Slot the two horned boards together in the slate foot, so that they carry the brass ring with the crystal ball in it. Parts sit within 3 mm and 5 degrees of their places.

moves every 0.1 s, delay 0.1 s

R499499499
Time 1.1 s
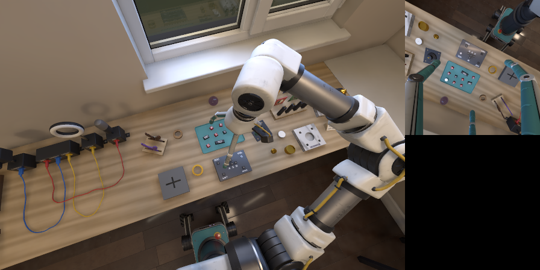C569 R527632298500600500403500475175t500404700i583548700m417548700e607589273

R494500500500498500500t500506500i495497500m505497500
R485501502500495500500t500512500i490494500m510494500
R470504506500491500500t500511500i490494500m510494500
R454506510500486500500t500511500i491495500m509495500
R442509513500482500500t500511500i490495500m510495500
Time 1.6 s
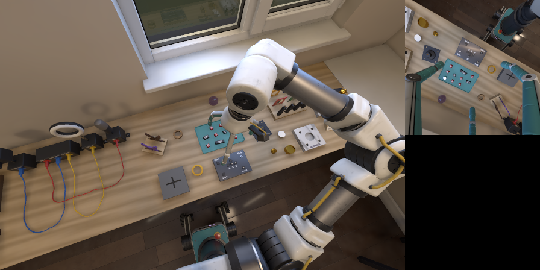C569 R525632299500600500404500472160t500414700i575543700m425543700e604588275

R436510514501480500500t500511500i491495500m509495500
R434511514501479500500t500511500i491495500m509495500e445499522
R435512513501479500500t500511500i491494500m509494500e445501519
R435513514501479501500t500511500i491494500m509494500e443504518
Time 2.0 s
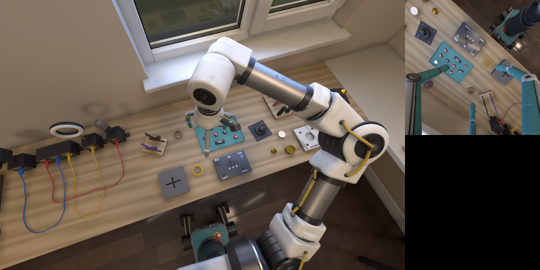C569 R504636304501600500413500451128t500430700i561536700m439536700e586587283

R436515514500479501500t500511500i490494500m510494500e442508517
R436516514500479501500t500511500i490495500m510495500
R436517514501479501500t500511500i490495500m510495500
R437519513501479501500t500512500i490494500m510494500
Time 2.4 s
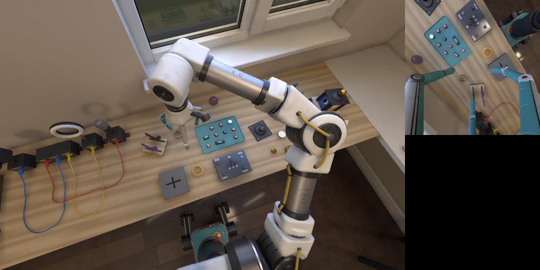C569 R486640309500600499425500434102t500444700i550529700m450529700e567588288

R438521514501479500500t500512500i490494500m510494500
R439523514501480500500t500512500i490494500m510494500
R439525513501480500500t500512500i489494500m511494500
R441528513501480501500t500513500i489494500m511494500
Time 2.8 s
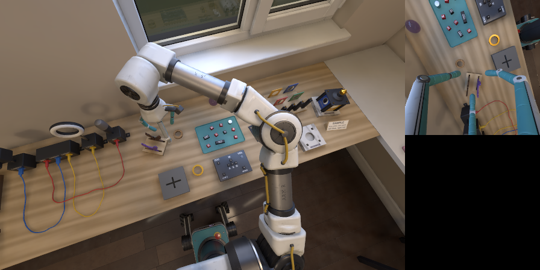C569 R462648314501600499446500416068t500462700i536521700m464521700e546593290

R443530512501479501500t500513500i489494500m511494500
R449531511501481501500t500511500i489493500m511493500
R457530509501483501500i495497500m505497500
R469525506501487501500i495497500m505497500
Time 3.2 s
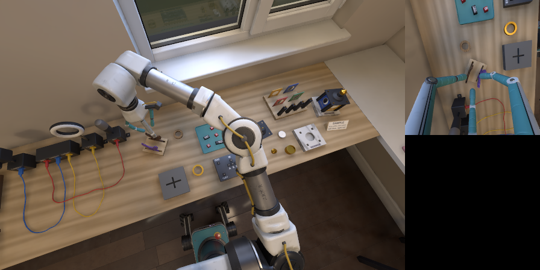C569 R446656318500600499464499407038t500477700i523514700m477514700e526602289

R480518503501491501500t500504498i495497498m505497498
R489511502501495500500t500508497i490494496m510494496
R495507500t500499500i499500500m501500500
R498504499
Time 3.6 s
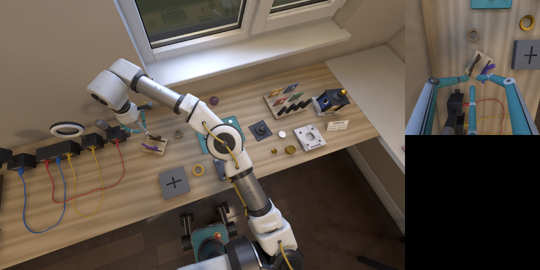C569 R436665321500600500479500402021t500484699i515509699m485509699e518608288

R499503498
hold
hold
hold
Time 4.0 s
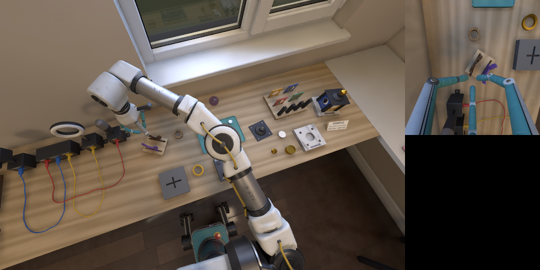C569 R435667321500600500480500402023t500482699i515509699m485509699e517608288

hold
hold
hold
R500498497
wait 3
R499500499
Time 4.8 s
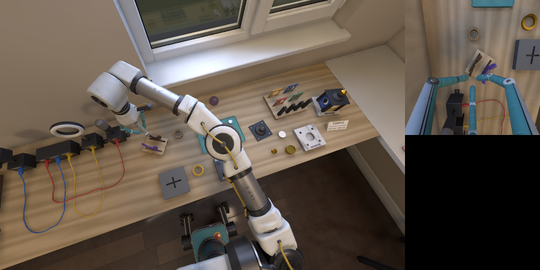C569 R435666321500600500480500402023t500482699i515509699m485509699e517608288

R500507500
R500516500500501500500
R500527501
R500533501
R500531500
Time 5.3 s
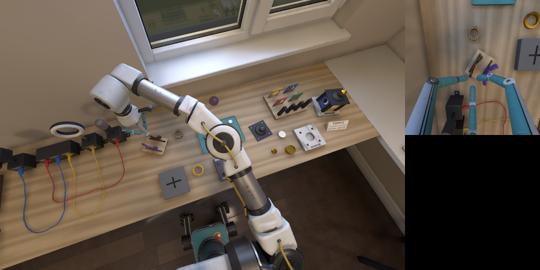C569 R435671321500600500479500402023t500482699i515509699m485509699e518610289

R501525499
R500517499
R500512498
R499507498
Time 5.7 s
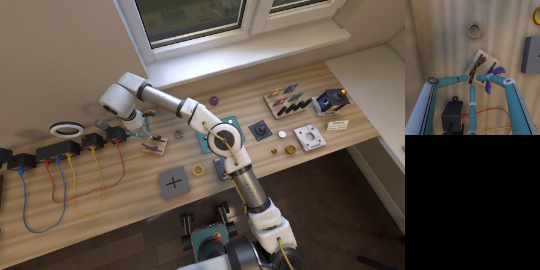C569 R435680321500600500479500402023t500482699i515509699m485509699e520614291

hold
hold
hold
Rt500502500i498499500m502499500
Rt500504500i496498500m504498500
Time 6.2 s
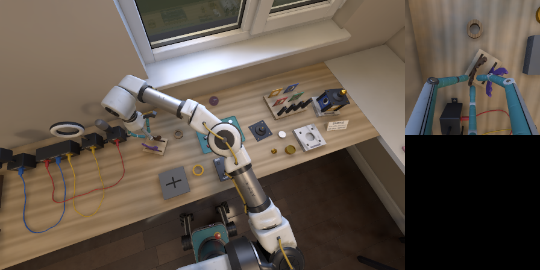C569 R435682321500600500479500402023t500482699i515509699m485509699e520615292

R500499499t500504500i496498500m504497500
Rt500504500i496497500m504497500
Rt500504500i496497500m504498500
Rt500504500m504498500
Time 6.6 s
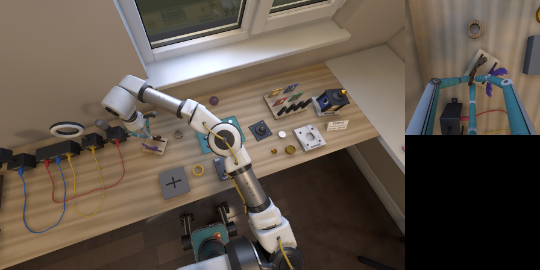C569 R435682321500600500479500402012t500487699i510506699m490506699e520615292

Rt500504500i496498500m504498500
Rt500499500i501500500m504497500
Ri501500500m504497500
Rm505496500
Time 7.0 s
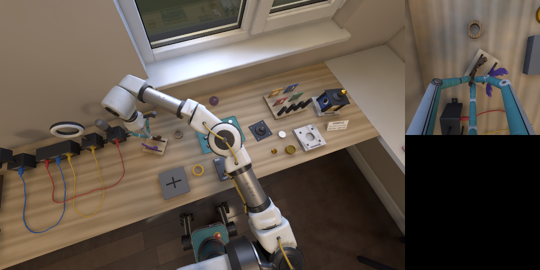C569 R435682321500600500479500402008t500488700i509505700m494505700e520615292

Rt500505498i495497498m503497498
Rt500511497i489494496m507495496
Rt500515495i484491493m512491493
Rt500513496m513491493
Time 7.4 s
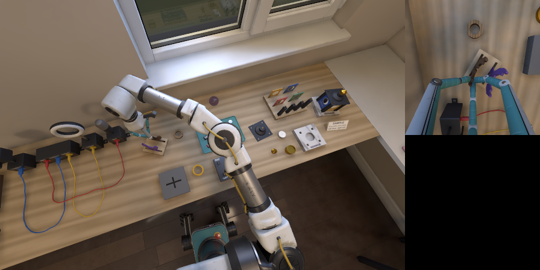C569 R435682321500600500479500402003t500489699i506504699m496504699e520615292

R499498499m513490493
R499490499
R500478498
R501459495500496500500
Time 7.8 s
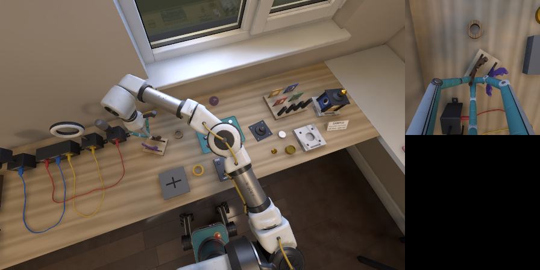C569 R435681321500600500479500402002t500490699i505504698m497504699e520615292

R503445490501492500500
R508437480501489499500
R513439468501487499500
R520449455501487499500
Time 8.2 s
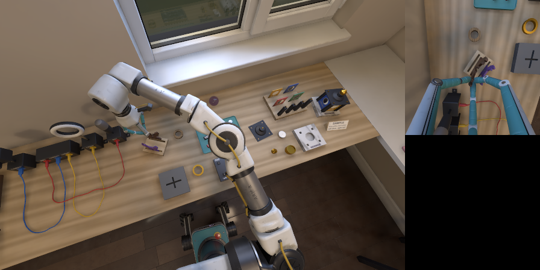C569 R436666319500600501485501401002t500490699i505504698m497504699e520608289

R524462445501486499500e531469497
R528477438501487498500e535473499
R529489434500487498500e536480501
R530500432500487498500
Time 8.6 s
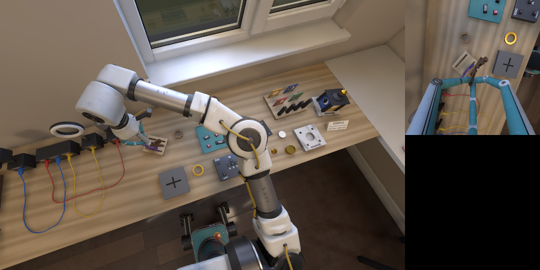C569 R445652301501600503503503400002t500490699i505504698m497504699e530596287

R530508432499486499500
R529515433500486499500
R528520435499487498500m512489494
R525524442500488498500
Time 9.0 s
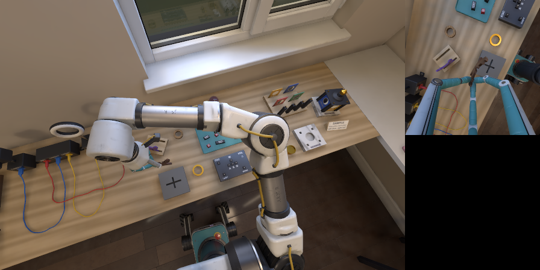C569 R455655279501600504519503402002t500490699i505504698m496504699e540592288

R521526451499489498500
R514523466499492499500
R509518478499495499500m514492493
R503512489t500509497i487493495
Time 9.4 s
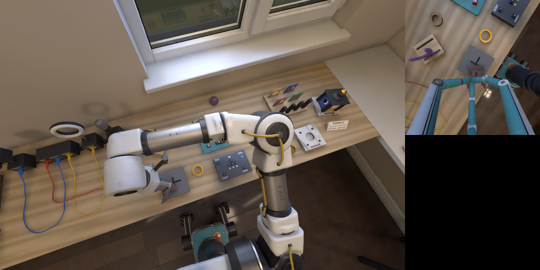C569 R461663264502600504530503405000t500493698i504502698m496501699e544592289

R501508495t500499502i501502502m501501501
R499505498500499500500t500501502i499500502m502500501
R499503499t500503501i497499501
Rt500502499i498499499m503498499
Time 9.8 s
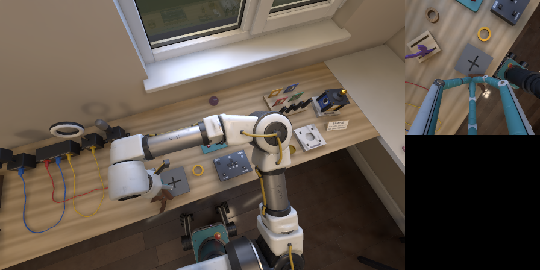C569 R462666262503600504531503405000t500492700i506503700m495502700e543594290

Rt500506498i493496497m508495497
Rt500506498
Rt500506498m508496497
hold
Rt500494502i503502502m497502501
Rt500466507i529517507m474515506
Rt500446507i553531506m447531506
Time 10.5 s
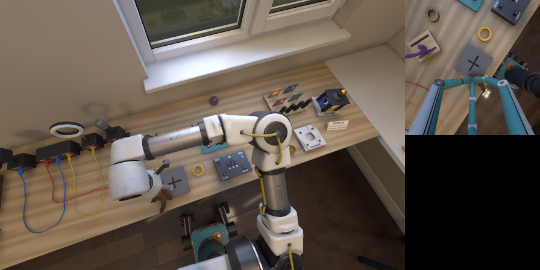C569 R462666262503600504532503405006t500489701i508504701m493504701e543594290

Rt500438500i558534500m440535500
Rt500451494i543525494m457525495
Rt500468493i527516493m472516493
Rm486508495
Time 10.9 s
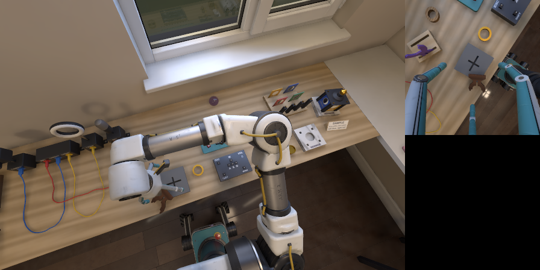C569 R462666262503600504532503405159t500413703i575543703m427542703e543594290

hold
Rt500501499i499499499m500500499
R499496499t500507500i493496500m506497500
R499492499t500511500i490494500m510494500
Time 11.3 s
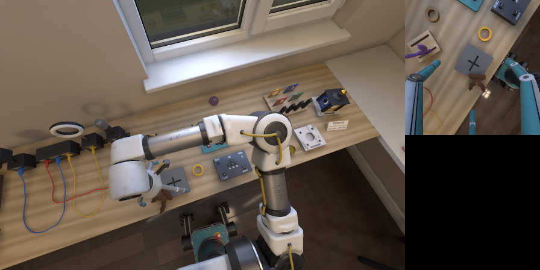C569 R462666262503600504532503405175t500406700i581547700m419547700e543594290

R499490498t500512500i491495500m510494500
R500491498t500511499i491495499m509494499
R500494498t500511500i491495500m510494500
Rt500512500i491495500m510494500
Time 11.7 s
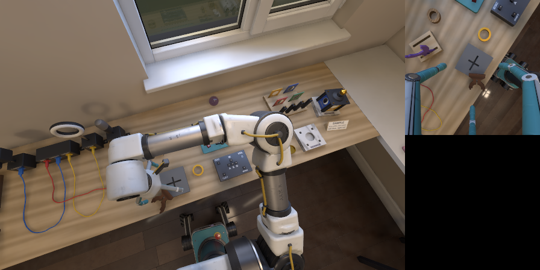C569 R462664262503600504532503405147t500421700i570540700m431540700e543593290

Rt500512500i490494500m511494500
Rt500512500i491495500m510494500
Rt500512500i490494500m510494500
Rt500512500i490494500m511494500
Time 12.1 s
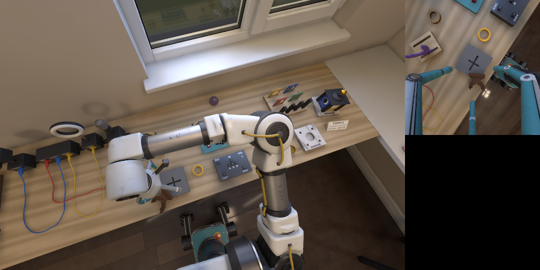C569 R462663262503600504532503405116t500437699i557533700m445532699e544593290

Rt500512500i490494500m511494500
Rt500512500i490494500m511494500
Rt500512491i490494500m511494493 B500504500
Rt500512479i490494490m510494482 B499514500
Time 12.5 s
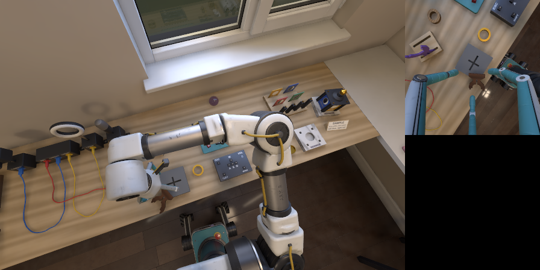C569 R462663262503600504532503405080t500456699i542524700m461523699e544593290

Rt500512471i490494480m510494471 B498529500
Rt500504487i490494471m503498487 B496545500
Rt500503491i497498487m502499488 B495556500
Ri498499490 B495562500
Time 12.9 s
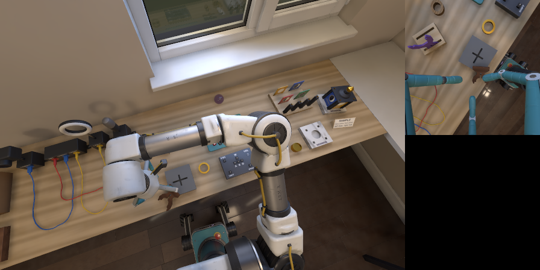C569 R459663261502600503532503405051t500468673i527515673m472516675e541593289

Rt500503497i499500503m503498497 B495561500
Rt500500499i499500495m500500499 B496556500
Rt500501499i498499499m502499499 B496546500
R505498501t500504498i495497497m505497497 B498533500
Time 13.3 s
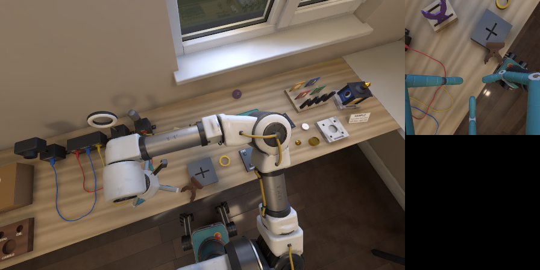C569 R462663262503600504532503405046t500471668i526515670m475515669e546593290

Rt500499499i500500498m499501499 B498518501
Rt500498500i502501498
Rm497502501
hold
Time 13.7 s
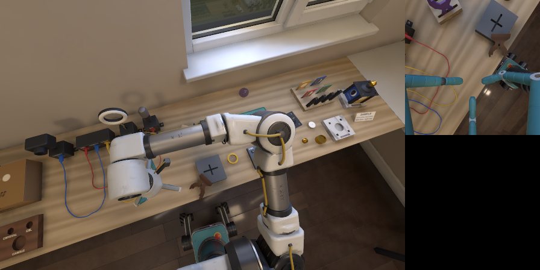C569 R464663263503600504532503405046t500471667i525515668m474515667e547593291

hold
hold
hold
hold
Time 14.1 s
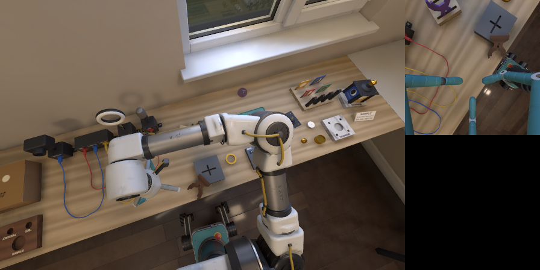C569 R462663262503600504532503405047t500470667i526515668m474515668e543593290

hold
hold
hold
R508502499501500498500
R518506499501500496500
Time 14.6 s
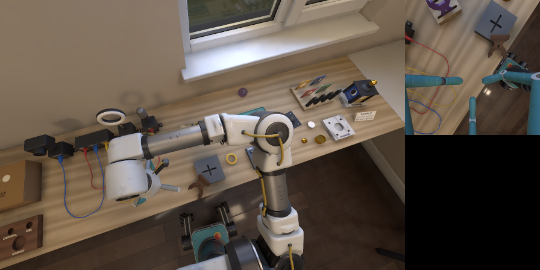C569 R462663262503600504532503405047t500470667i526515668m474515668e544593290

R533513500502500492500
R545520500503501490500
R552526500503501488500
R555530500503501487500
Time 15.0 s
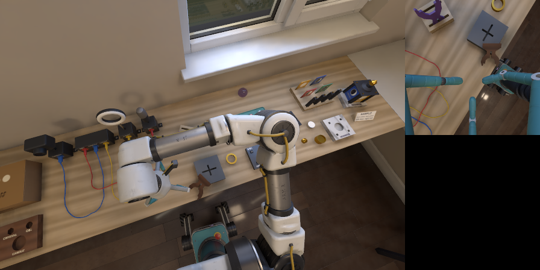C569 R472667262509599506532502405047t500470667i526515668m474515668e547593291

R553533500503501486500
R549537500504501486500
R541537499503500488500
R532534499503500490500e501510506
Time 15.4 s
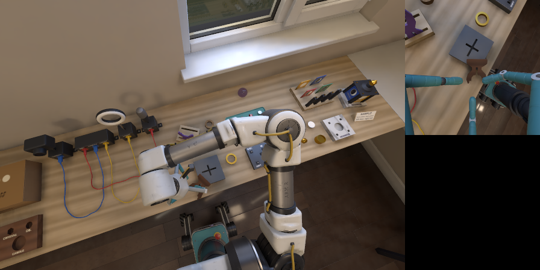C569 R492679263526596510531501405047t500470667i526515668m474515668e553596293

R521527499502500492500e498507505
R513519499
R506510499501500497500
hold
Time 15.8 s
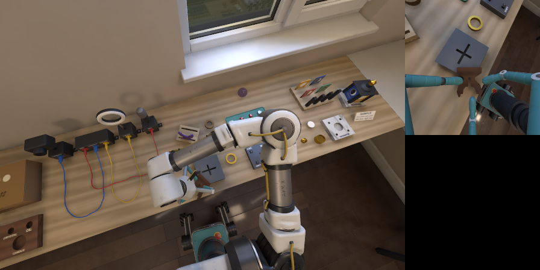C569 R500688264534593512531501405047t500470667i526515668m474515668e552598294

hold
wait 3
R498499499
hold
hold
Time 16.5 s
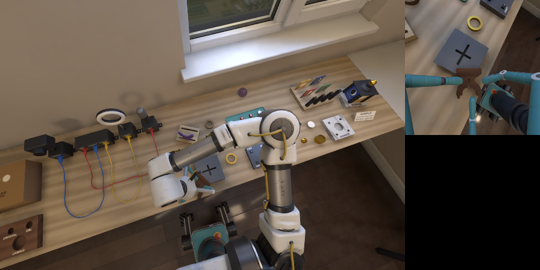C569 R501689264534593512531501405047t500470667i526515668m474515668e552598294

hold
hold
R499509499
R498520498
R498530498501500499500
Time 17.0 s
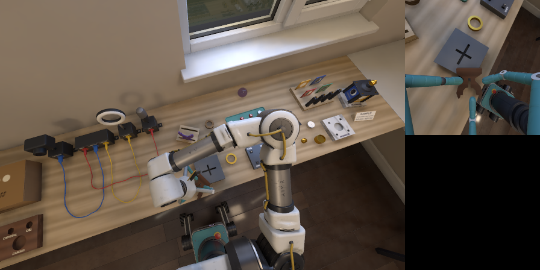C569 R500689264534593512531501405047t500470667i526515668m474515668e551599295

R498533498
R499528498
R499522499
R500515499
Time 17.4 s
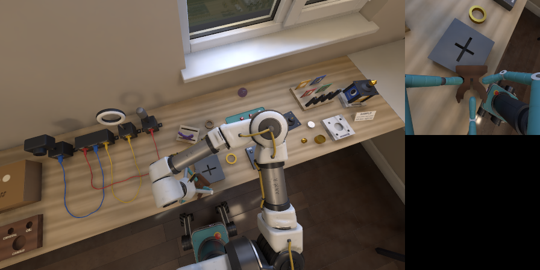C569 R500700263535593513531501405047t500470667i526515668m474515668e547604296

R500511499
hold
hold
R499500499
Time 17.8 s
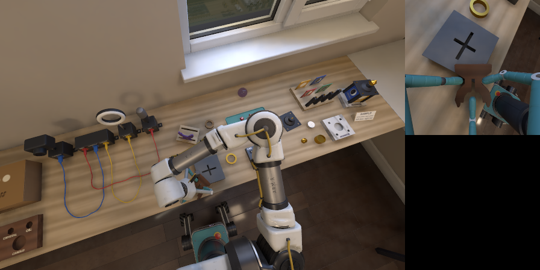C569 R500704263535593513531501405047t500470667i526515668m474515668e546606297

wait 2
Rt500505500i496497500m504497500
hold
Rt500505500i495497500m504497500
Rt500499500i499500500m505498500
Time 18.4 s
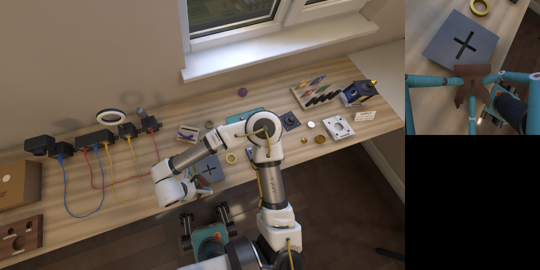C569 R500704263535593513531501405040t500474667i523513668m477513668e546606297

Rt500499500m505498500
Rm505498500
Ri501500500m504497500
Rm504497500
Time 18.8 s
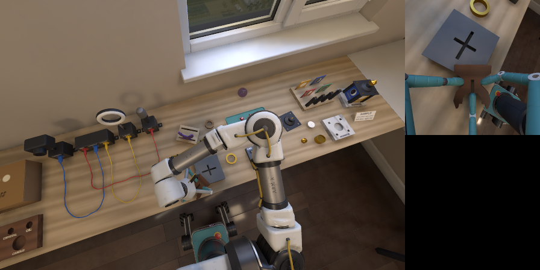C569 R500704263535593513531502405035t500474668i522513668m483510668e546606297

Rm504497500
Rm504498500
Rm504498500
Rm504498500
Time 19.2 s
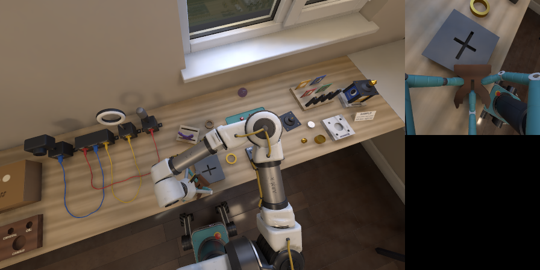C569 R500704263535593513531502405032t500474668i523513668m488507668e546606297

Rm505497500
Rt500502499i497498499m502499499
Rt500505498i494497497m503498497
hold
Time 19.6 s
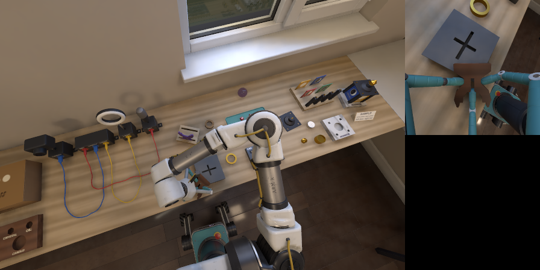C569 R500704263535593513531502405029t500473668i523513668m492505668e546606297

R500497499t500505498m504498497
R500493499t500503499i497498499m502499499
R500490499
R499487499i497497499
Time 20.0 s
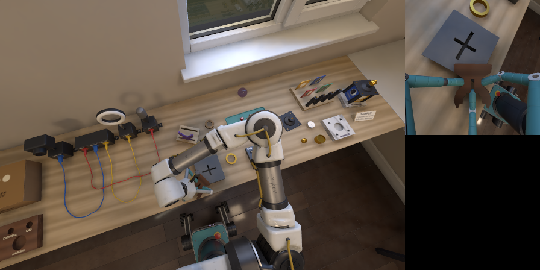C569 R500704263535593513531501405027t500475667i522513667m491505667e546606297

R499487499
R499486499
R499486499
R499487499
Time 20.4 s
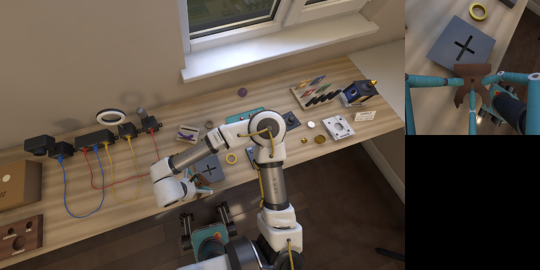C569 R500700263535593513531501405028t500475667i522513667m491505667e547604297

R500490499
hold
hold
R499498499
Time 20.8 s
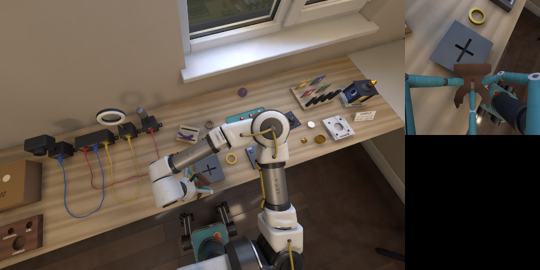C569 R500697264535593513531502405028t500475667i522513667m491505667e548603296

hold
hold
R501499499499497500500
R502499500497493500500
R505498502495487500500
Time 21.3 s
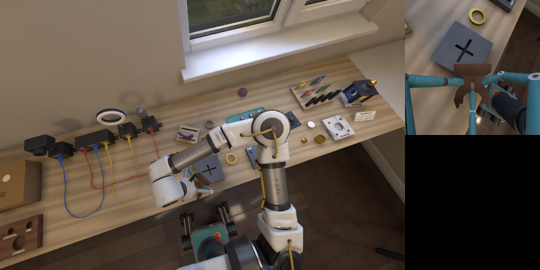C569 R500696264535593513532501405028t500475667i522513667m491505667e549603296

R507498503493482500500
R509498504492479500500
R509498505491478501500e525510506
R509497505491477501500
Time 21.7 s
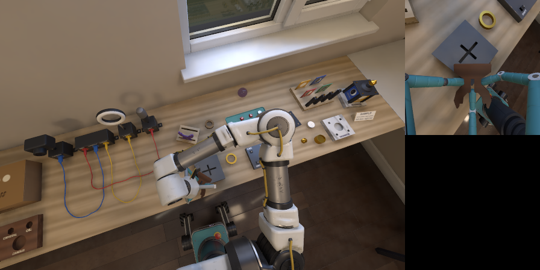C569 R502696265532594512548495412028t500475667i522513667m491505667e553605298

R509497505492477501500
R509497505492477501500
R509498505492477501500
R509498505492476501500
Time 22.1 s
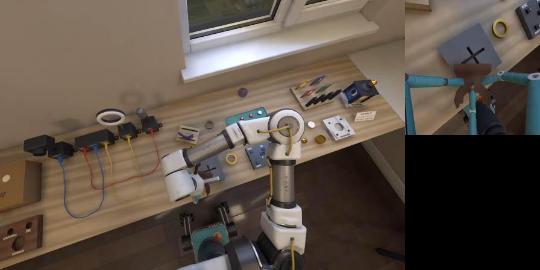C569 R505695267528596510571487431028t500475667i522513667m491505667e561608299

R509498505493476501500
R509498505493477501500
R509497505493477501500
R509497505494477501500e527510501
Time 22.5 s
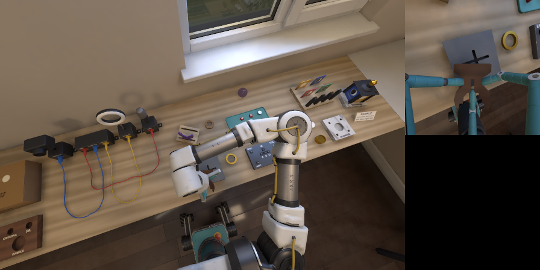C569 R508695268524597509587483454028t500475667i522513667m491505667e569612300

R509498505494476501500e524508499
R509498504494476502500
R509498504494476502500
R509498505494476502500
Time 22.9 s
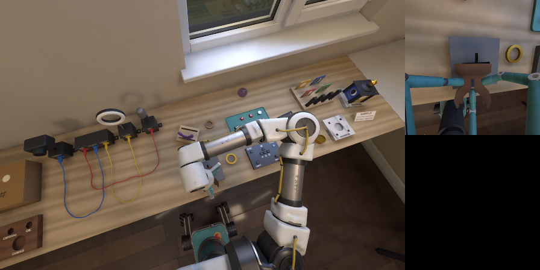C569 R511695270520598508597482481028t500475667i522513667m491505667e576614300

R509498505495476501500
R509497505495476501500
R509497505495476502500
R509498505495476502500
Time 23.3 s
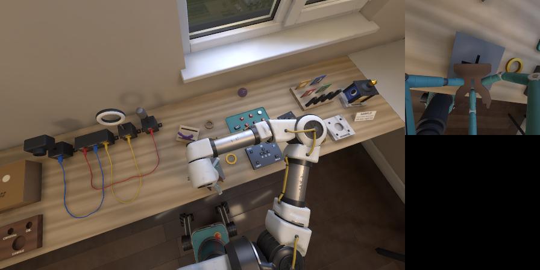C569 R514694272516599506598484510028t500475667i522513667m491505667e584618300

R509498505495476502500
R509498504496476502500
R509498504496476502500e526511494
R509498504496476503500e526510492
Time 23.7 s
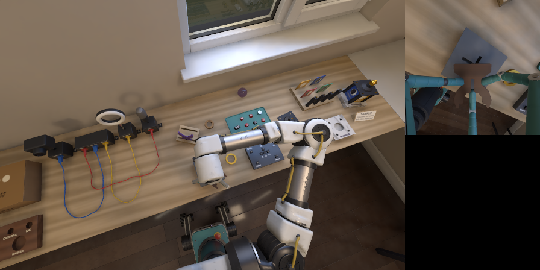C569 R516694274512599504593487534028t500475667i522513667m491505667e591622298

R509498505497476503500
R509498505497476503500
R509498505497475503500
R509499505497475503500
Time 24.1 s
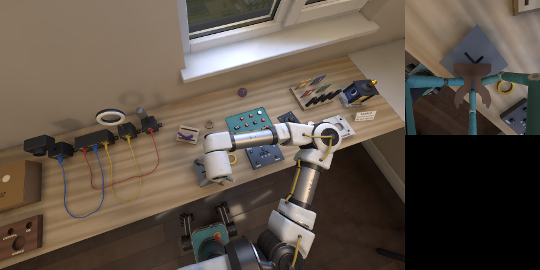C569 R520694276507600503579493561028t500475667i522513667m491505667e599625296

R509499505498475503500
R509499505498476503500
R509498505498477503500e521510489
R508499504498479502500e519508490
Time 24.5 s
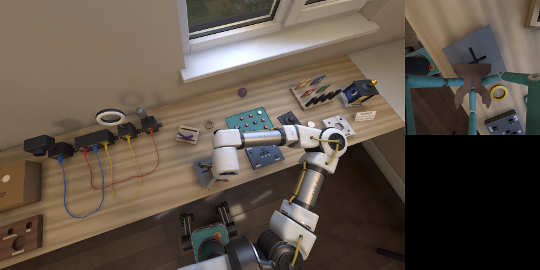C569 R522694278503600501558497581028t500475667i522513667m491505667e606629293

R506499503499482502500e517506491
R504499502500487502500
R502499501500491501500
R501500500
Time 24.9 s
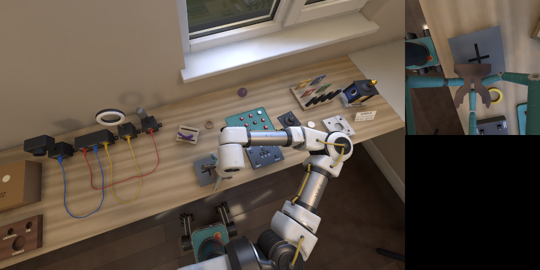C569 R524694279500600500542500591028t500475667i522513667m491505667e611631291

R500502499
hold
R499502499
R499500499
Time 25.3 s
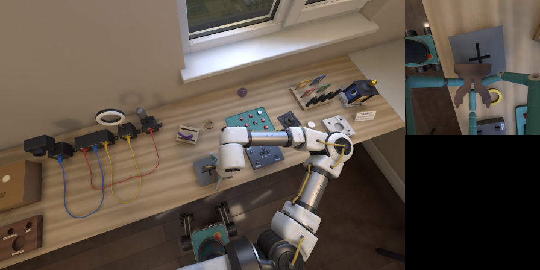C569 R525695279500600500538500592028t500475667i522513667m491505667e612632290

hold
hold
R500506498
R500513498
R500517498
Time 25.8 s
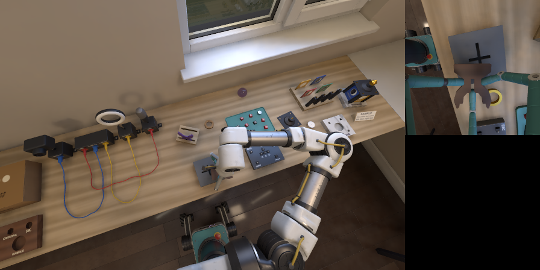C569 R525696279500600500539500592028t500475667i522513667m491505667e612632290

R499515499
R499512499
R499510499
hold
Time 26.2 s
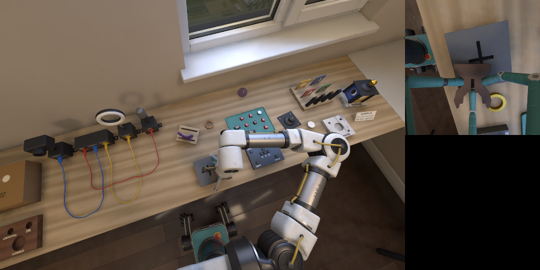C569 R525701279500600500539500592028t500475667i522513667m491505667e612635290

Rm502497499
hold
hold
Rt500502499i499499499m501499499
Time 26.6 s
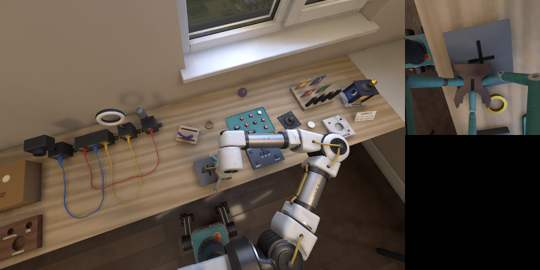C569 R525702279500600500539500592028t500475667i522513667m491505667e612636291

Rt500501500i500500501m500501500
Rt500499500i501500500m499501500
Rt500498500i501501500m498501500
Rt500497500i502501500m498501500
Rt500497500i503501500m497501500
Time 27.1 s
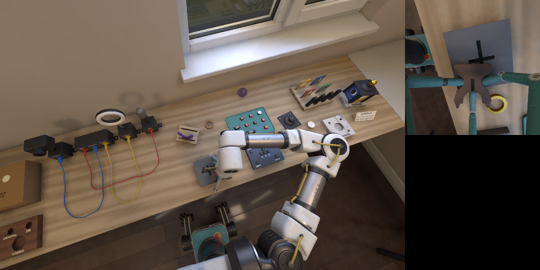C569 R525702279500600500539500592031t500474667i523514668m490506667e612636290

Rt500493510i506503508m491505500
Rt500493512m487507500
Rt500491512i505503508m489507500
Rt500490509i504502505
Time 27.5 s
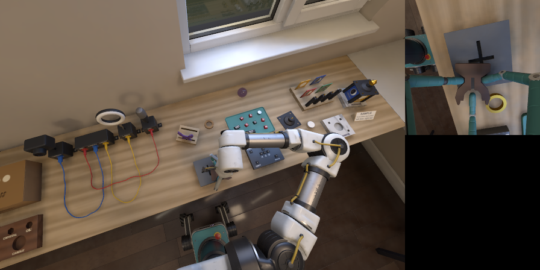C569 R525701280500600500539500592041t500472673i527515673m480511668e612635291

R500500499t500494498i500500496
R500490499t500496501i499499500m501499499
R500475498t500501499i495497498m505497497e501487498
R499457498i495497500m505497498e500479497
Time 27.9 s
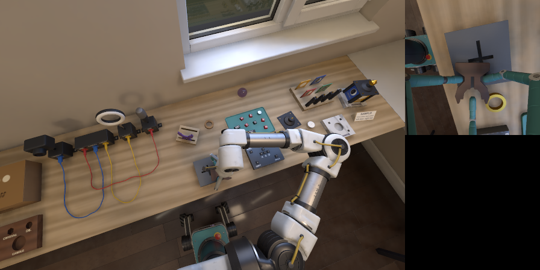C569 R525700279500600499539501592049t500468674i528516673m475515667e612635290

R499454498m503498499e500480497
R499463499t500498495i503502495m495502502e500485497
R499476499t500497500i503502500m497502502
R499487499t500501499i499499499m501499499
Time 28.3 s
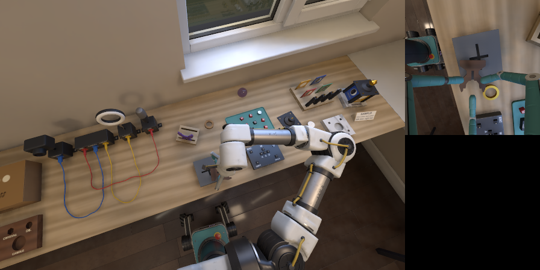C569 R525688279500600500539500592041t500471672i524513672m478513666e611629290

Rt500500499i501500500m499500500
Rt500502497i497499497m502499499
Rt500502498i497499497m502499499
Rt500499497i501501497m497502501
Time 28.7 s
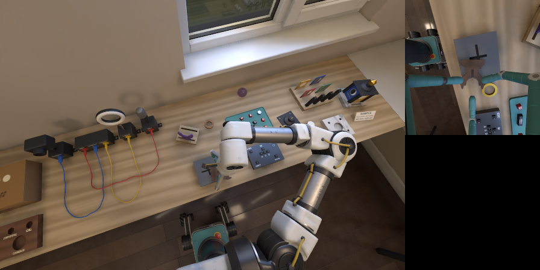C569 R525685279500600500539500592043t500471670i525514670m477513666e611627290

Rt500498498i503502499m496503502
Rt500492507i508504508m494504508
Rt500470525i525514525m475514526
Rt500448528i544525529m455525530
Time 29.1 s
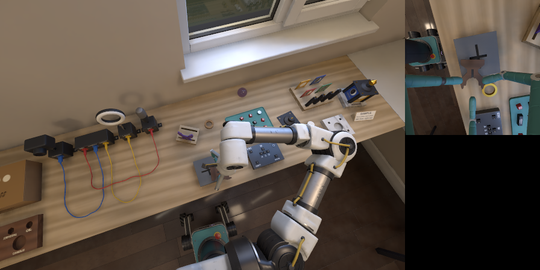C569 R525685280500600500539500592050t500468671i527516671m473516669e611627290

Rt500452518i546527518m452527519
Rt500469505
hold
Ri503502500m498502500
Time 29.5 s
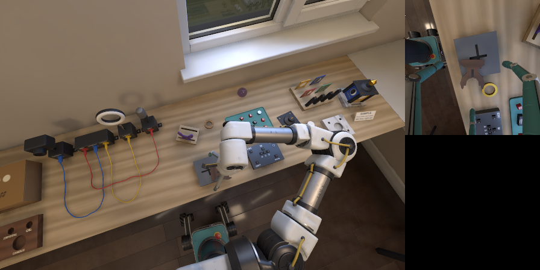C569 R525685279500600500539500592173t500408699i581547699m419546699e611627290

Rt500499500
R500499498500501501500t500503500i497498500m503498500
R501499498499504504500t500509500i491495500m509495500
R503499497499508508500t500512500i489494500m511494500
R506498497498512513500t500512500i490494500m510494500
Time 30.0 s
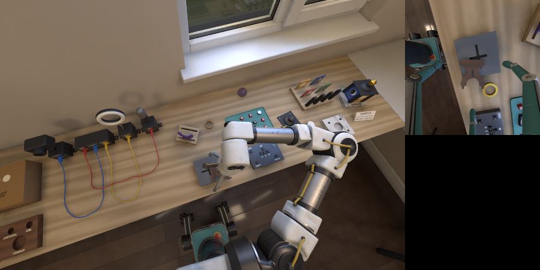C569 R525685279498600500541501591164t500411700i576544699m424544699e612628290

R507498496497514515500t500512500i490494500m510494500
R508498496496516517500t500512500i490494500m510494500
R507499496495516517500t500512500i490494500m511494500
R507499496494516517500t500512500i490494500m511494500
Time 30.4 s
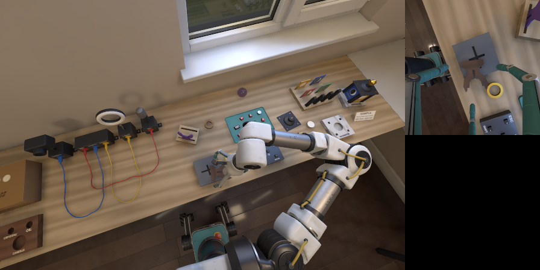C569 R526685278483599498552511585135t500426700i564537699m436537699e624633281

R507499496493516517500t500512500i489494500m511494500
R507500496493515517500t500512500i489494500m511494500
R507500496492515517500t500512500i489494500m511494500
R507500496491514516500t500512500i490494500m510494500
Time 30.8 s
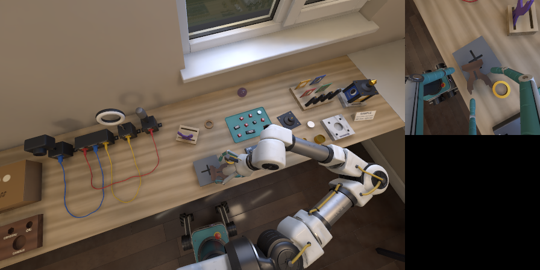C569 R527684277461592496564530571098t500445700i548528699m452528699e638639266

R507500496490514516500t500512500i490494500m510494500
R507501496489514516500t500512500i490494500m510494500
R507501496489514517500t500512500i490494500m510494500
R507501496488513517500t500512500i490494500m510494500
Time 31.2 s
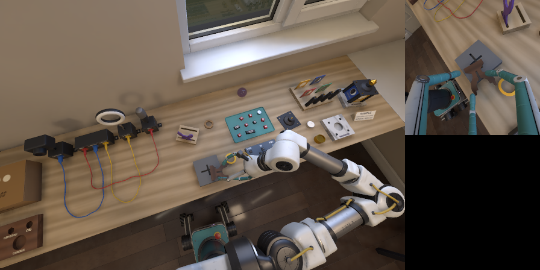C569 R528684276444583493567550555067t500461700i535521699m466520699e648643249

R507501496488513516500t500512500i490494500m510494500
R506501496487512516500t500505500i491495500m504497500e512503452
R506501496487512516500t500504500i496497500m504497500
R506501496486511516500
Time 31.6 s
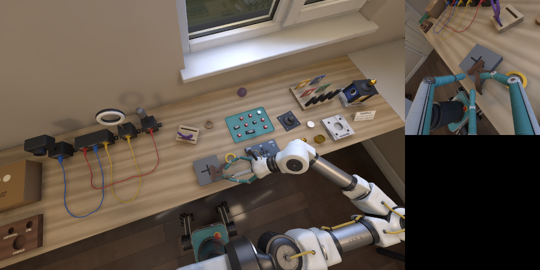C569 R530684275428569491562569537042t500473700i523513699m475514699e653643232

R506502495486510516500t500507498i494497498m508496498
R506502495485509516500t500501500i499500500m501500500
R506502496485509515500i500500501m500500501
R505502497487507513500t500497501m498501501
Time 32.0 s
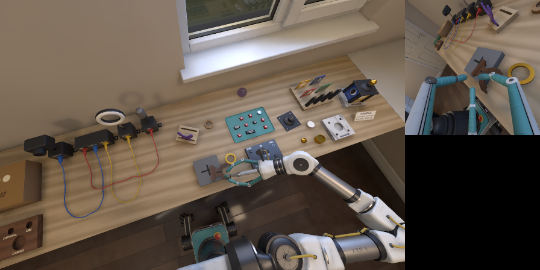C569 R531684273416553490551584518034t500477699i520512699m480512699e655644218

R503502498490505510500
R501502498494503506500
R500502499
R500502498
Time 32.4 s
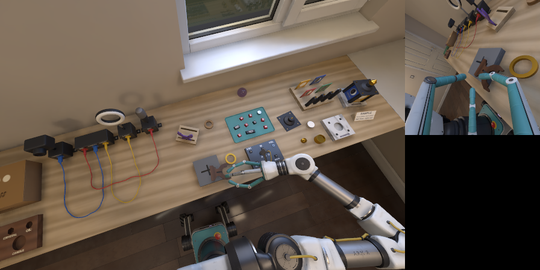C569 R532684273410542490542591505036t500476700i521512700m479512700e656643213

hold
hold
R499499499
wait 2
R499509499
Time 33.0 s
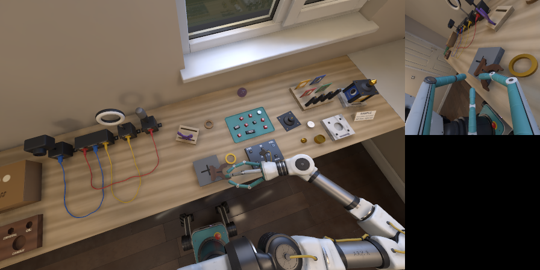C569 R532685273410542490542591505036t500476700i521512700m479512700e656643212

R498519499500499500500
R498527499
R499527499
R499522499
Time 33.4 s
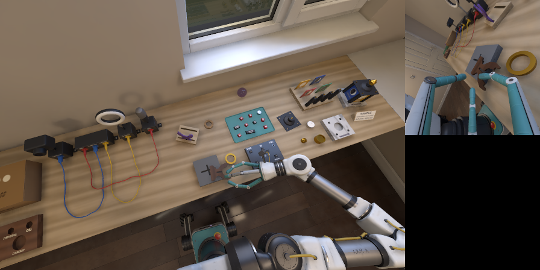C569 R532690273410542489542591505036t500475700i521512700m479512700e656644214

R499516498
R499510498
hold
hold
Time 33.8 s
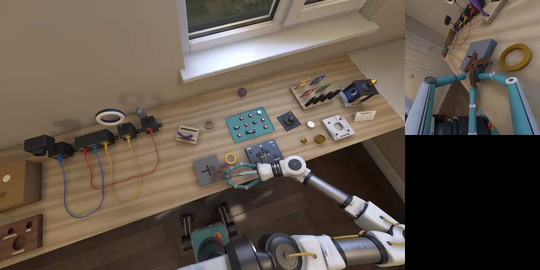C569 R532696273410542489542591505036t500475700i521512700m479512700e656644216

hold
hold
R501498500
R502498501
hold
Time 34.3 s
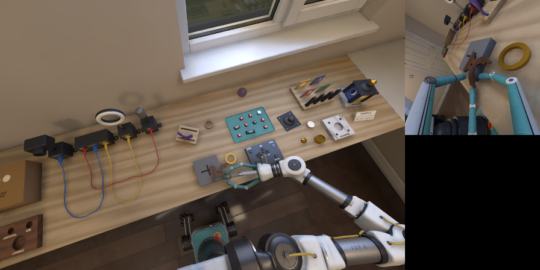C569 R532697273410542489542591505036t500475700i521512700m479512700e656644216

R501499500
hold
hold
Rt500505500i495497500m504498500
hold
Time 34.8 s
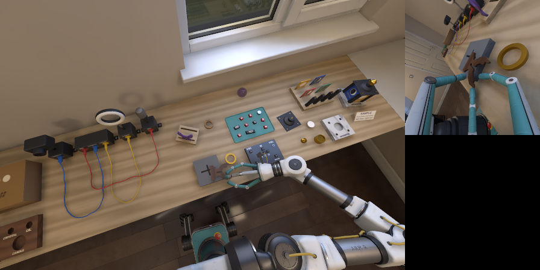C569 R532697273410542489542591505036t500476700i521512700m479512700e656644216

Rt500505500i495497500m504498500
Rt500505500i495497500m504497500
Rt500505500i495497500m504497500
Rt500505500i495497500m504498500
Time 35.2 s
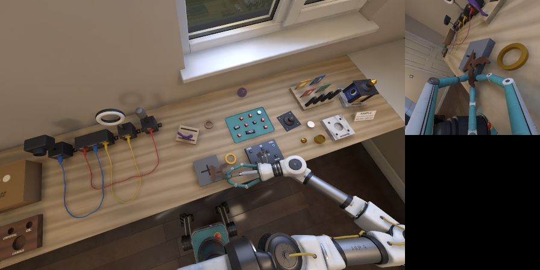C569 R533697273410542489542591505021t500484700i514508700m485509699e656644216

Rt500505500i495497500m504498500
Rt500505500i495497500m504498500
Rt500505500i494497500m504497500
Rt500500499i499499499m505497500
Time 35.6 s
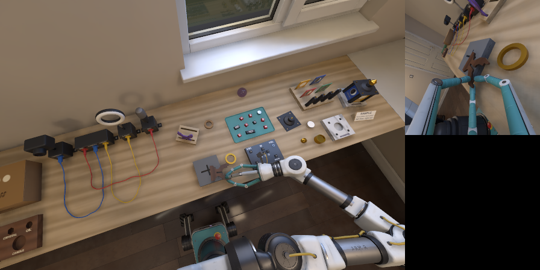C569 R532697273410542489542591505011t500489700i509505701m489507700e656644216

Rm505497500
Rt500500499m506496499
Rt500500501m506496499
Rt500503499i495497498m505496497
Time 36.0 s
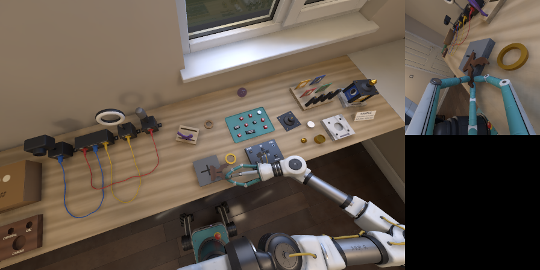C569 R532697273410542489542591505008t500487699i509505700m494505700e656644216

Rt500509497i489494496m509493495
Rt500513495i484491494m514491493
R500495499i486491493m514491493
R500488499i487492494e500504496
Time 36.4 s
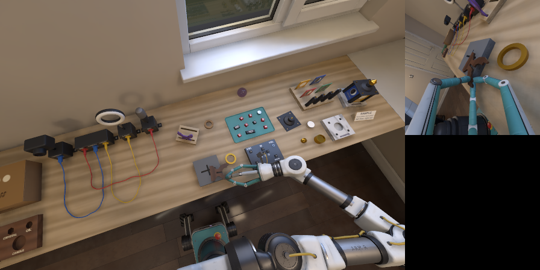C569 R532697273410542489542591505003t500488699i505504699m496504699e656644216

R500481499e501503493
R499475499
R499472499
R499470499
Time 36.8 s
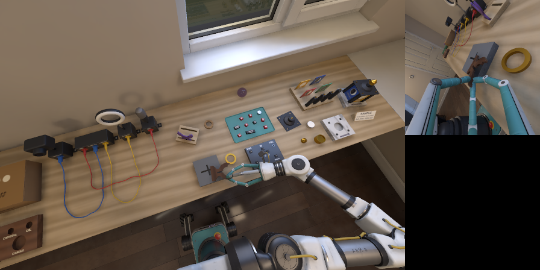C569 R533691273410542489542591505002t500488699i505503698m496503698e656644214

R499472498
R499477499
R499484499
hold
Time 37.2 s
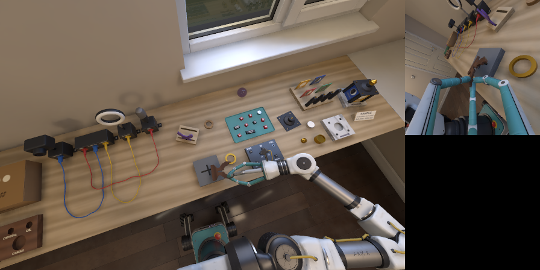C569 R533682273410542489542591505002t500488699i505503698m496503698e656644212

hold
hold
R499498499
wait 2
R496496499497502496500
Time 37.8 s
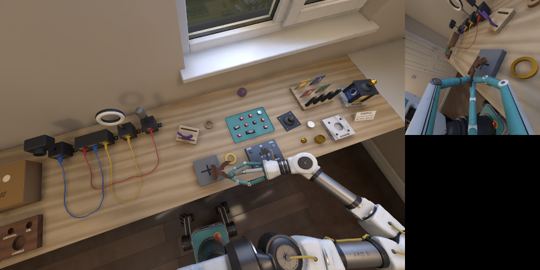C569 R533681273410542489542591505002t500488699i505503698m496503698e656644212

R493493500493504492500
R488490500489506487500
R486488501487507485500
R485487501487508483500
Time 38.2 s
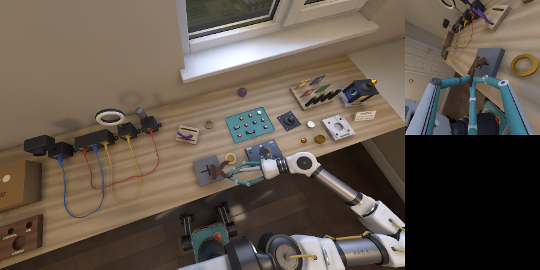C569 R531680274414550489550586495002t500488699i505503698m496503698e656643215

R485486501487509483500
R485486501487511482500
R484486500487511482500
R484487501487512482500
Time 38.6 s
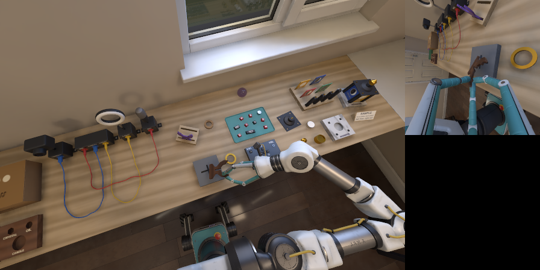C569 R527677274423562489563575480002t500488699i505503698m496503698e654642229

R483487501488512483500
R483487501488513483500
R483487500489514483500
R483488500490514482500e470490557
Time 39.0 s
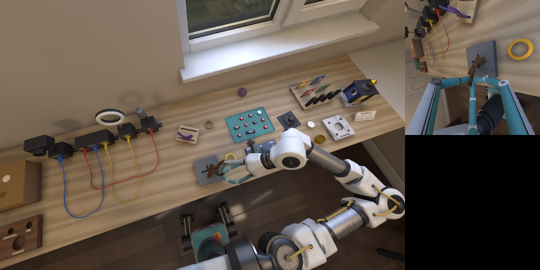C569 R522673274437577489573554459002t500488699i505503698m496503698e648643248

R483488501491514482500e467484554
R483488501491515482500
R483489501492515482500
R483490500493516482500
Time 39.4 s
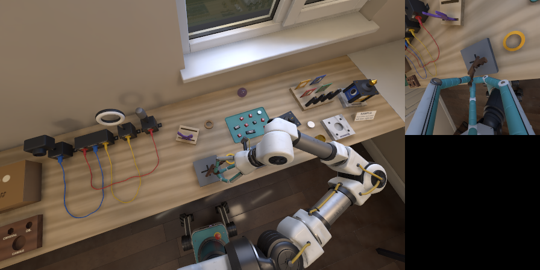C569 R518671275452587489574534442002t500488699i505503698m496503698e637639267

R482490500494516482500
R482490500494516482500
R482490500495516483500
R482491501496517483500
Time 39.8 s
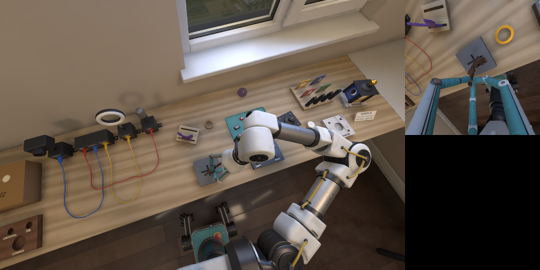C569 R514668276469594489567514427002t500488699i505503698m496503698e622630282

R481492500497517483500
R481493500498517482500
R480494501498517482500
R481496501499517483500
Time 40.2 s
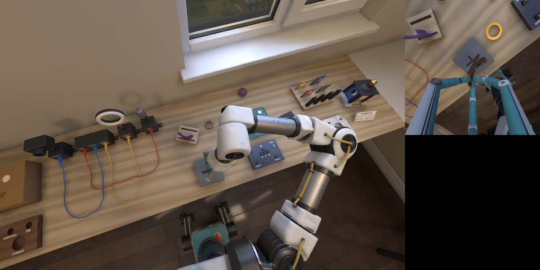C569 R509666276486599490553499415002t500488699i505503698m496503698e606620291

R481497501500516484500
R484499500501514486500e466481507
R488501499501510489500e473485504
R493502499501506494500
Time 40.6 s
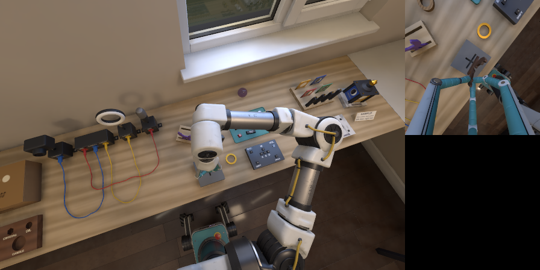C569 R505666277503599490536490407002t500488699i505503698m496503698e590612295

R497503499
R499503499500501500500
R500502499
hold
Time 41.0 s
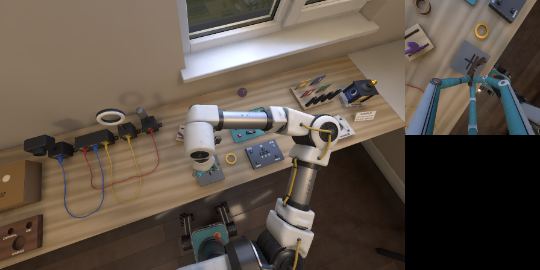C569 R504667277506599490532489406002t500488699i505503698m496503698e586610296

hold
hold
R498507500500500499500
R498515502500501499500
R497522504499502498500
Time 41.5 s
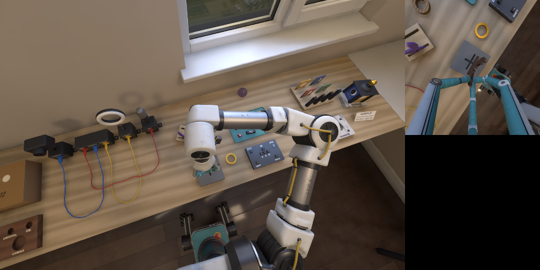C569 R504668277505599490532489406002t500488699i505503698m496503698e587611296

R497523504
R497519503
R498513501
R499509499
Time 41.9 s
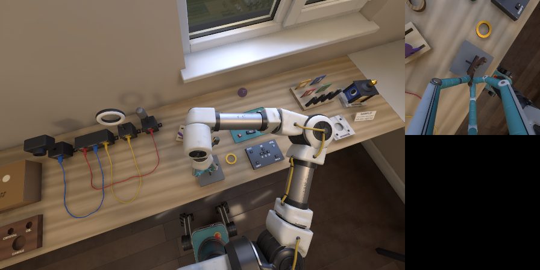C569 R504675278507599489530488405002t500488699i505503698m496503698e586614298

R500507499
R500507499
R499506499
R499506498
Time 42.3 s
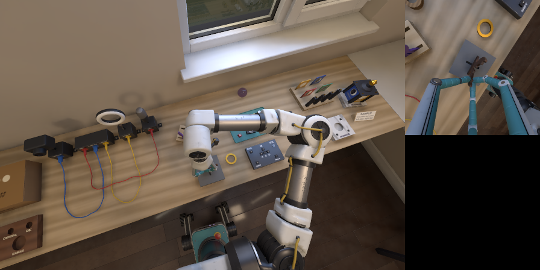C569 R504678279507599489530488405002t500488699i505503698m496503698e586616298

R499505498
hold
R500501499
hold
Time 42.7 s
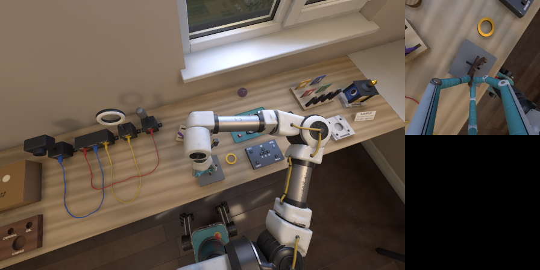C569 R504680279507599489530488405002t500488699i505503698m497503698e586617299

hold
Rt500510497i490494495m511493495
Rt500503499i498498498m502498498
Rt500496500i508504500m491504500
R499500499t500493501i511506502m488506501
Rt500493501i510505502m489505502
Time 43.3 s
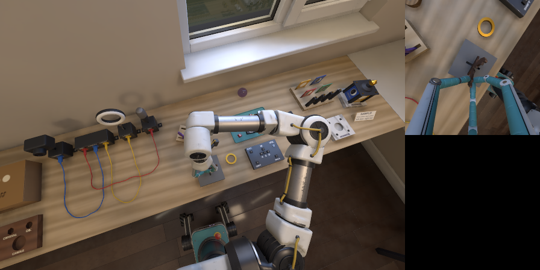C569 R504680279507599489530488405010t500486699i509505698m492505698e586617299

Rt500497501
R499494499i501500500
R500486499
R499478500500501500500
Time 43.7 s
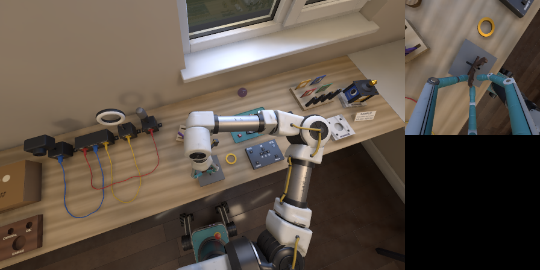C569 R504680279507599489530488405025t500481700i516509700m484509700e586617299

R498472501501502500500
R491471510501505500500
R481473525503509500500
R472479539504514500500e480486500
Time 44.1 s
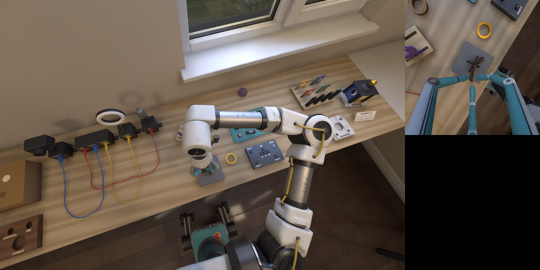C569 R502671281506599490527489404024t500481700i516509700m484509700e585613298

R466486549505517500500
R464490553505518501500
R463494554505518501500
R462497554505518502500
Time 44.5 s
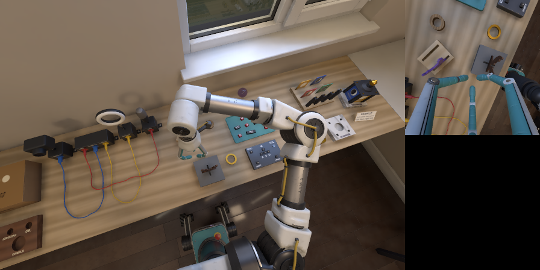C569 R491667297505600493509493401024t500481700i516509700m484509700e577609298

R462500553505518502500
R465503550505517502500
R470506544505514502500
R477508533504511502500
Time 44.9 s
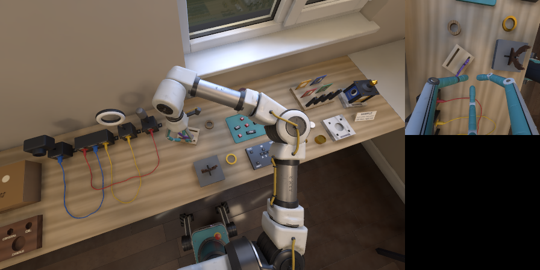C569 R479667315502600497489497401024t500481700i516509700m484509700e565609299

R484509521503508502500
R491507511502505501500
R496506504
R498504501
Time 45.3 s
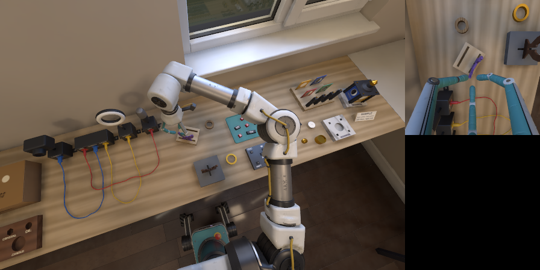C569 R474670322501600499480499402024t500481700i516509700m484509700e559610300

hold
R500501499
hold
hold
hold
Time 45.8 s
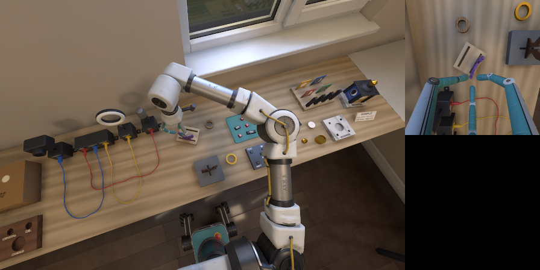C569 R474671323500600500479500402024t500481700i516509700m484509700e559611300

hold
R500508499500501500500
R500517500
R500525500
R499525499
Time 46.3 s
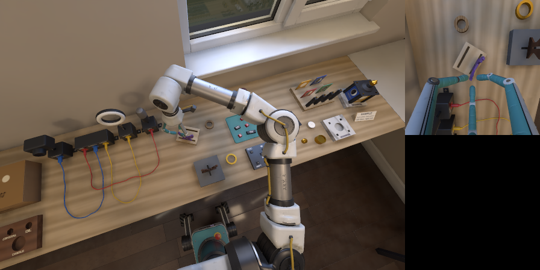C569 R474673323500600500479500402024t500481700i516509700m484509700e560612300

R499520498e502510503
R499515498e501507502
R500509499
hold
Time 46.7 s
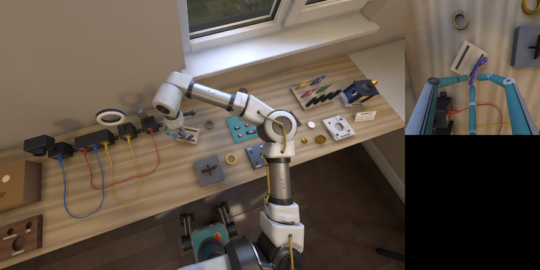C569 R474681323500600500478500402024t500481700i516509700m484509700e560615301

hold
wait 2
Rt500506500i495498500m505497500
hold
Rt500506500i495497500m505497500
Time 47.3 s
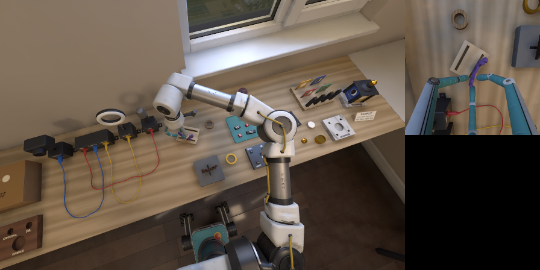C569 R474683323500600500478500402021t500483700i515508700m485509700e561616302

Rt500506500i496497500m505497500
Rt500506500i496497500m505497500
Rt500502499i499499499m502499499
R499499499t500506497i494496497m506495497
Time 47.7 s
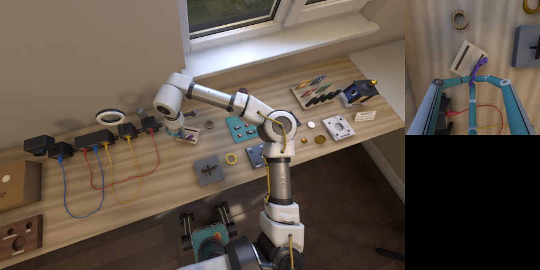C569 R474683323500600500478500402009t500490701i509506700m491506700e561616302

Rt500511495i488492494m511492494
Rt500514495i486490494m514490494
Rt500514495i490491496m511490495
R499494499t500513495i491491496
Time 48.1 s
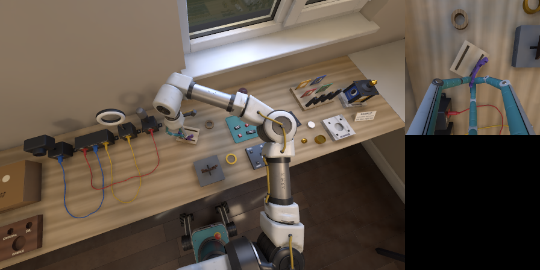C569 R474683323500600500478500402003t500491699i505505698m495505698e561616302

R499486499i492490495m509490495
R501478496500503500500m509489495
R505473492500508500500
R511470487500514500500
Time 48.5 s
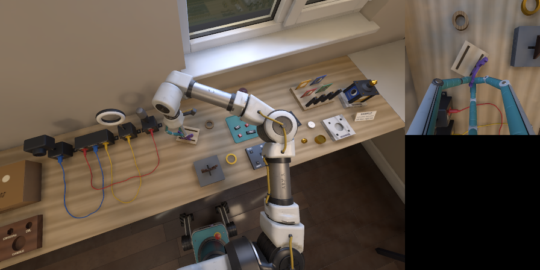C569 R474679323500600500478500402002t500491699i505505698m495505698e560614301

R516469482500518499500i493490496m508489495
R521470477499521499500
R522472473499522499500
R524473473499523499500
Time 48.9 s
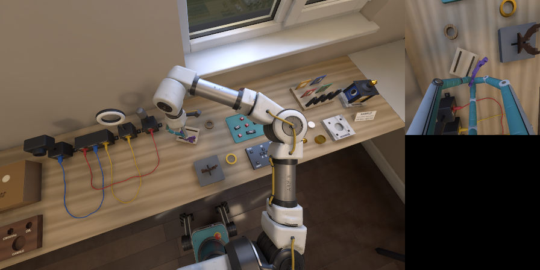C569 R479670318501600500461500408002t500490699i505504698m495504698e565609299

R525474472499523498500
R525475472499523498500i494490497m507489496
R525476471499523498500e525483488
R526477471500523498500e525485488
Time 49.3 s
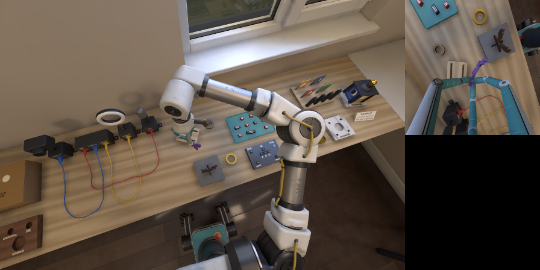C569 R487661309501600499438500422002t500490699i505504698m495504698e573604296

R526477470500523498500e526484486
R527479469499523498500i495489496m506488496
R527482470499523498500
R527485470499523499500
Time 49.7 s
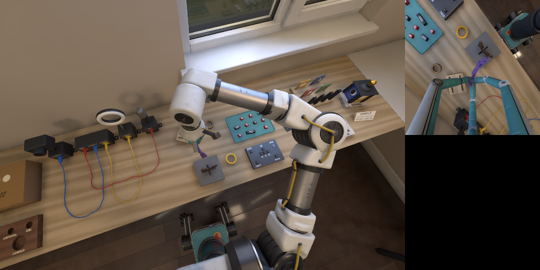C569 R496654300503600498419501441002t500490699i505504698m495504698e581597291

R526490470500521499500
R521497475500518499500
R513504484499513498500i496490496m505489496
R506506491499508499500
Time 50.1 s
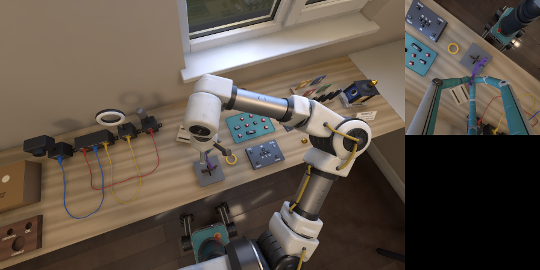C569 R505650290503600498407502462002t500490699i505503698m495503698e590594287

R502506496499504499500
R500504498
hold
R499501499
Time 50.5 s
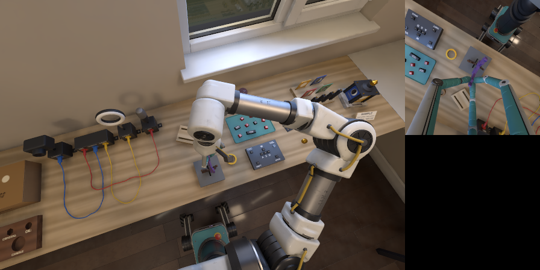C569 R507652288504600496405503469003t500490699i505503698m495503698e592595286

hold
hold
hold
hold
R498508498
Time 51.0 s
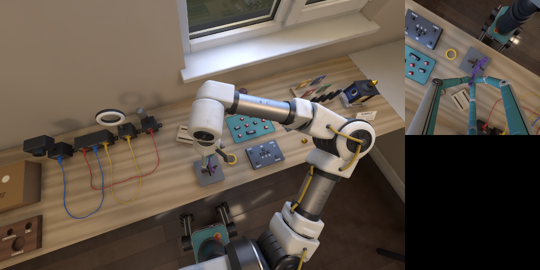C569 R507653288504600496405503469003t500490699i505503698m495503698e592595286

R498519498501500499500t500515494i496490497
R498530498
R498534499501499498500
R499533498
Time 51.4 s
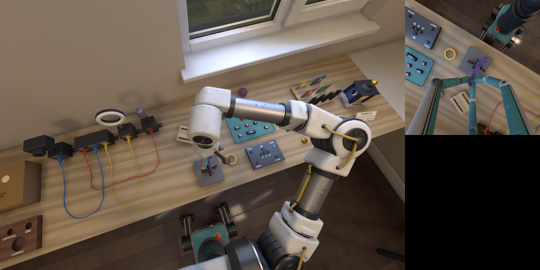C569 R507660288505600497405504469003t500490699i505503698m495503698e592597287

R499529498
R499524498
R499520499
R499517499
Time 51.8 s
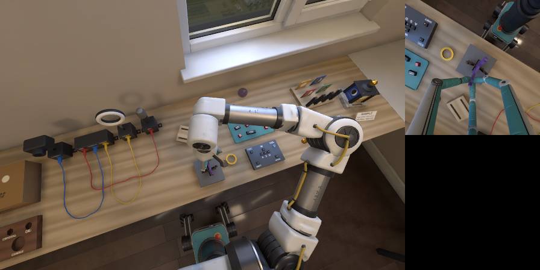C569 R507670288506600497405505469003t500490699i505503698m495503698e591601290

R499514499
R500513499e502504501
R500511498e502504501
R500511498
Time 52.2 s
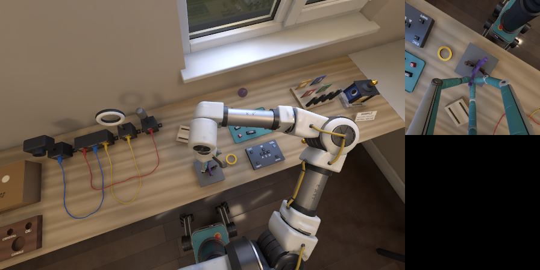C569 R507675288506600497405505469003t500490699i505503698m495503698e591603291

R499510498
R499510499
R499509500
R499508499
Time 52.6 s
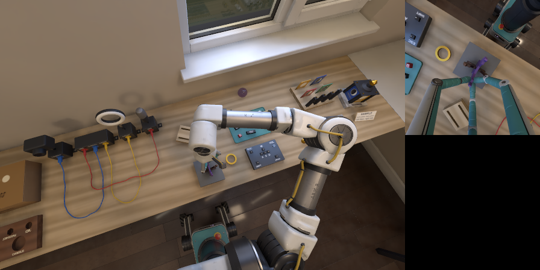C569 R507679288506600497405505468003t500490699i505503698m495503698e591604292

R499507499
hold
hold
R500500499501500500500
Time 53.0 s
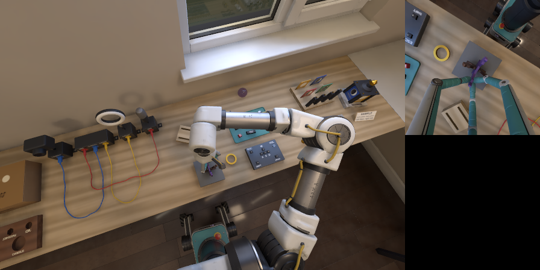C569 R507681288506600497405505469003t500490699i505503698m495503698e591605292

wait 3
Rt500508498i498495499m502494499
Rt500500501i500500501m500500501
Rt500499500i501500500m499500500
Rt500499499i502501499m499501499
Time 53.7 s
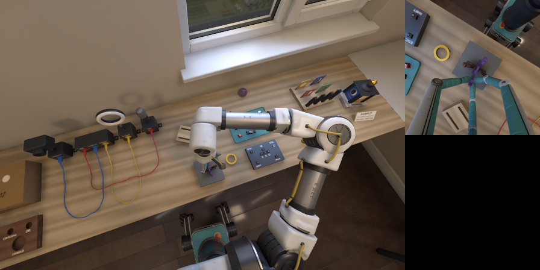C569 R507681289506600498405505469004t500489700i505504698m494504699e591605292

Rt500499499i502501499m498501499
Rt500498500i503501500m497501500
Rt500497500i503501500m497501500
Rt500498500i503501501m497501501
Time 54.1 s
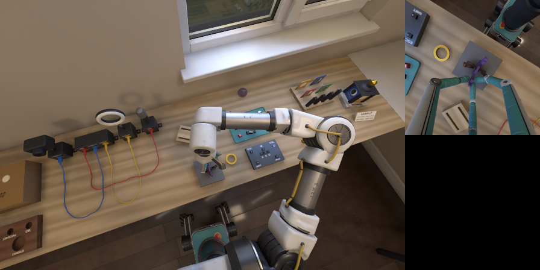C569 R507681288506600498405505469009t500486699i508505698m492505698e591605292

Rm497502501
Ri502501501
R499494498
R499485498m499500500
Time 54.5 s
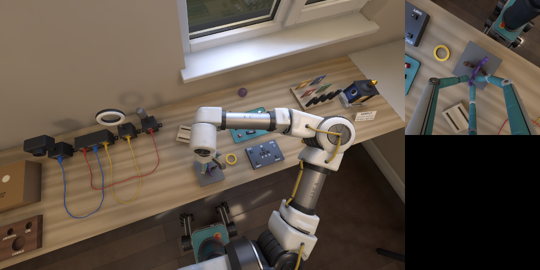C569 R507681288506600498405505469014t500484699i510506698m489507699e591605292

R501476499
R505470500500498500500i501501500m499500500
R518472504500496501500i502501500m499501500
R538479510500492502500m499501500
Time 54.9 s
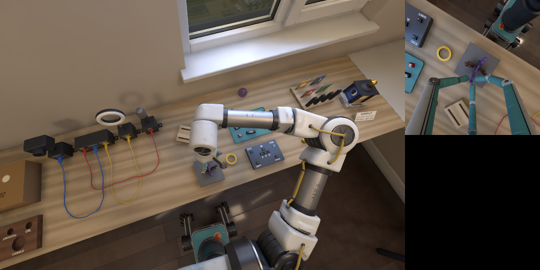C569 R507676288506600498405505468016t500484699i512507699m488507699e592603291

R555490514500489503500i501501500e559518478
R566500516501487503500i501500501m499500500
R565508516501487503500
R557515514501488502500
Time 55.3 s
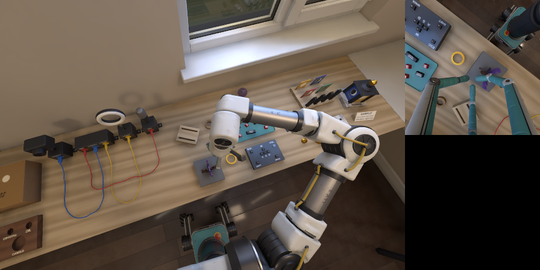C569 R522671293503600498409502458018t500484699i513508699m487508699e608607285

R543519510501490501500
R526519506501493500500
R512514502501496500500
R504509500
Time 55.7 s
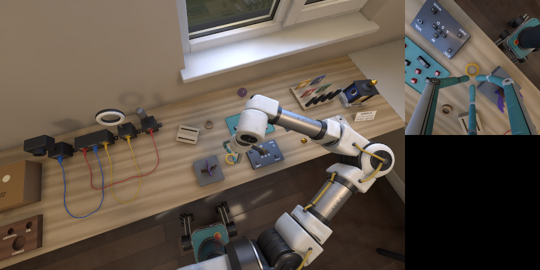C569 R538677297500600500415500447019t500484699i514508700m486508699e623617277

R500504499
hold
R499500499
hold
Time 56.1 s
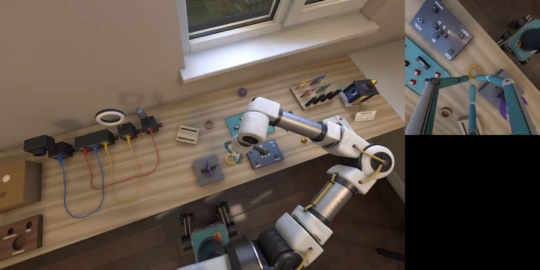C569 R539679298500600500416500446019t500484699i514508700m486508699e624619277

hold
hold
R499506499t500497500i503502500m497502500
R499515499t500491500i507505500m492505500
R500525499t500486500i512507500m488507500
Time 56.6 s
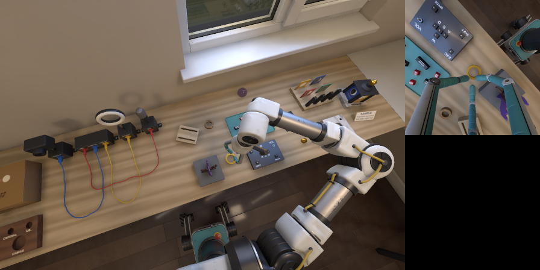C569 R539680298500600500416500446019t500484699i514508700m486508699e624619277

R500531499t500484500i514508500m486508500e504512500
R500534499t500484500i515508500m486508500e505511499
R500534499t500489500i510506500m490506500
R500530499t500494500
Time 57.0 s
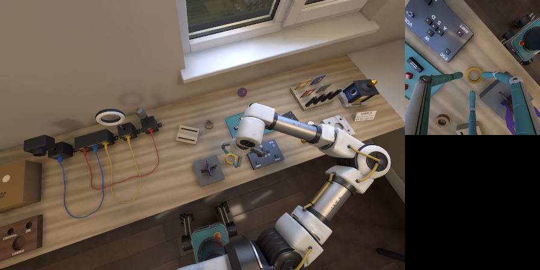C569 R539690298500600500416500446059t500464699i531518700m469518699e625622277

R500524499
R499517499
R499512499
Ri501500500
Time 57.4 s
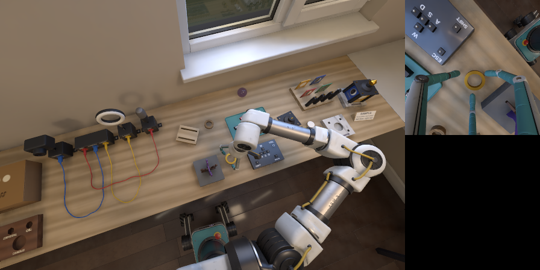C569 R539699298500600500416500446071t500458699i536521700m464521699e626625278

hold
hold
Rt500503500i498499500m502499500
Rt500505500i496498500m504498500
Rt500505500m504498500
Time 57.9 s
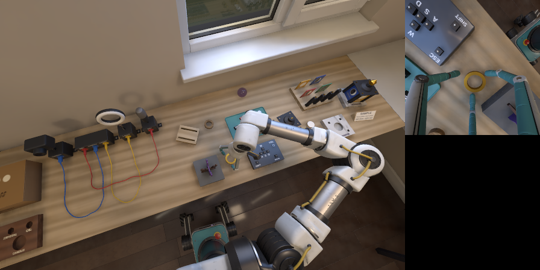C569 R539701298500600500416500446070t500459699i536521699m464521699e626626278

Rt500505500i496497500m504498500
Rt500505500i496497500m504497500
Rt500505500i496497500m504497500
Rt500505500i496498500m504498500
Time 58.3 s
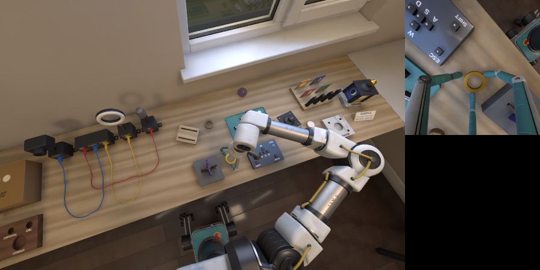C569 R539701298500600500416500446059t500466699i533519699m469518699e626626278

Rt500505500i499500500m500501500
Rt500505500
Rt500505500
Rt500501500m501500500
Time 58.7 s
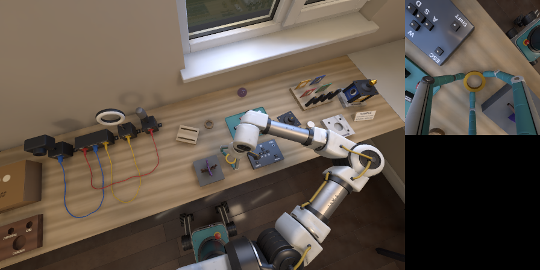C569 R539701298500600500416500446054t500473699i532518699m470518699e626626278

Rt500504499i493496499m507495499
Rt500508497i486492497m514492497
Rt500512497i482490496m517490496
R499498499t500511497
R499491499500499500500
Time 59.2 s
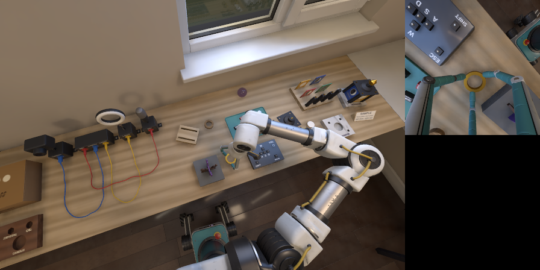C569 R539701298500600500416500446050t500474699i531518699m471517699e626626278

R499480498500497500500
R496463497500492500500i484491496
R492449495500487500500
R484440492500484500500e487475505
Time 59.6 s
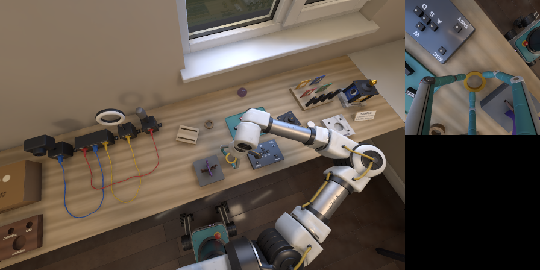C569 R539696298500600500418500443050t500475699i530517699m471516699e626625278

R477439488500483500500
R468443483500482499500
R460450479500482499500m517492495
R452461475500482500500
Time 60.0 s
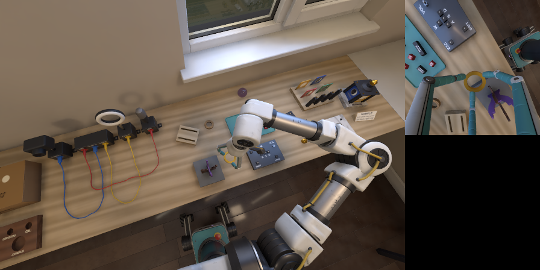C569 R533676294500600500430500429050t500475699i530517699m471516699e619615279

R448472474500482500500e456475519
R451487475500484500500e459482518
R458498478500486500500e465488515
R471507485500490500500
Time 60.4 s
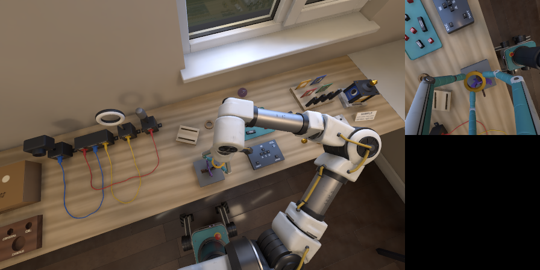C569 R517666287500600500446500416050t500475699i531517699m472517699e604606286

R484510491500493501500
R493509496
R498506498
R499503498
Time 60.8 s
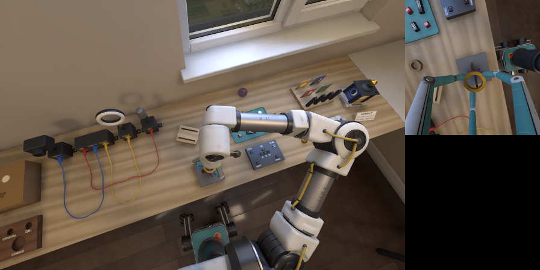C569 R510668283501600500454500411050t500475699i531517699m472517699e598605289

R500502498i483492496m516492496
hold
hold
R499499499
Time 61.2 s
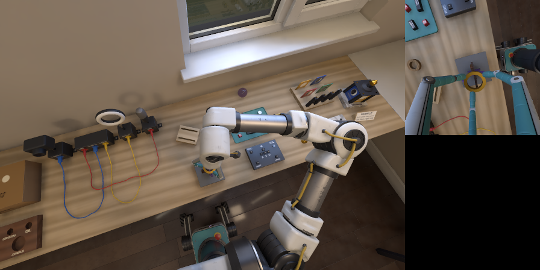C569 R510670283500600500455500411050t500475699i531517699m471517699e598605289

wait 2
R500502499
R501506500
R501509500
R500509500
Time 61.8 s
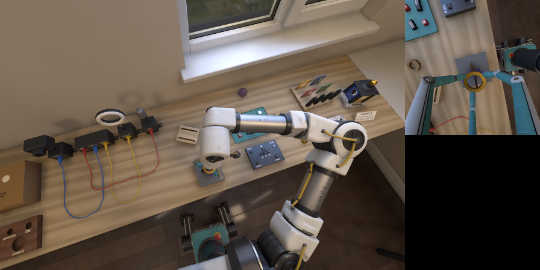C569 R510671283500600500455500411050t500475699i531517699m471517699e598606289

R499508499
R499507498
R499507498
R499506499
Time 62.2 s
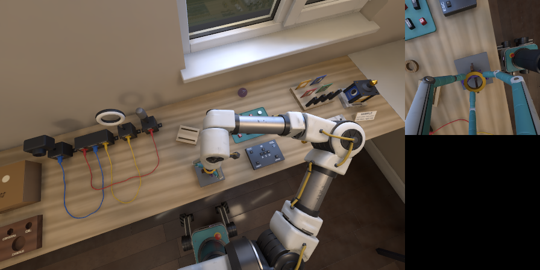C569 R510674283500600500455500411050t500475699i531517699m471517699e598607290

R499504499
hold
hold
Rt500507498i487494497m513495497
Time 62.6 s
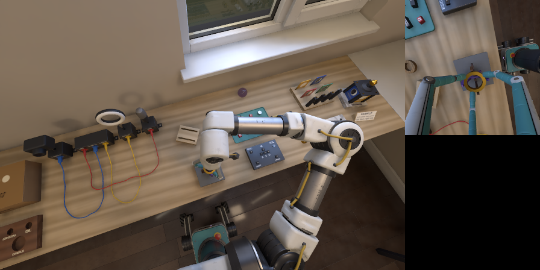C569 R510676283500600500454500411050t500475699i531517699m471517699e598608290

Rt500502499i496498499m504498499
Rt500499500i501500500m499500500
Rt500499500i501501500m499501500
Rt500498500i501501500m499501500
Rt500498500i502501500m498501500
Rt500493500i504503500m496503500
Rt500485500i509505500m491505500
Rt500486500m492505500
Rt500491500i504502500m496502500
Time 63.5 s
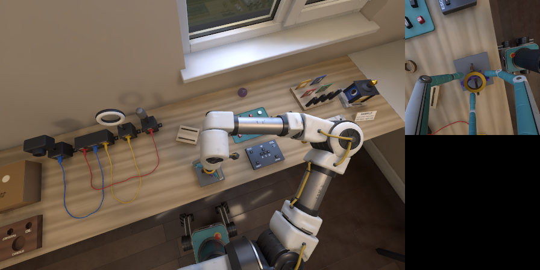C569 R510676283500600500455500411067t500464699i537521699m465521699e598608290

Rt500497501i499500500
hold
R499497499
R499490499
R500481500
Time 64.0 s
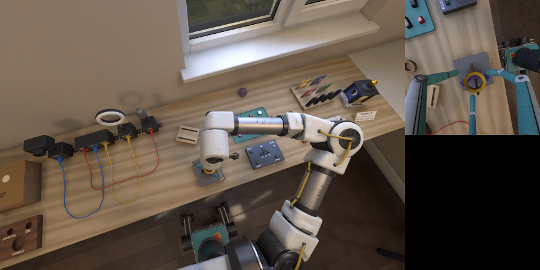C569 R510676283500600500455500411079t500455700i540523699m461523699e598608290

R504476508501501500500
R509475518501502500500
R516479536501503500500e519502492
R522485550502503500500e522508493
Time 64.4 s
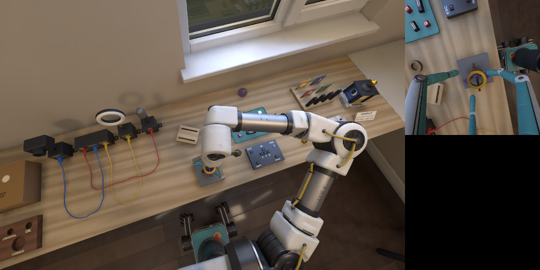C569 R512670286500600501454500411078t500455700i540523699m461523699e600606289

R527491560502504501500e522511492
R529495562503504501500
R530499563503505501500
R529501563504504500500
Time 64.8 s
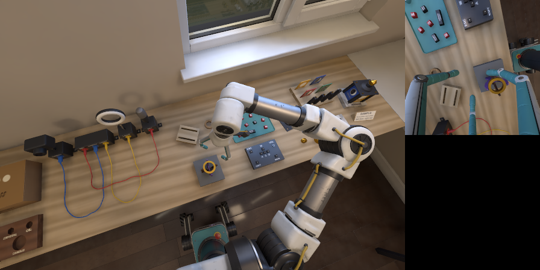C569 R519667304499600502450501413078t500455700i540523699m461523699e606609287

R528502564503505500500
R528502563503504500500
R529503563503505501500
R529504563504504501500e501506502
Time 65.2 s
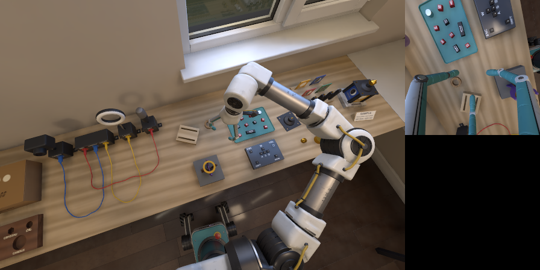C569 R529667326498600504446503416078t500455700i540523699m461523699e609613287

R529506563504504501500
R529507563504504501500
R528508563504504501500
R527508561504505501500
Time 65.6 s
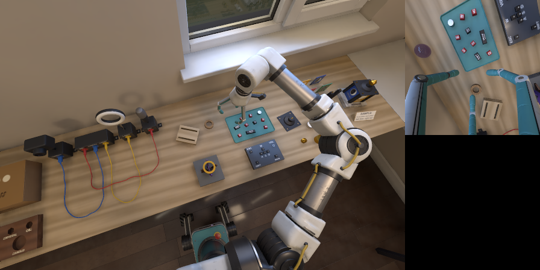C569 R537669345497600507442504418078t500455700i540523699m461523699e609615288

R524508554
R521508547503504500500
R518507539
R516507535502503500500
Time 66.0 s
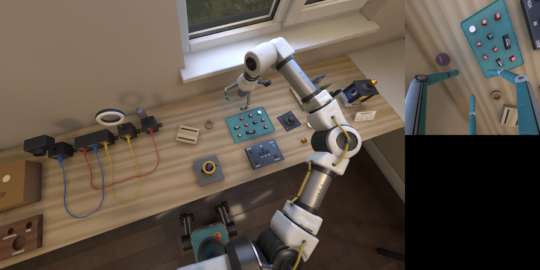C569 R547673367496599510438505422078t500455700i540523699m461523699e605618291

R515507533502502500500
R514508532502502501500
R514509531503502501500
R514510530503503501500
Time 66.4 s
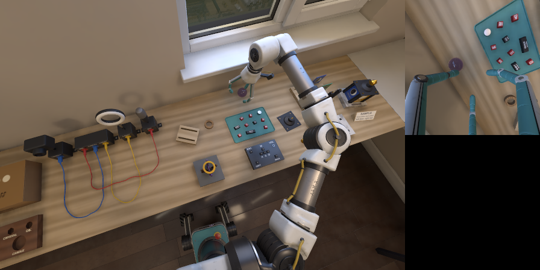C569 R552675378496599511436506423078t500455700i540523699m461523699e600620294

R514513529
R512515527502502500500
R509516520501502500500
R506515513
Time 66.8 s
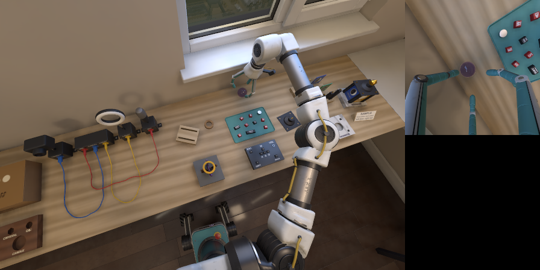C569 R557680389495599514434507425078t500455700i540523699m461523699e594623297

R502510505
R500506501
R499502499501500500500
hold
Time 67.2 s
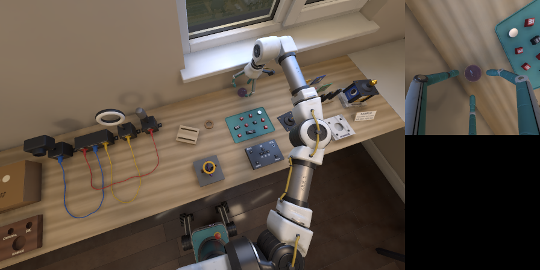C569 R558685393495599514433507426078t500455700i540523699m461523699e592625298

hold
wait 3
R500498498
R500497497
hold
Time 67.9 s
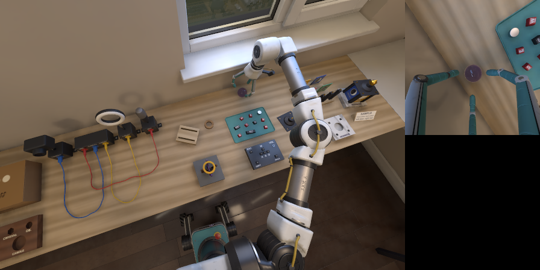C569 R559685393495599515433507426078t500455700i540523699m461523699e592625298

hold
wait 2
R501501500
R502505502
R502515502
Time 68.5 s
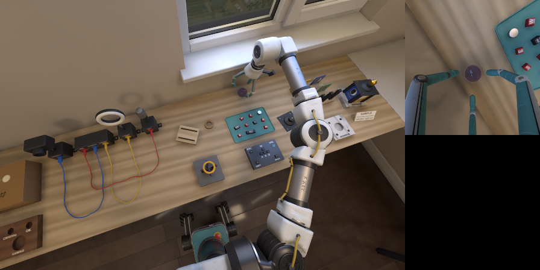C569 R559685393495599515433507426078t500455700i540523699m461523699e593625298

R501523501
R500525499
R500522498
R499516498
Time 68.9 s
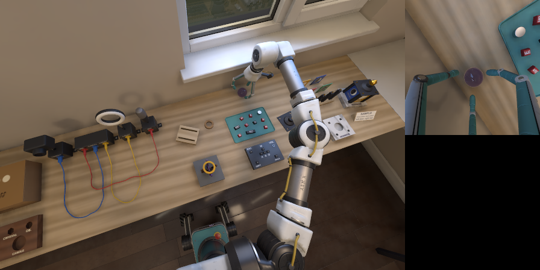C569 R559691394495599514433507426078t500455700i540523699m461523699e593628299

R499512498
hold
hold
R499499498
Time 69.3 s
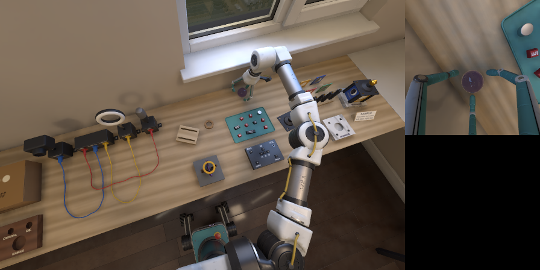C569 R559697394495599514433507426078t500455700i540523699m461523699e594631299

hold
hold
Rt500505500i496497500m504497500
hold
Rt500505500i496497500m504498500
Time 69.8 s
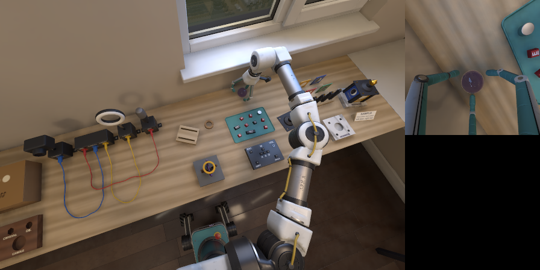C569 R559697394495599515433507426073t500458700i538522699m463521699e594631299

Rt500505500i496498500m504498500
Rt500505500i496498500m504498500
Rt500505500i496498500m504498500
Rt500505500i496498500m504498500
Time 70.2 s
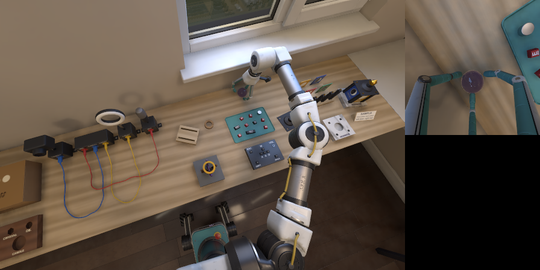C569 R559697394495599515433507426061t500464700i533519699m468519699e594631299

Rt500505500i496498500m504498500
Rt500505500i496498500m504498500
Rt500501500i500499500m504498500
Rt500502500i499499500m500499500
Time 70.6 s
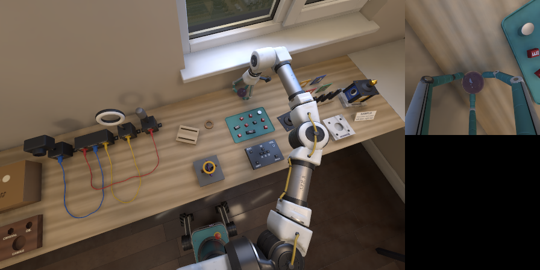C569 R559697394495599515433507426053t500469700i530518700m471517699e594631299

Rt500508498i491494498m508495498
Rt500515496i482490495m515491496
Rt500518495i477487494m521488494
R500493498
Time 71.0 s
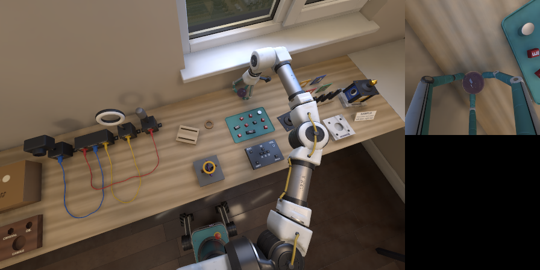C569 R559697394495599515433507426051t500471699i529517699m472516699e594631299

R500485498i479486494
R496475490t500515496
R489467477500498499500m521488494
R482463461499497499500e518481489
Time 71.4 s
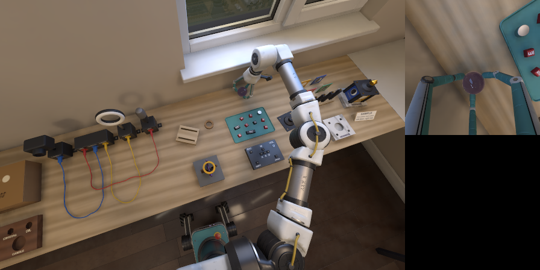C569 R559692393495599515433507426050t500471699i528517699m473516699e594629298

R477465449498496499500e523482486
R474468441497496499500e523483485
R472472438497496499500
R471474436497496499500
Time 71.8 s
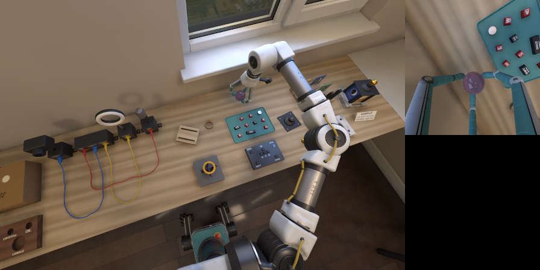C569 R552682377496599513436507423050t500471699i529517699m473516699e602622293

R470475436497496499500
R471477435497496499500
R471478436497496499500
R471479435497496499500
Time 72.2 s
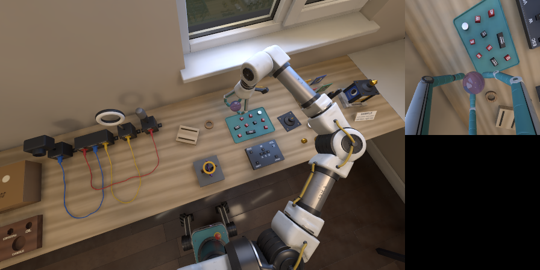C569 R542674356497599511440507420050t500471699i529517699m473516699e609618288

R470479435497496499500e502489495
R470481435496496499500e501489495
R470482435496496499500e498489497
R470483435497495499500e496489499
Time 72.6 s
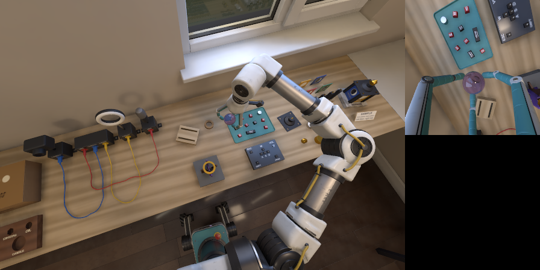C569 R533668334498600508444505418050t500471699i529517699m473516699e611615286

R470484435497495499500e493488499
R470485434497496499500
R470486434497496499500
R470489434497496499500
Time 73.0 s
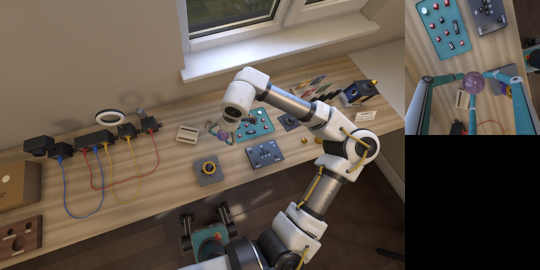C569 R524664315498600505448504415050t500471699i529517699m473516699e608610285

R470491434497496499500
R472495437497496499500
R474500442497496499500
R480505454e485494505
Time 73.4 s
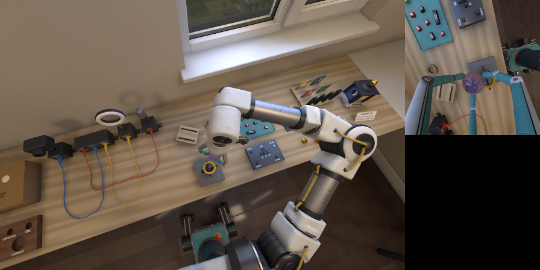C569 R514661291500600502452502412050t500471699i529517699m473516699e602605286

R486509469498498500500e491497503
R492510483i478487493
R497508493
R499504497
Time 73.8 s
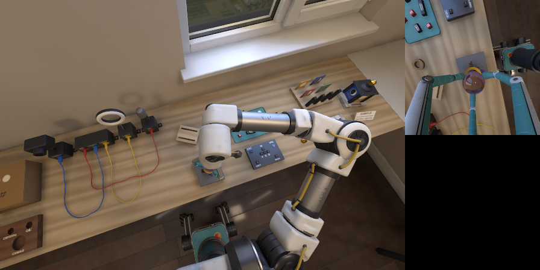C569 R510665282500600501454501411050t500471699i528517699m473516699e597602288

hold
hold
R499499499
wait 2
R499498499
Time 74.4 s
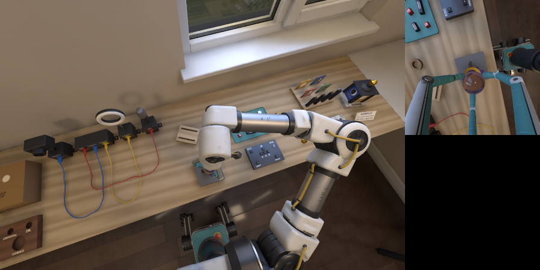C569 R510666281500600500454500411050t500471699i528518699m473516699e598603288

Rm522489493
R499500500
R500505501
R500508501
R500509501
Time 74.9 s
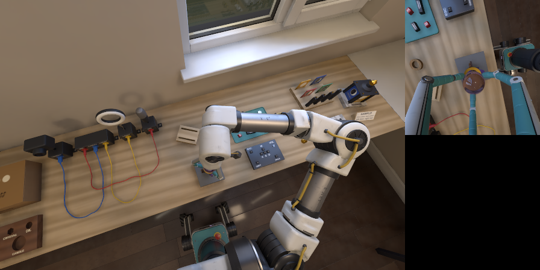C569 R510667282500600500454500411050t500471699i529517699m473517699e598603289

R500507500
R500506499
R500505498
R499505498
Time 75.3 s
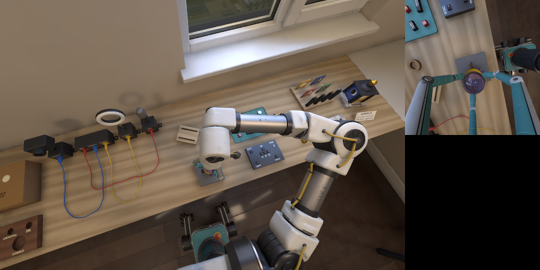C569 R510670282500600500454500411050t500471699i529517699m473517699e598605289

R499505499
R499505499
R499504499
hold
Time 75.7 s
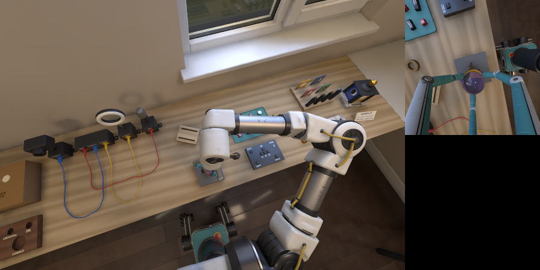C569 R510672282500600500454500411050t500471699i529517699m473517699e598606290

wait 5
Rt500514497i477488493m521488494
hold
R500500499t500512498i481490495m518490495
Rt500505499i492496498m508496498
Rt500500499i501500500m500501500
Rt500499500i501500500m499501500
Rt500498500i501500500m499501500
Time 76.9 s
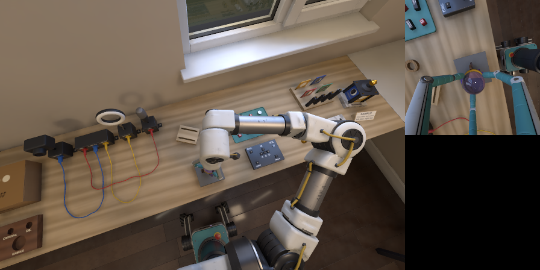C569 R510672282500600500454500411053t500470699i530518699m472517699e598606290

Rt500498500i502501500m499501500
Rt500495500i504502500m497502500
Rt500489500i508505500m491504500
Rt500488500i508504500m491504500
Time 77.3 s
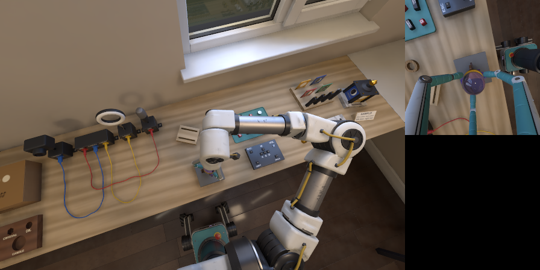C569 R510673282500600500454500411060t500465699i533520699m469519699e598606290

Ri505502500
hold
Rt500499501m499500501
hold
R499491499
R499480499
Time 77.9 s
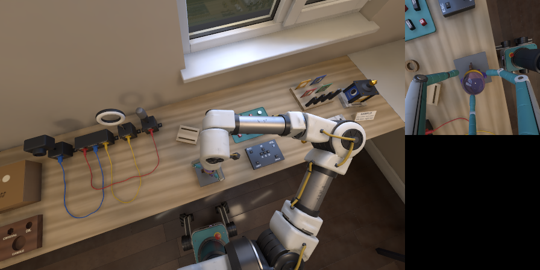C569 R510673282500600500454500411078t500455700i539523699m461523700e598606290

R499464499
R499451498
R499445498e499480490
R499447498e497480490
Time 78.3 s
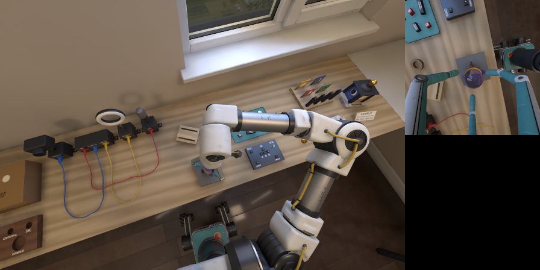C569 R510663282500600500454500411078t500455700i539523699m461522700e598603288

R499457498e497484492
R499469499e498490495
R499482499
hold
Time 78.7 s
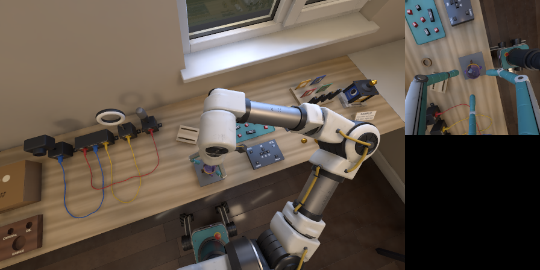C569 R510648282500600500454500411078t500455700i539523699m461522700e596597286

hold
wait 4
R499500499
hold
hold
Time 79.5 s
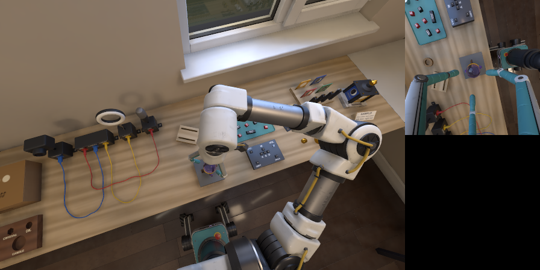C569 R510646282500600500454500411078t500455700i539523699m461522700e596596285

hold
hold
hold
hold
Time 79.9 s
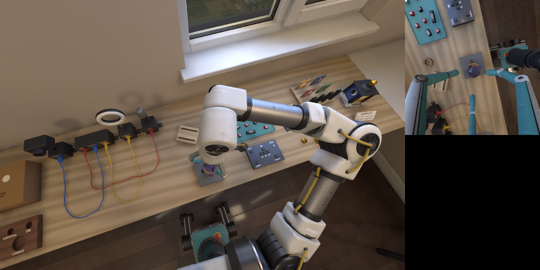C569 R510647282500600500454500411078t500455700i539523699m461522700e596596285

hold
hold
hold
hold
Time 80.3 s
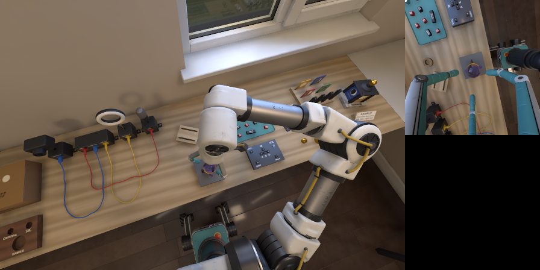C569 R510647282500600500454500411078t500455700i539523699m461522700e596596285

done
